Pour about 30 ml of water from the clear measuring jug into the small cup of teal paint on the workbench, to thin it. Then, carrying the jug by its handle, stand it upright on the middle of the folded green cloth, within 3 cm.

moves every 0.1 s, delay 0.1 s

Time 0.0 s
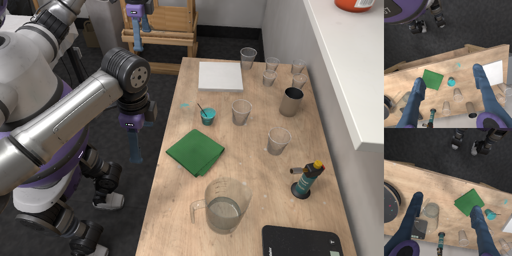C548 R468632355500600500512500599100e415589297 L459619450500600500511500599100e426577522

hold
R501501501502501500500
R503503502506502499495
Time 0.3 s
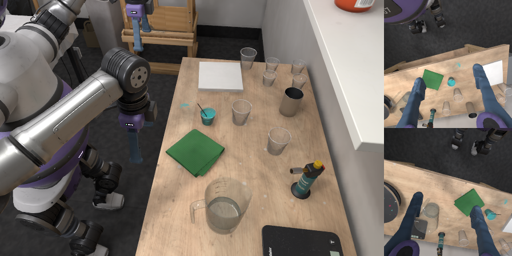C548 R468632355500600501512499599100e415590296 L459619450500600500511500599100e426577522

R507506503512504497500
R510510505519506496495
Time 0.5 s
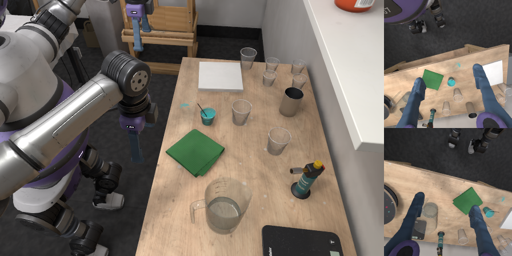C548 R470634356502600510515490598095e414592294 L459619450500600500511500599100e426577522

R513514506527509496500
R517517507533512496495
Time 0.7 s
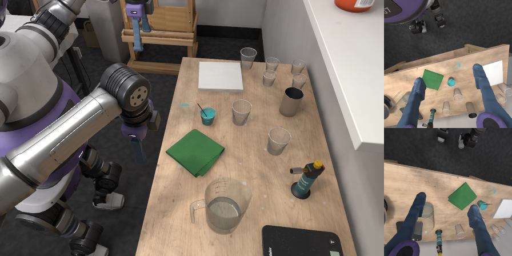C548 R473637358507596529520471593090e411599288 L459619450500600500511500599100e426577522

R518518506536513495500e476538470
R518517505537515494495
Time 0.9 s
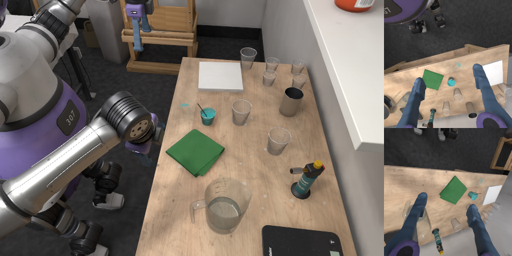C548 R477641359514584552528446580085e407607282 L459619450500600500511500599100e426577522

R518515504536518494500
R519513504536519494495
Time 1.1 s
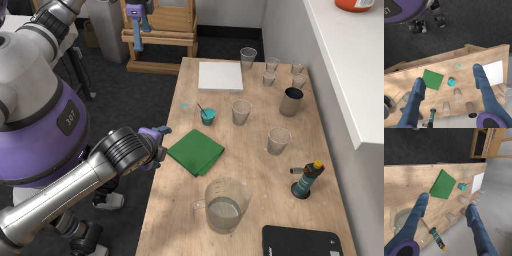C548 R481644360525567570534426558080e401616277 L459619450500600500511500599100e426577522

R519512503534522494500
R519512501532524494495
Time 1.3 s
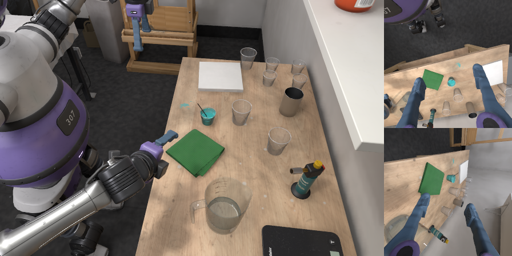C548 R485647361540546579538413531075e395624274 L459619450500600500511500599100e426577522

R519511500531526495500
R518512499530528497495
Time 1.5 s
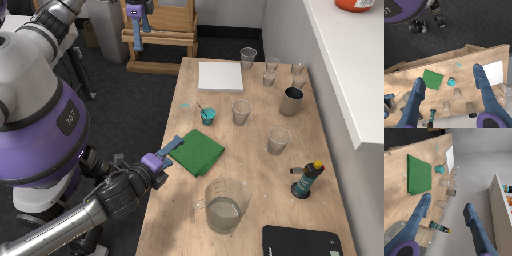C548 R489649361557525578538407502070e392631272 L459619450500600500511500599100e426577522

R516514498529529499500
R515516498527530501494
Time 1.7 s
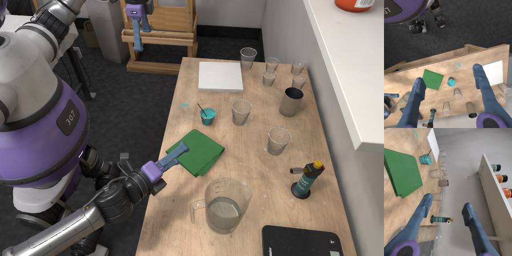C548 R493652360573508568535410474065e390640273 L459619450500600500511500599100e426577522

R512517495526531502500e501546516
R510517494527531502495e503550522
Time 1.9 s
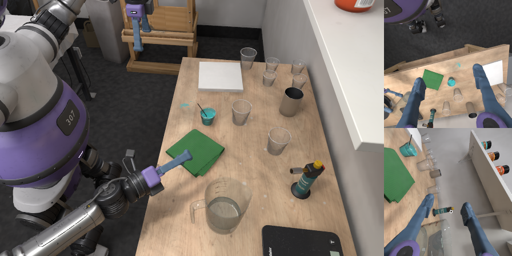C548 R496656359587498550527418450059e390650276 L459619450500600500511500599100e426577522

R508519492526531502500e507549528
R506517490525531502495
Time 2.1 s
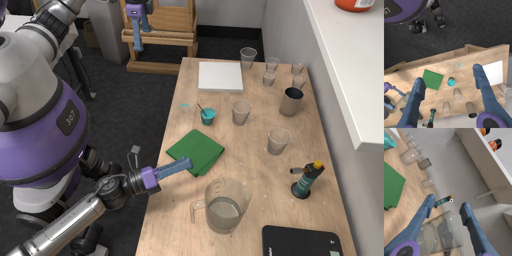C548 R497660357596492528515431429054e391660282 L459619450500600500511500599100e426577522

R504517488525532501500
R503516486525533500495
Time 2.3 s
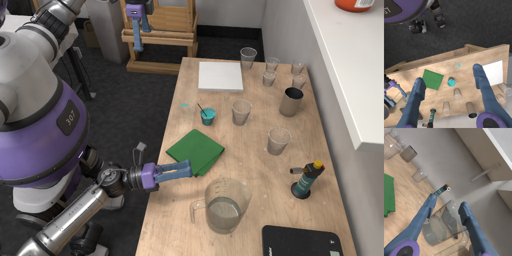C548 R498664355600491502497446416049e393670290 L459619450500600500511500599100e426577522

R502515485524534498500
R501514485522534497495
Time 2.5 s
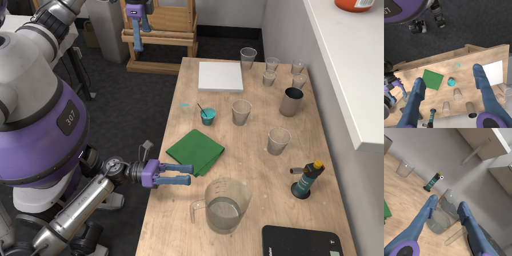C548 R498668351597492476474462411044e396679302 L459619450500600500511500599100e426577522

R500514485520535495500
R499513485517536493495
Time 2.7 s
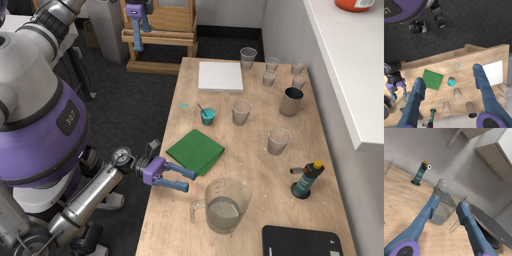C548 R498671347587495450451476416039e399686314 L459619450500600500511500599100e426577522

R498512487514537493500
R499510488511538492500
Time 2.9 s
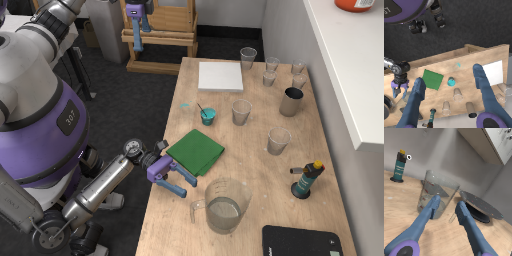C548 R498675344569498428428488431034e404688327 L459619450500600500511500599100e426577522

R499508490507535492500e525493560
R500506492503530494500e520490555
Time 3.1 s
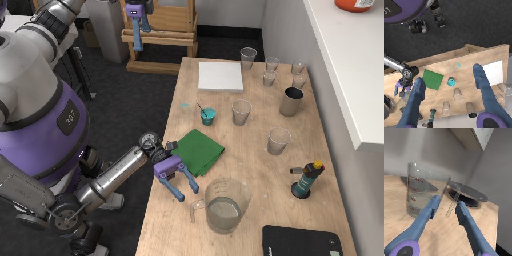C548 R497677341547499412412496453034e409687340 L459619450500600500511500599100e426577522

R500504493502522497500e515489542
R500502495502513498500e510491525
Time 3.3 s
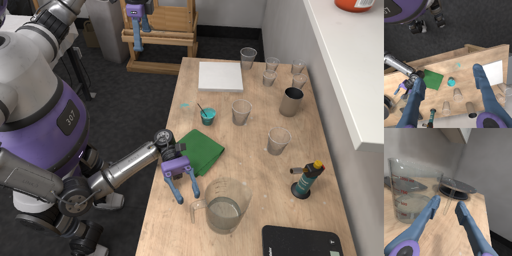C548 R497678340530500405405499470034e412685350 L459619450500600500511500599100e426577522

R501500497501506499500e505495513
R501500499500503500500
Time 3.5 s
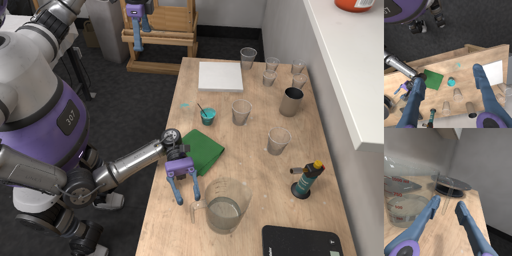C548 R497679339525500403403500475034e414683353 L459619450500600500511500599100e426577522

hold
Re498502503
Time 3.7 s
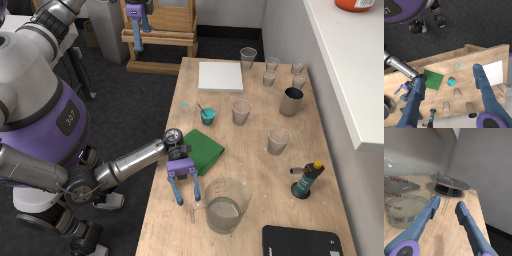C548 R497679339524500403403500476034e414683354 L459619450500600500511500599100e426577522

hold
R500500500
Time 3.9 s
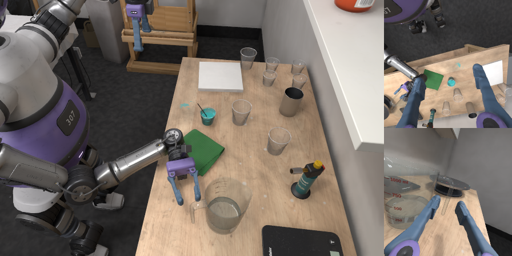C548 R497678339524500403403500476034e414683355 L459619450500600500511500599100e426577522

hold
R501500496
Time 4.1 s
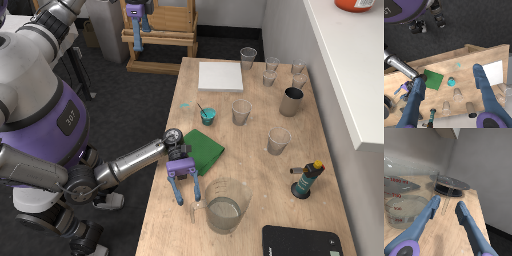C548 R497678339524500403403500476034e414683355 L459619450500600500511500599100e426577522

R503500490
R505500483
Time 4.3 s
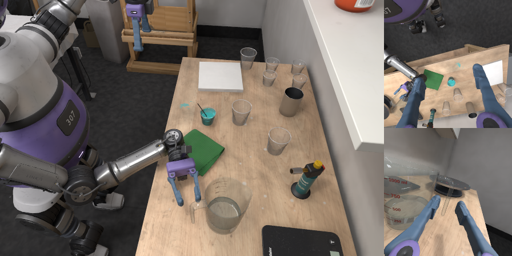C548 R498678337524500403403500476034e414684354 L459619450500600500511500599100e426577522

R506500477
R505500477
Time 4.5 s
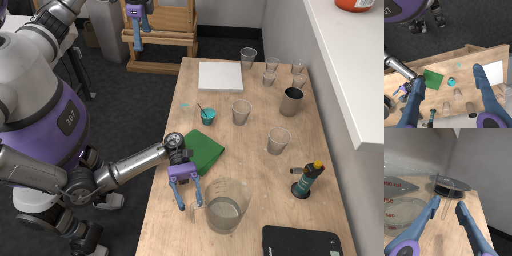C548 R499678332524500403403500476034e414684351 L459619450500600500511500599100e426577522

R504500482
R503500490
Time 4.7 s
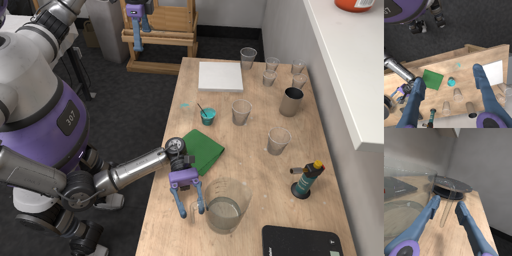C548 R500679328524500403403500476034e414684349 L459619450500600500511500599100e426577522

hold
hold
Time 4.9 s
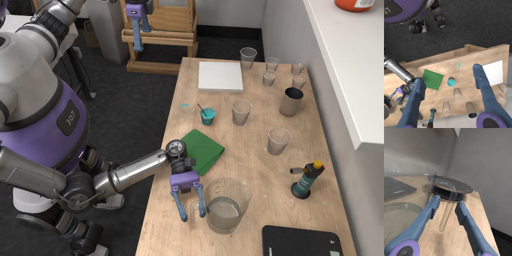C548 R500678327524500403403500476034e414683348 L459619450500600500511500599100e426577522

R500500500500500500466
hold
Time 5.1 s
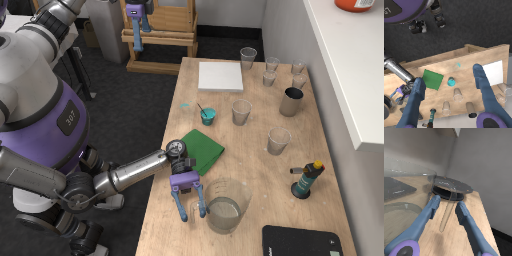C548 R500678327524500403403500476033e414683348 L459619450500600500511500599100e426577522

hold
hold
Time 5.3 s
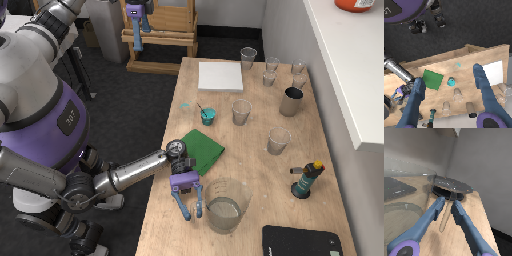C548 R500678327524500403403500476008e414683348 L459619450500600500511500599100e426577522

hold
hold
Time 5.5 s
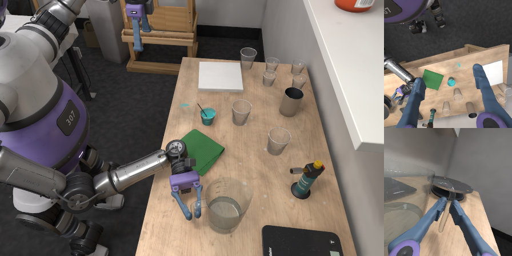C548 R500678327524500403403501476007e414683348 L459619450500600500511500599100e426577522

R500499500
R500495500
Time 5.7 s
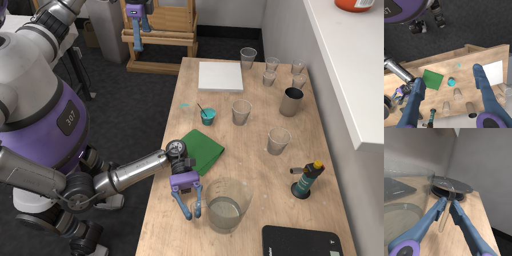C548 R500678327524500403403501476007e414683348 L459619450500600500511500599100e426577522

R500489500
R500481500
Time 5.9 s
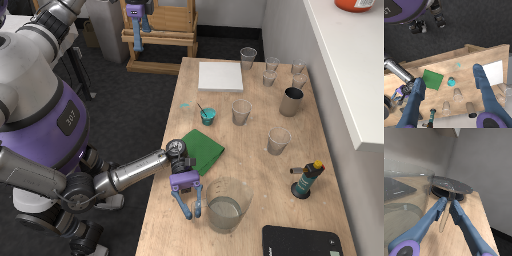C548 R500677327524500403403499476007e414683348 L459619450500600500511500599100e426577522

R500476500
R499478500500500497500
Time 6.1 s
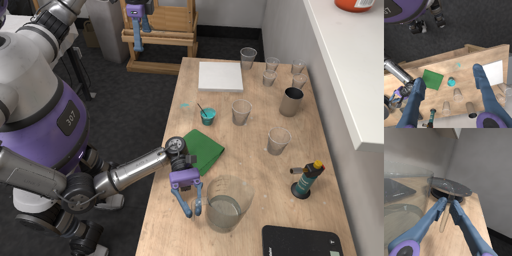C548 R501672327524500403403498476007e415682347 L459619450500600500511500599100e426577522

R499485500
hold
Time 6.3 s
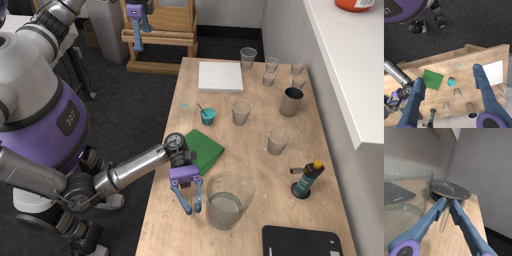C548 R500668327524500403403499476007e416682347 L459619450500600500511500599100e426577522

hold
R500498501
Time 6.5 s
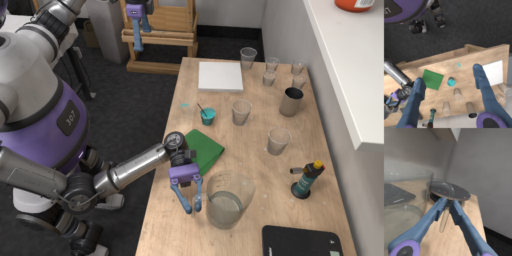C548 R500668327524500403403499476007e416682347 L459619450500600500511500599100e426577522

R500497502500498499500
R500496504500496500500
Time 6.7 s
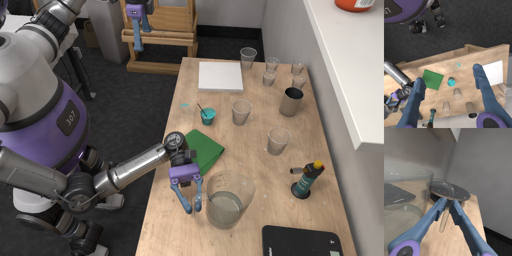C548 R501668327525500403403499475007e415682347 L459619450500600500511500599100e426577522

R501494508500494502500
R502491512499491504500
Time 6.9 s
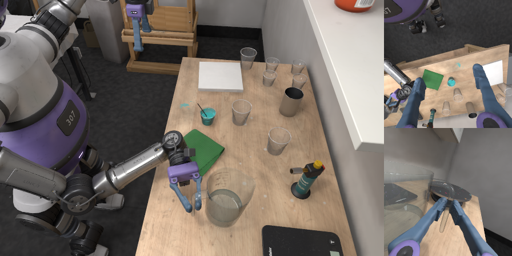C548 R501667328529500404404496471007e414683346 L459619450500600500511500599100e426577522

R503488515498488505500
R504487517497486506500
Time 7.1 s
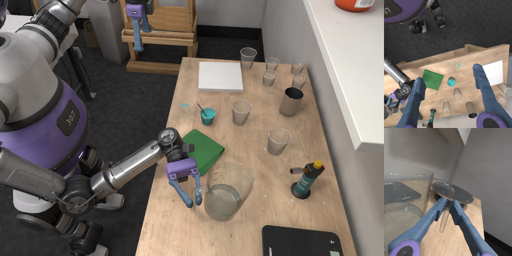C548 R501664332538501407408491462007e413684345 L459619450500600500511500599100e426577522

R506487520496485506500
R506487522495485506500
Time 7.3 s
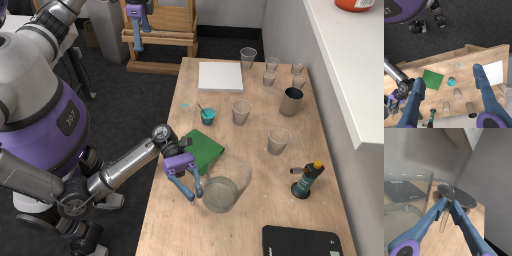C548 R503662336548501413414484452007e411686344 L459619450500600500511500599100e426577522

R506487522495485506500
R507488522495485506500
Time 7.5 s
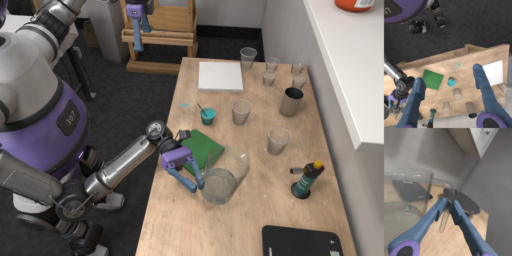C548 R504659341558500419421477443007e410686342 L459619450500600500511500599100e426577522

R508489524494485506500
R508490525494484506500
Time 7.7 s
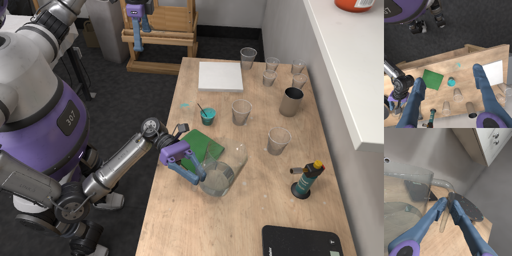C548 R506657346567500426429470436007e410686341 L459619450500600500511500599100e426577522

R508491526494484505500
R508491527494485505500
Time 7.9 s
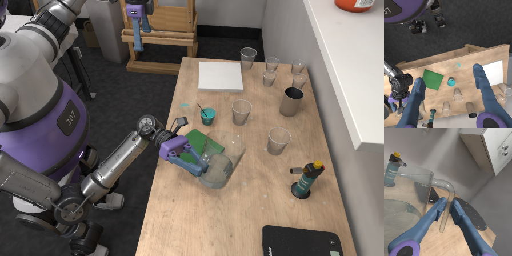C548 R508655352576500435440464429007e410686340 L459619450500600500511500599100e426577522

R508492528493485505500
R508492529493485504500
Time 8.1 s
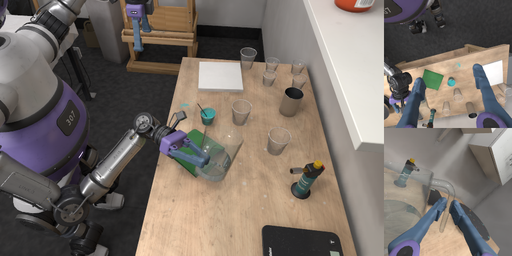C548 R510654358583500444450457425007e411686339 L459619450500600500511500599100e426577522

R508494528493485503500
R507494528493486503500
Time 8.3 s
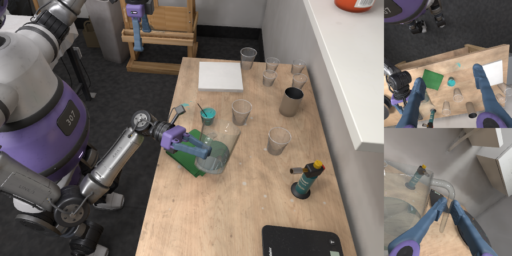C548 R512652365589500454460451423007e411685338 L459619450500600500511500599100e426577522

R506495527493487503500
R506496527494487502500
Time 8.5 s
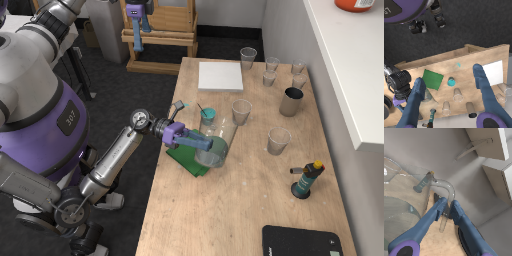C548 R513651371593500463469445422007e412684337 L459619450500600500511500599100e426577522

R505497525494488502500
R504497523494490502500
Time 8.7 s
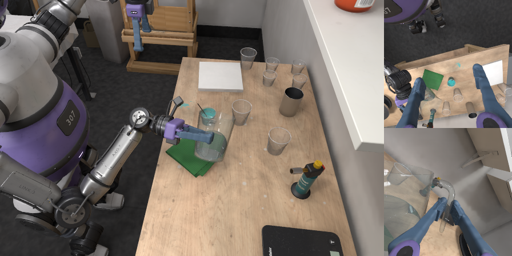C548 R514651377596500472477441423007e413683336 L459619450500600500511500599100e426577522

R503498522495491501500
R503498520496491500500
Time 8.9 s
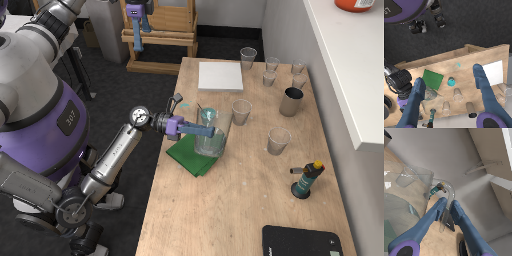C548 R515651381598500478483437424007e414682336 L459619450500600500511500599100e426577522

R503498519496491500500e508490493
R503499518496492501500e511486489
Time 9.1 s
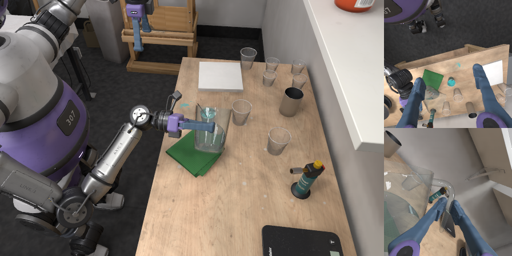C548 R516651386599500485489434425007e416680335 L459619450500600500511500599100e426577522

R502499517496493501500e510488492
R501499516497493500500e508489493
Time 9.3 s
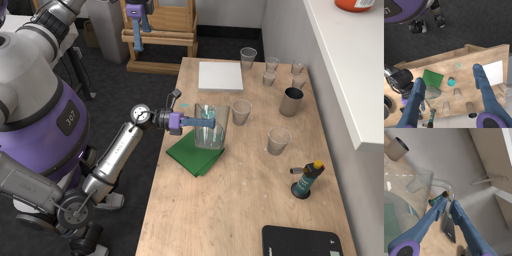C548 R516651390600500491493432427007e418677333 L459619450500600500511500599100e426577522

R501499513497494500500e507489493
R501498509498496500500e507491495
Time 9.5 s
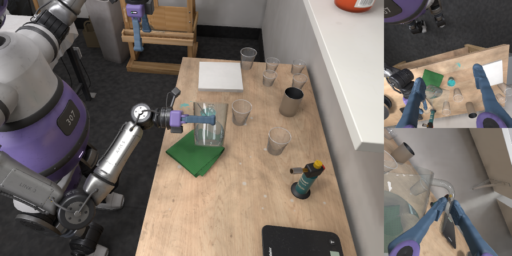C548 R517651393600500495497430429007e420675331 L459619450500600500511500599100e426577522

R500499504
hold
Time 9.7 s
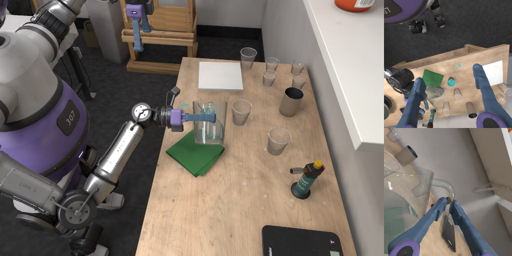C548 R517651394600500497498429429007e421674331 L459619450500600500511500599100e426577522

R499499500
R499499500501500501500
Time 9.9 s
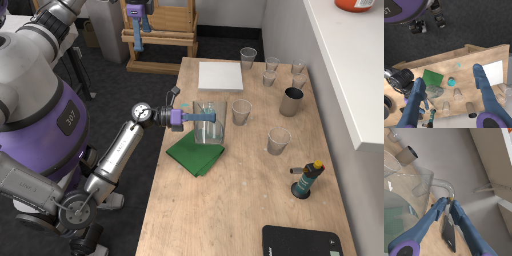C548 R517651394600500497498429430007e421674331 L459619450500600500511500599100e426577522

hold
hold
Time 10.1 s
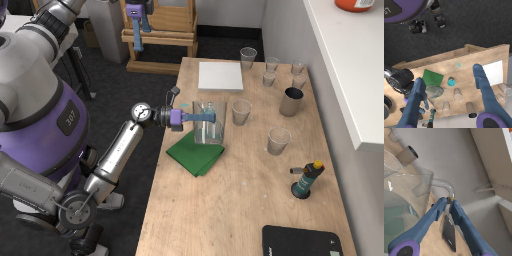C548 R517651394600501497499429429007e421674331 L459619450500600500511500599100e426577522

R500499500
hold
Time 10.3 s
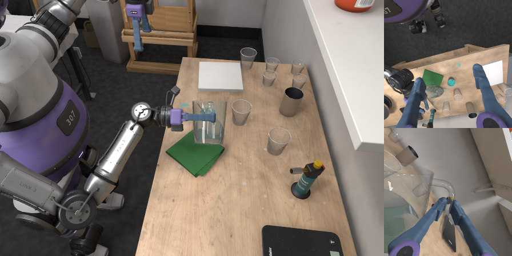C548 R517651394600501497499429429007e421674331 L459619450500600500511500599100e426577522

hold
hold
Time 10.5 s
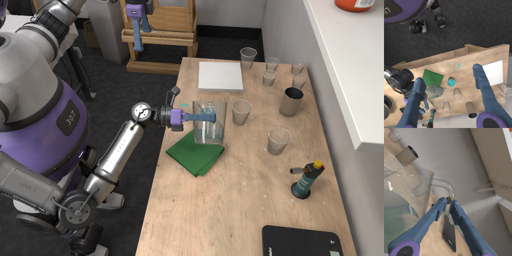C548 R517651394600501497499429429007e421674331 L459619450500600500511500599100e426577522

hold
hold
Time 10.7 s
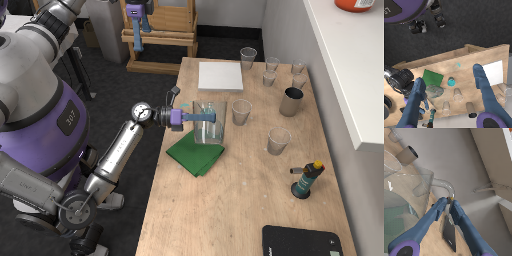C548 R517651394600501497499429429007e421674331 L459619450500600500511500599100e426577522

hold
hold
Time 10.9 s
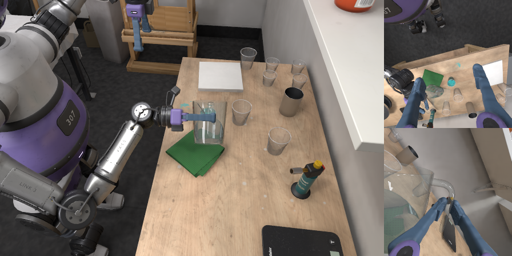C548 R517651394600501497499429429007e421674331 L459619450500600500511500599100e426577522

hold
hold
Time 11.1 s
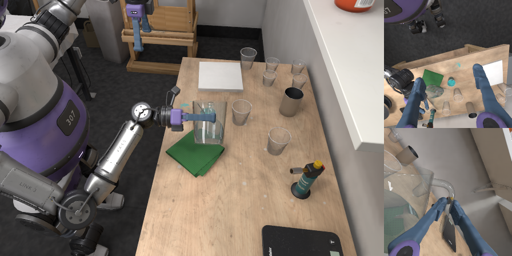C548 R517651394600501497499429429007e421674331 L459619450500600500511500599100e426577522

R500498502498500500500e503495498
R500497504496499500500e507490496
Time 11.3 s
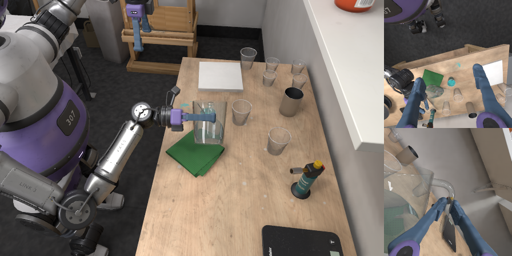C548 R517651394600501497499428430007e421673331 L459619450500600500511500599100e426577522

R500497506494499500500e510485495
R500498507493499500500e511482495
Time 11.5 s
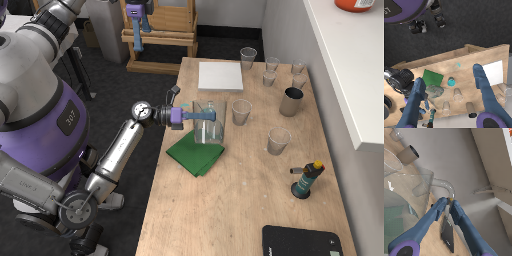C548 R517650395600501498499425434007e423670329 L459619450500600500511500599100e426577522

R500497507492500500500e511483497
R500498507492500500500e509486499
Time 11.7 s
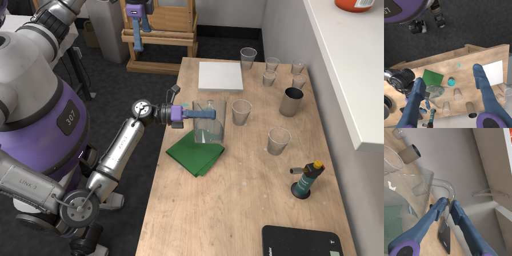C548 R517650397600501498499421439007e426666329 L459619450500600500511500599100e426577522

R500498507493499501500e508488501
R500498507495499500500e507489501
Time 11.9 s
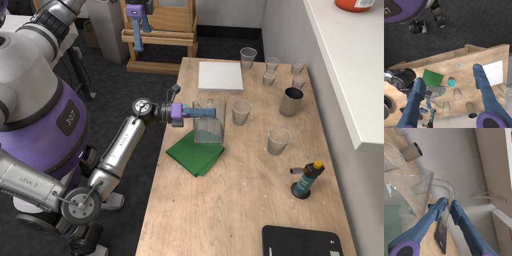C548 R517650398600501498500417444007e428663329 L459619450500600500511500599100e426577522

R499499506496500500500e506490501
R499499504497500500500e506490500
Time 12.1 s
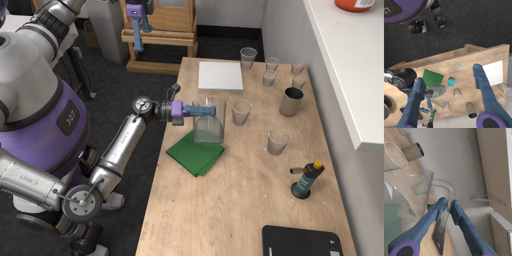C548 R517650400600501498500415447007e429661329 L459619450500600500511500599100e426577522

R500499503498500500500e505490499
R500499501498500500500e504491499
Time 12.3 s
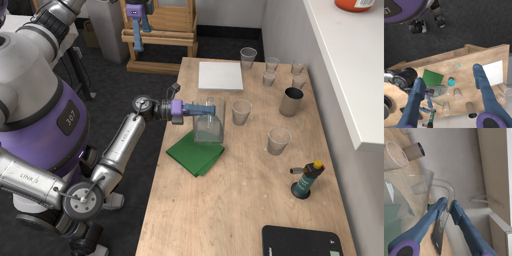C548 R517650401600501498500414448007e430659329 L459619450500600500511500599100e426577522

R500498501e504491499
R500499501499500500500e504492499
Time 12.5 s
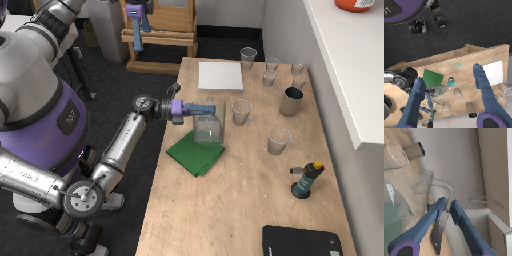C548 R517650401600501498500414449007e431657328 L459619450500600500511500599100e426577522

Re502495499
hold
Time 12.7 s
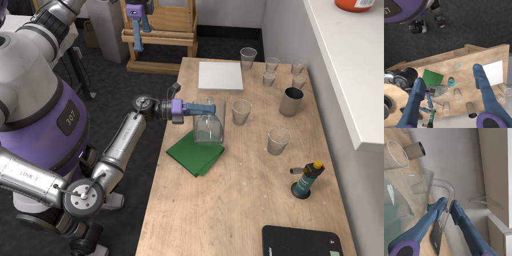C548 R517650401600501498500413450007e431656328 L459619450500600500511500599100e426577522

hold
hold
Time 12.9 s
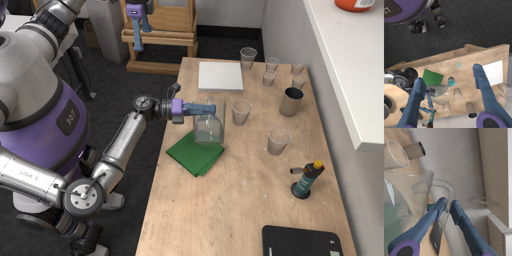C548 R517650401600501498500413450007e431656328 L459619450500600500511500599100e426577522

hold
hold
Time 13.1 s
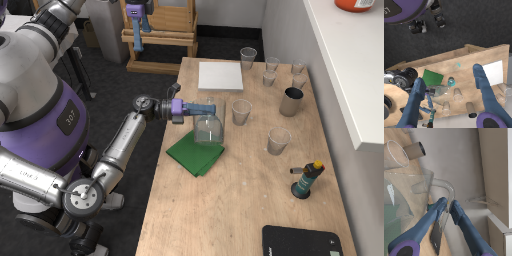C548 R517650401600501498500413450007e431656328 L459619450500600500511500599100e426577522

hold
hold
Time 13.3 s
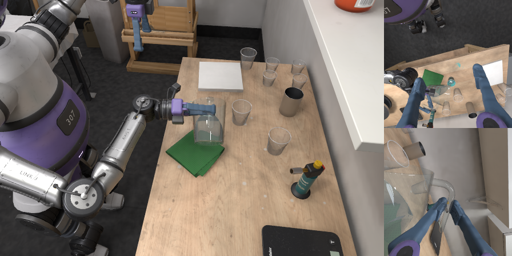C548 R517650401600501498500413450007e431656328 L459619450500600500511500599100e426577522

hold
R499499499501500500500
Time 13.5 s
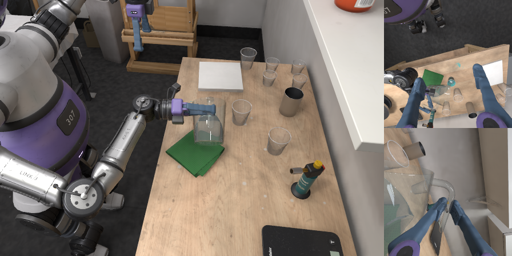C548 R517650401600501498500413450007e431656328 L459619450500600500511500599100e426577522

R499499497503500500500
R500499494506500500500
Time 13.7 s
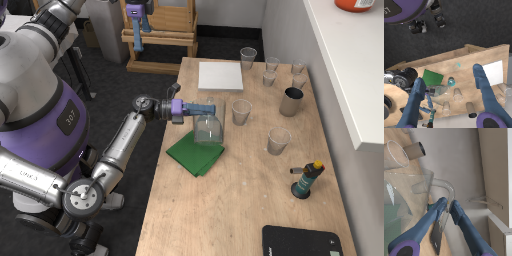C548 R517650400600502498500414448007e431656328 L459619450500600500511500599100e426577522

R500499491509500500500
R499499489511500499500
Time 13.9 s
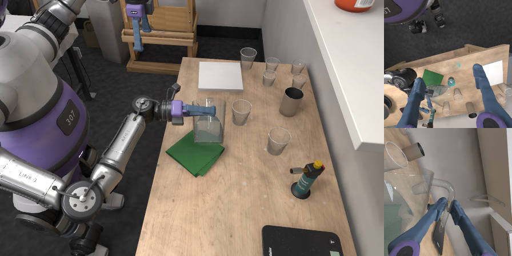C548 R517650398600502498501418443007e430657326 L459619450500600500511500599100e426577522

R499500490511501499500
R500500491510501500500
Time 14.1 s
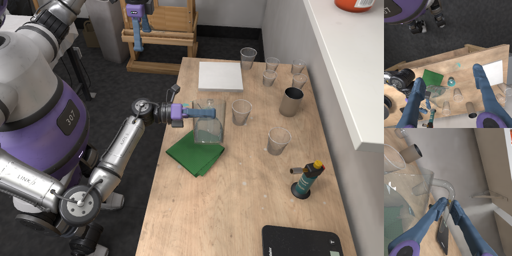C548 R517650396600501498500423436007e429659325 L459619450500600500511500599100e426577522

R500500493508500500500
R499501495506500500500
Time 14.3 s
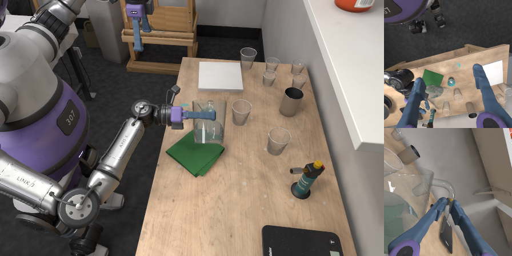C548 R517650394600502498500427431007e428660324 L459619450500600500511500599100e426577522

R499500498504500499500
hold
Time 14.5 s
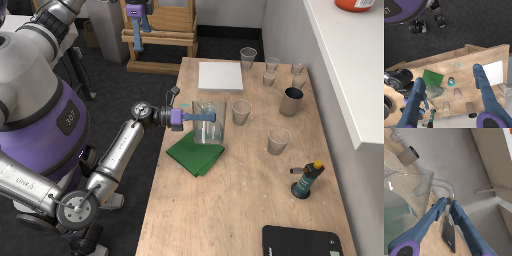C548 R517650394600501498499429429007e427661323 L459619450500600500511500599100e426577522

R500499500
hold
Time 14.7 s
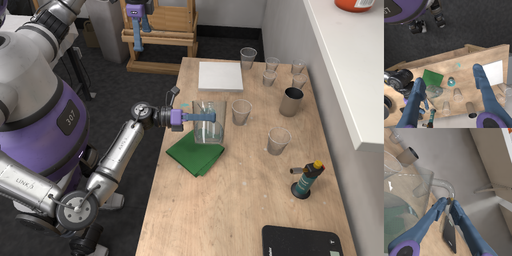C548 R517650394600501498499429429007e427661323 L459619450500600500511500599100e426577522

hold
hold
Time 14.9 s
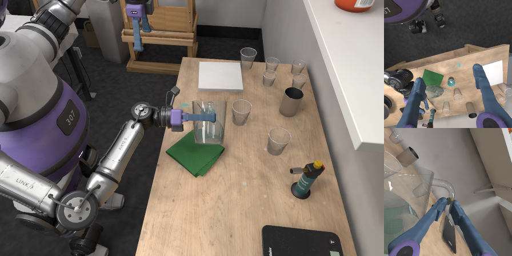C548 R517650394600501498499429429007e427661323 L459619450500600500511500599100e426577522

hold
hold
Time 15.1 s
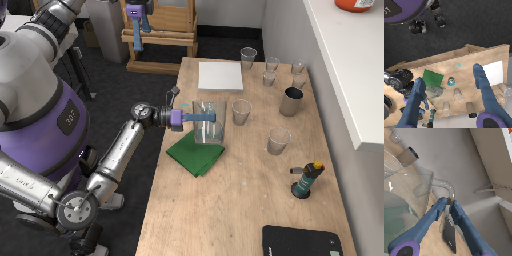C548 R517650394600501498499429429007e427661323 L459619450500600500511500599100e426577522

hold
hold
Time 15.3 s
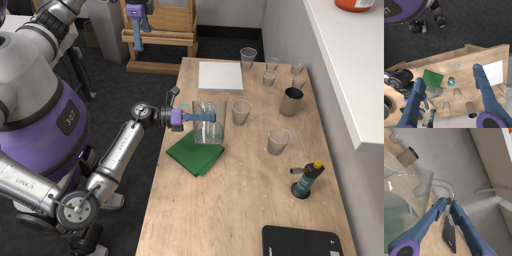C548 R517650394600501498499429429007e427661323 L459619450500600500511500599100e426577522

hold
hold
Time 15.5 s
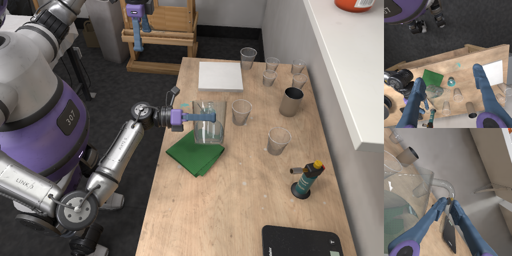C548 R517650394600501498499429429007e427661323 L459619450500600500511500599100e426577522

hold
hold
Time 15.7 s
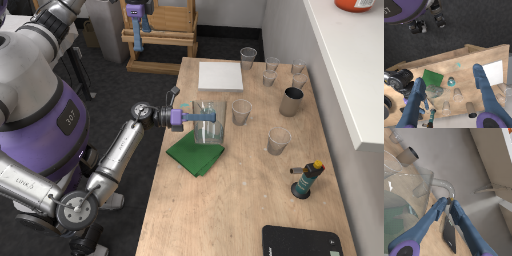C548 R517650394600501498499429429007e427661323 L459619450500600500511500599100e426577522

hold
hold
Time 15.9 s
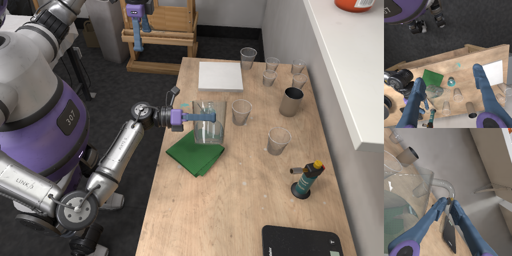C548 R517650394600501498499429429007e427661323 L459619450500600500511500599100e426577522

hold
R500498502498500500500
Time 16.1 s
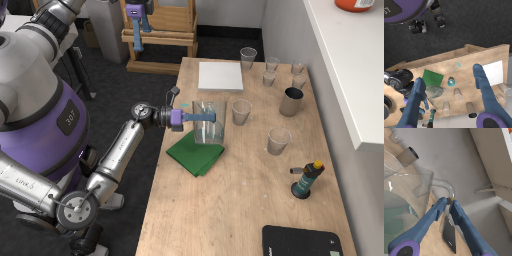C548 R517650394600501498499429429007e427661323 L459619450500600500511500599100e426577522

R500498504496500501500
R500498506494500501500
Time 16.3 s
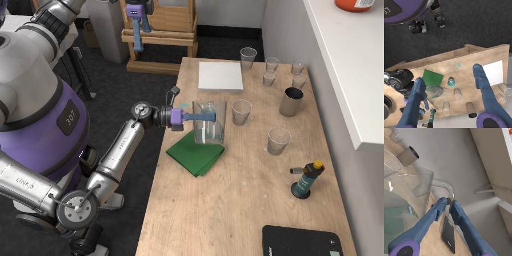C548 R517650395600501498500427432007e428660324 L459619450500600500511500599100e426577522

R499497507493500500500
R500497508492500500500
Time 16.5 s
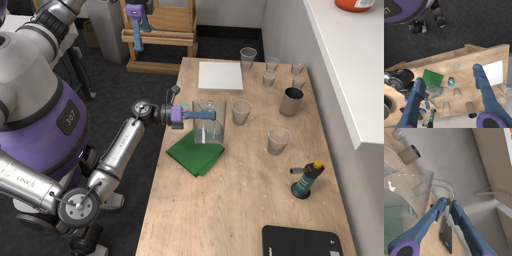C548 R517650396600501498500423436007e429659325 L459619450500600500511500599100e426577522

R500498508492500500500
R500499507493500500500
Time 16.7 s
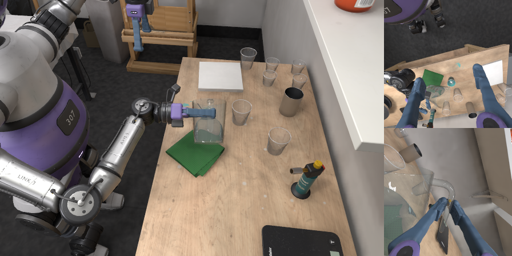C548 R517650398600501498500419442007e430657326 L459619450500600500511500599100e426577522

R500499506494500500500
R500499505496500500500
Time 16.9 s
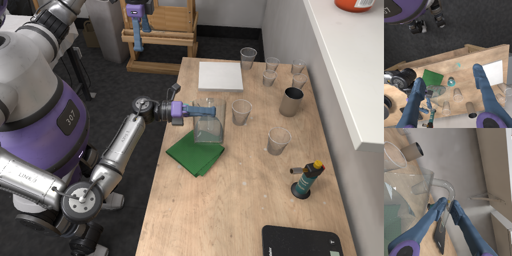C548 R517650399600501498500416446007e431657327 L459619450500600500511500599100e426577522

R499499504497500500500
R499499503498499500500
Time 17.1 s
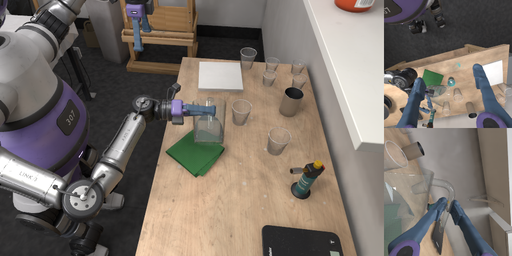C548 R517650400600501497500414448007e431656328 L459619450500600500511500599100e426577522

R500499502498499500500
R500499501
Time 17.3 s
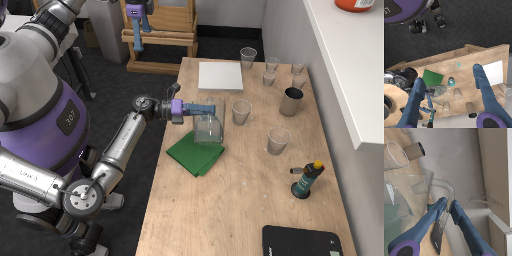C548 R517650401600501498500413450007e431656328 L459619450500600500511500599100e426577522

R500499501
R500499501500500500500
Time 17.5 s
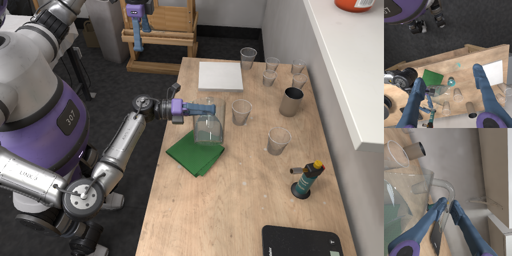C548 R517650401600502498500413450007e431656328 L459619450500600500511500599100e426577522

hold
hold
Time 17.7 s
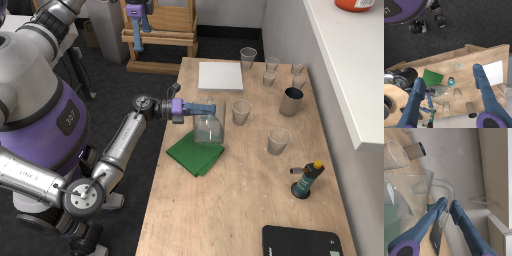C548 R517650401600502498500413450007e432656328 L459619450500600500511500599100e426577522

hold
hold
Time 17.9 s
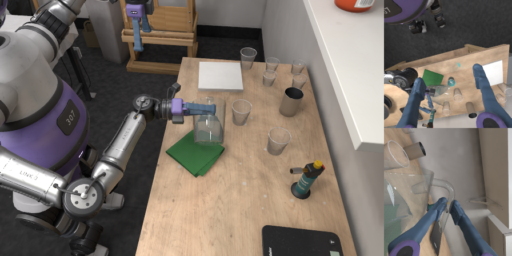C548 R517650401600502498501413450007e432656328 L459619450500600500511500599100e426577522

hold
hold
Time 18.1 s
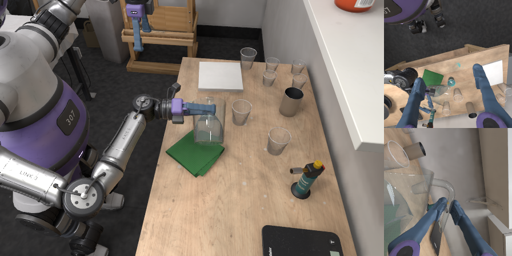C548 R517650401600502498501413450007e432656328 L459619450500600500511500599100e426577522

hold
hold
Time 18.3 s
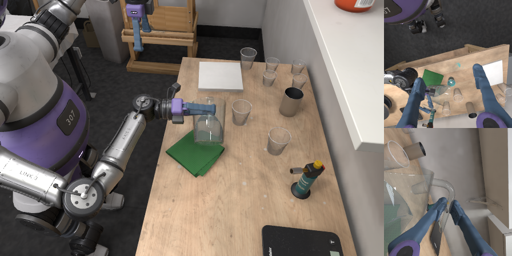C548 R517650401600502498501413450007e432656328 L459619450500600500511500599100e426577522

R499499499
R499499497503501500500
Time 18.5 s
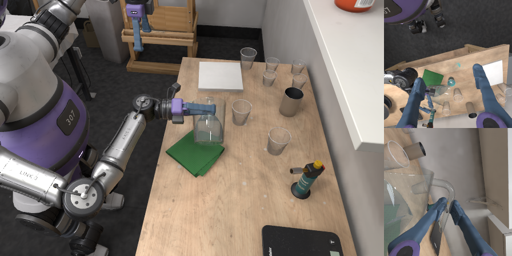C548 R517650401600502498501413450007e431656328 L459619450500600500511500599100e426577522

R500499494506501500500
R500499491509500499500
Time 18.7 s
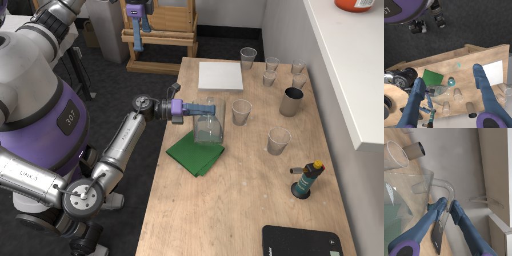C548 R517650400600502498500415447007e431656328 L459619450500600500511500599100e426577522

R499499489511500499500
R499500489511500500500
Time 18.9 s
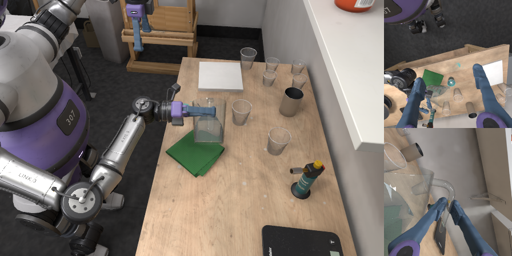C548 R517650397600501498500420440007e430658326 L459619450500600500511500599100e426577522

R500500491510500500500
R500501493508500499500
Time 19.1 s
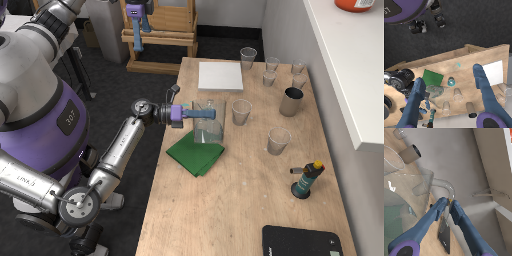C548 R517650395600502498500425434007e428659324 L459619450500600500511500599100e426577522

R499501495507500499500
R499500497
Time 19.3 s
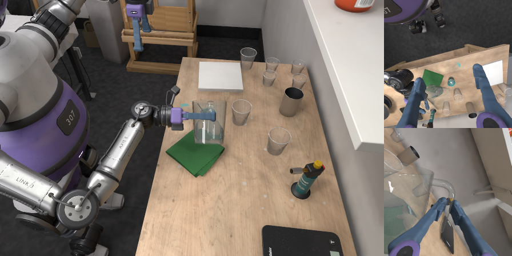C548 R517651394600501498500429430007e428660323 L459619450500600500511500599100e426577522

hold
hold
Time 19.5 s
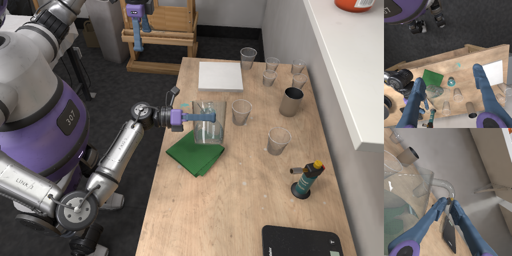C548 R517650394600501498500429430007e427661323 L459619450500600500511500599100e426577522

R500499500501500500500
hold
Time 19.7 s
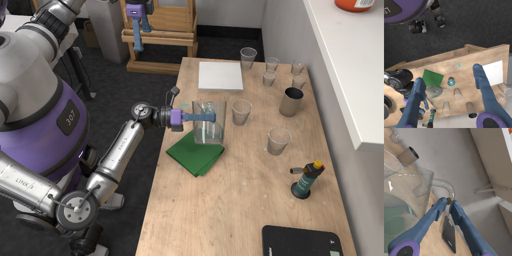C548 R517650394600501498500429429007e427660323 L459619450500600500511500599100e426577522

hold
hold
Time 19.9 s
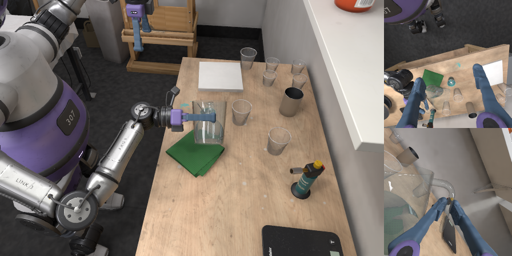C548 R517650394600501498500429429007e427661323 L459619450500600500511500599100e426577522

hold
hold
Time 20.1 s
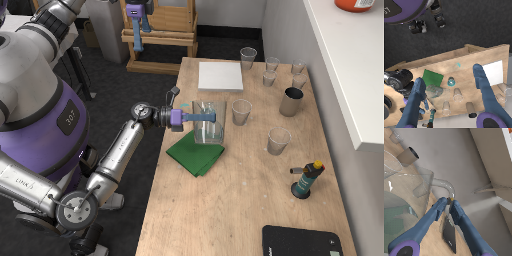C548 R517650394600501498500429429007e427661323 L459619450500600500511500599100e426577522

hold
hold
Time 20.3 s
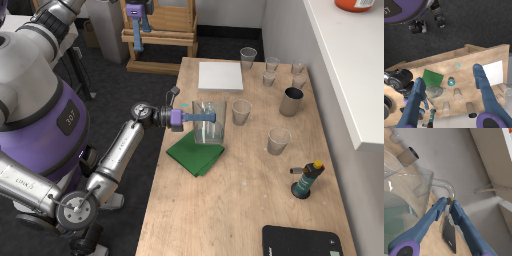C548 R517650394600501498500429429007e427661323 L459619450500600500511500599100e426577522

hold
hold
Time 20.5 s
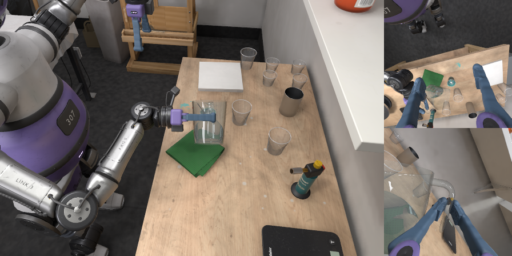C548 R517650394600501498500429429007e427661323 L459619450500600500511500599100e426577522

R498499498503501500500
R496500495505502500500
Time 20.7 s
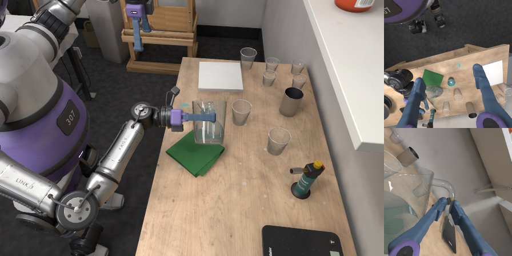C548 R517650394600501498499430428007e427661323 L459619450500600500511500599100e426577522

R492502489509504500500
R489504485513506499500
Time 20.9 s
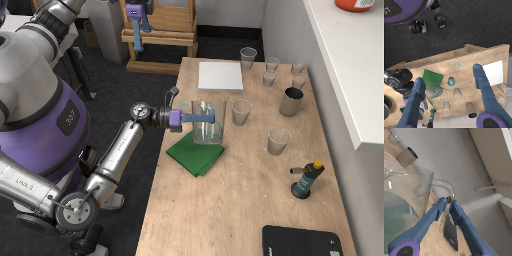C548 R515651391600502495497435424007e426663322 L459619450500600500511500599100e426577522

R487506483515506498500
R486508483516507498500
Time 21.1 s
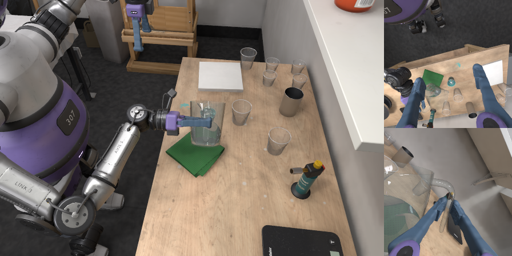C548 R512653388600501491493443418007e423666321 L459619450500600500511500599100e426577522

R486508484517507498500
R486510486517507497500
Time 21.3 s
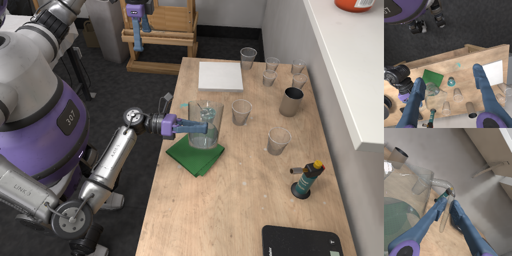C548 R509655384599501486488454412007e421670321 L459619450500600500511500599100e426577522

R486512486517507496500
R486514487517507496500
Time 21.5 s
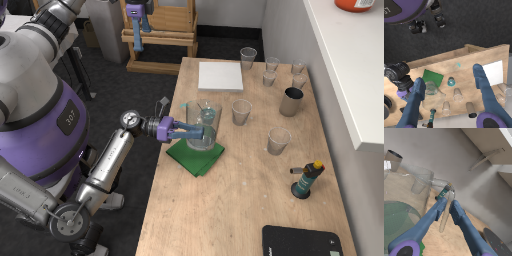C548 R506657381598500481482466408007e417674321 L459619450500600500511500599100e426577522

R486515488517507496500
R486516490516507496500
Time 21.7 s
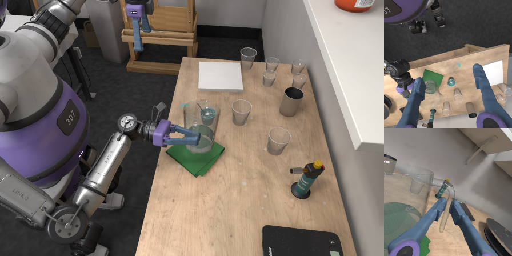C548 R503661378597500476476479405007e414677322 L459619450500600500511500599100e426577522

R488516493515507496500
R489516495514506496500
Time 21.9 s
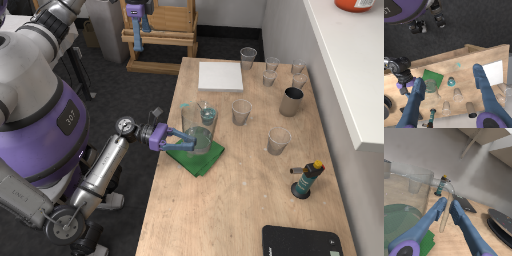C548 R500665377596500471471490405007e411681323 L459619450500600500511500599100e426577522

R491516496512505496500
R493515496510504496500
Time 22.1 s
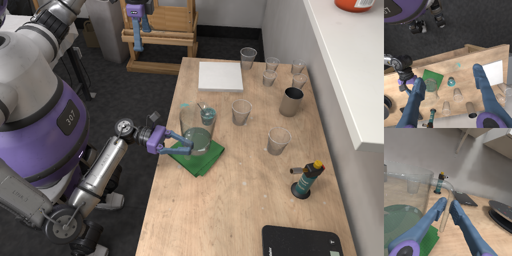C548 R498668376594500467467499406007e408684325 L459619450500600500511500599100e426577522

R496512498507503498500
R498510499
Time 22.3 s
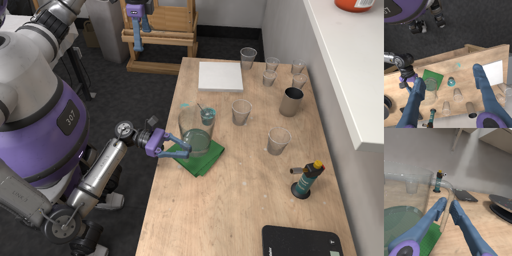C548 R497671375594500465465504407007e407685326 L459619450500600500511500599100e426577522

R499506500500500500500
R500502500498500501500
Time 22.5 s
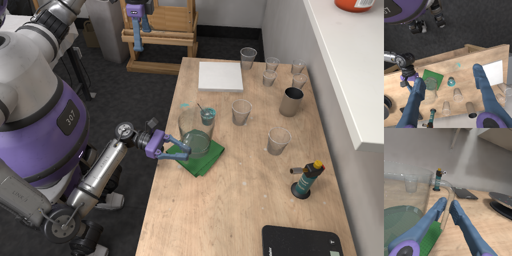C548 R497673375593500464464504407007e406686326 L459619450500600500511500599100e426577522

R500500500498500501500
R500500500
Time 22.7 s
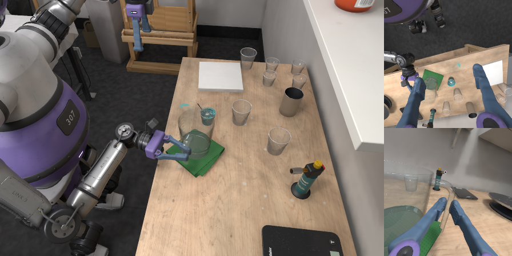C548 R497673375593500464464502407007e407685326 L459619450500600500511500599100e426577522

hold
hold
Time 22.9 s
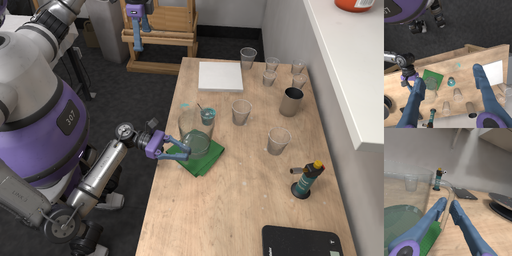C548 R497673375593500464464502407007e406685326 L459619450500600500511500599100e426577522

R500501500499500500526
hold
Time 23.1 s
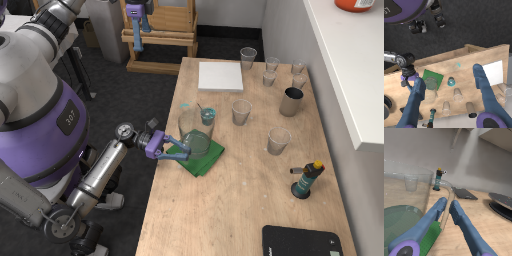C548 R497673375593500464464502407007e406685326 L459619450500600500511500599100e426577522

hold
hold
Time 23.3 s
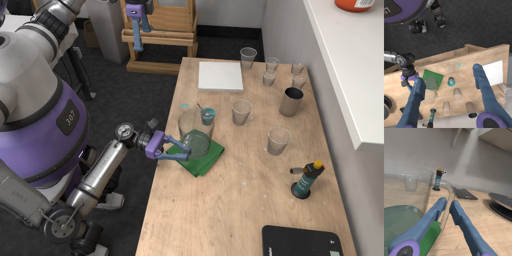C548 R497673375593500464464502407026e406685326 L459619450500600500511500599100e426577522

hold
hold
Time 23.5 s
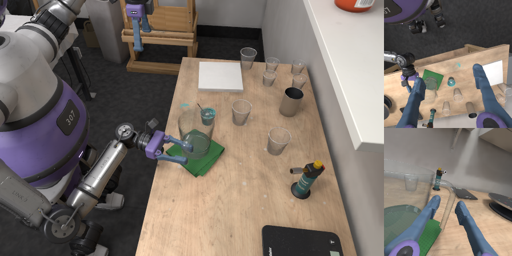C548 R497673375593500464464502407033e406685326 L459619450500600500511500599100e426577522

R496499502
R489499504
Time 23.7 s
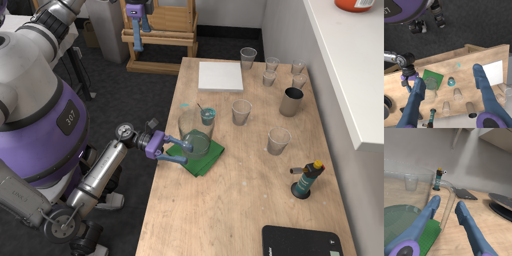C548 R496673375593500464464502407033e406686326 L459619450500600500511500599100e426577522

R478497508
R467493512
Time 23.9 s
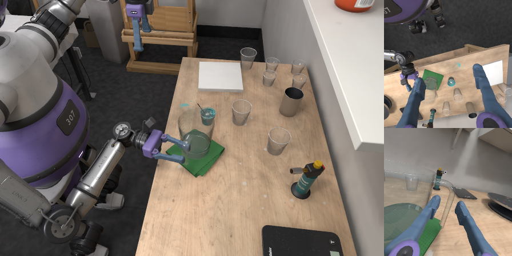C548 R492673377594500465465502406033e405687326 L459619450500600500511500599100e426577522

R462487515
R462481515
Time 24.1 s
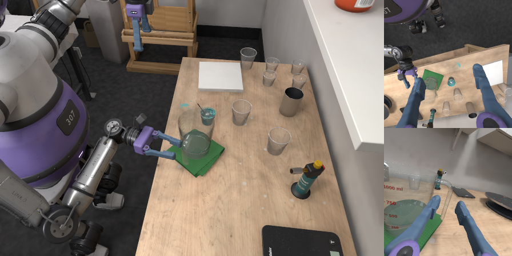C548 R483670380594500465465502406033e403689327 L459619450500600500511500599100e426577522

R469480512499500500526
R479484507
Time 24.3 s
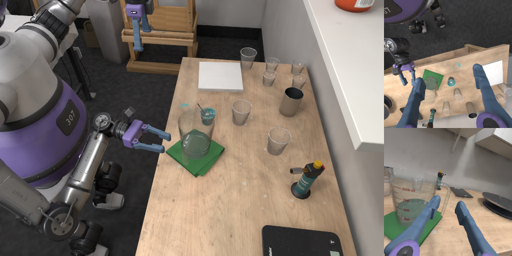C548 R476665383594500465465501406033e402690329 L459619450500600500511500599100e426577522

R489490504e504499504
R496495502
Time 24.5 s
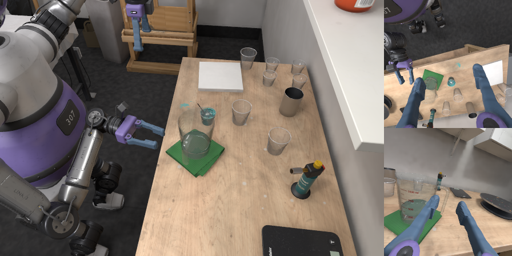C548 R473663384594500465465501406059e403690330 L459619450500600500511500599100e426577522

hold
hold
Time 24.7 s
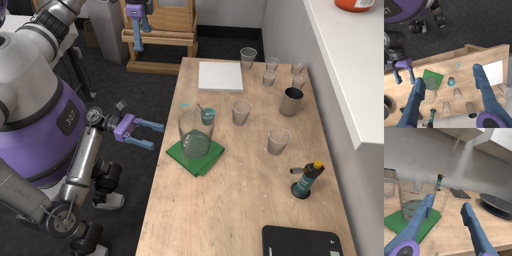C548 R473663384594500465465501406059e403689330 L459619450500600500511500599100e426577522

hold
hold
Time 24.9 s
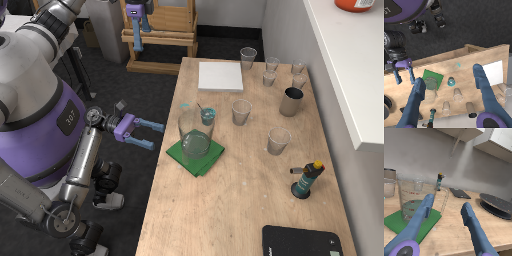C548 R473663384594500465465501406059e403689330 L459619450500600500511500599100e426577522

hold
hold
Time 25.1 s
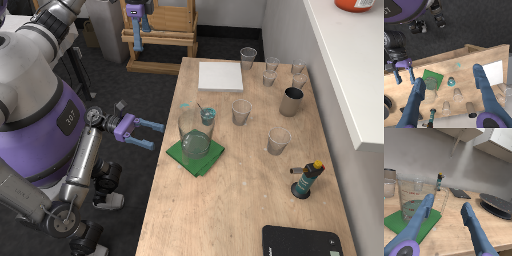C548 R473663384594500465465501406059e403689330 L459619450500600500511500599100e426577522

hold
hold
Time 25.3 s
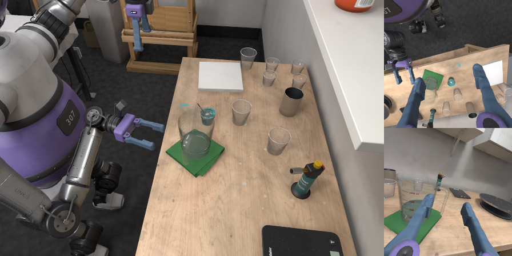C548 R473663384594500465465501406059e403689330 L459619450500600500511500599100e426577522

hold
hold
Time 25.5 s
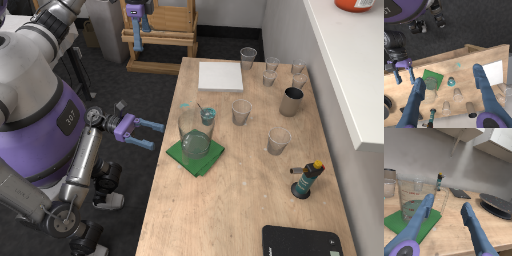C548 R473663384594500465465501406059e403689330 L459619450500600500511500599100e426577522

hold
hold
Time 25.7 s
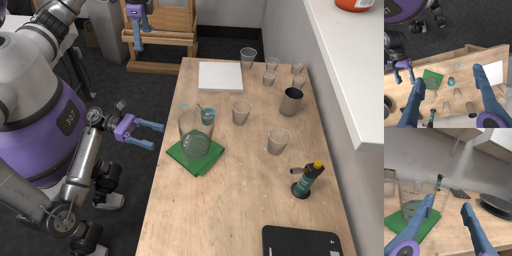C548 R473663384594500465465501406059e403689330 L459619450500600500511500599100e426577522

hold
hold
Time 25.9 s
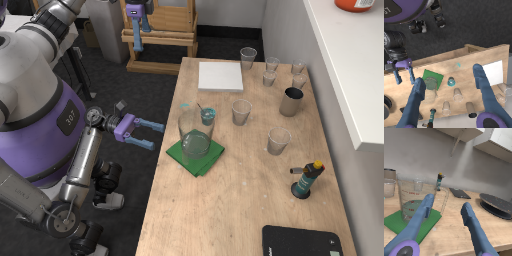C548 R473663384594500465465501406059e403689330 L459619450500600500511500599100e426577522

hold
hold
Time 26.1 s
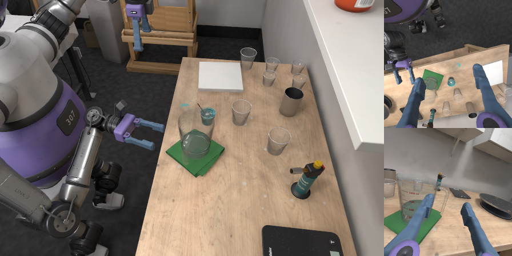C548 R473663384594500465465501406059e403689330 L459619450500600500511500599100e426577522

hold
hold
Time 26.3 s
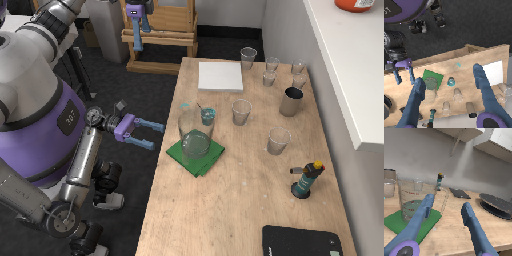C548 R473663384594500465465501406059e403689330 L459619450500600500511500599100e426577522

done
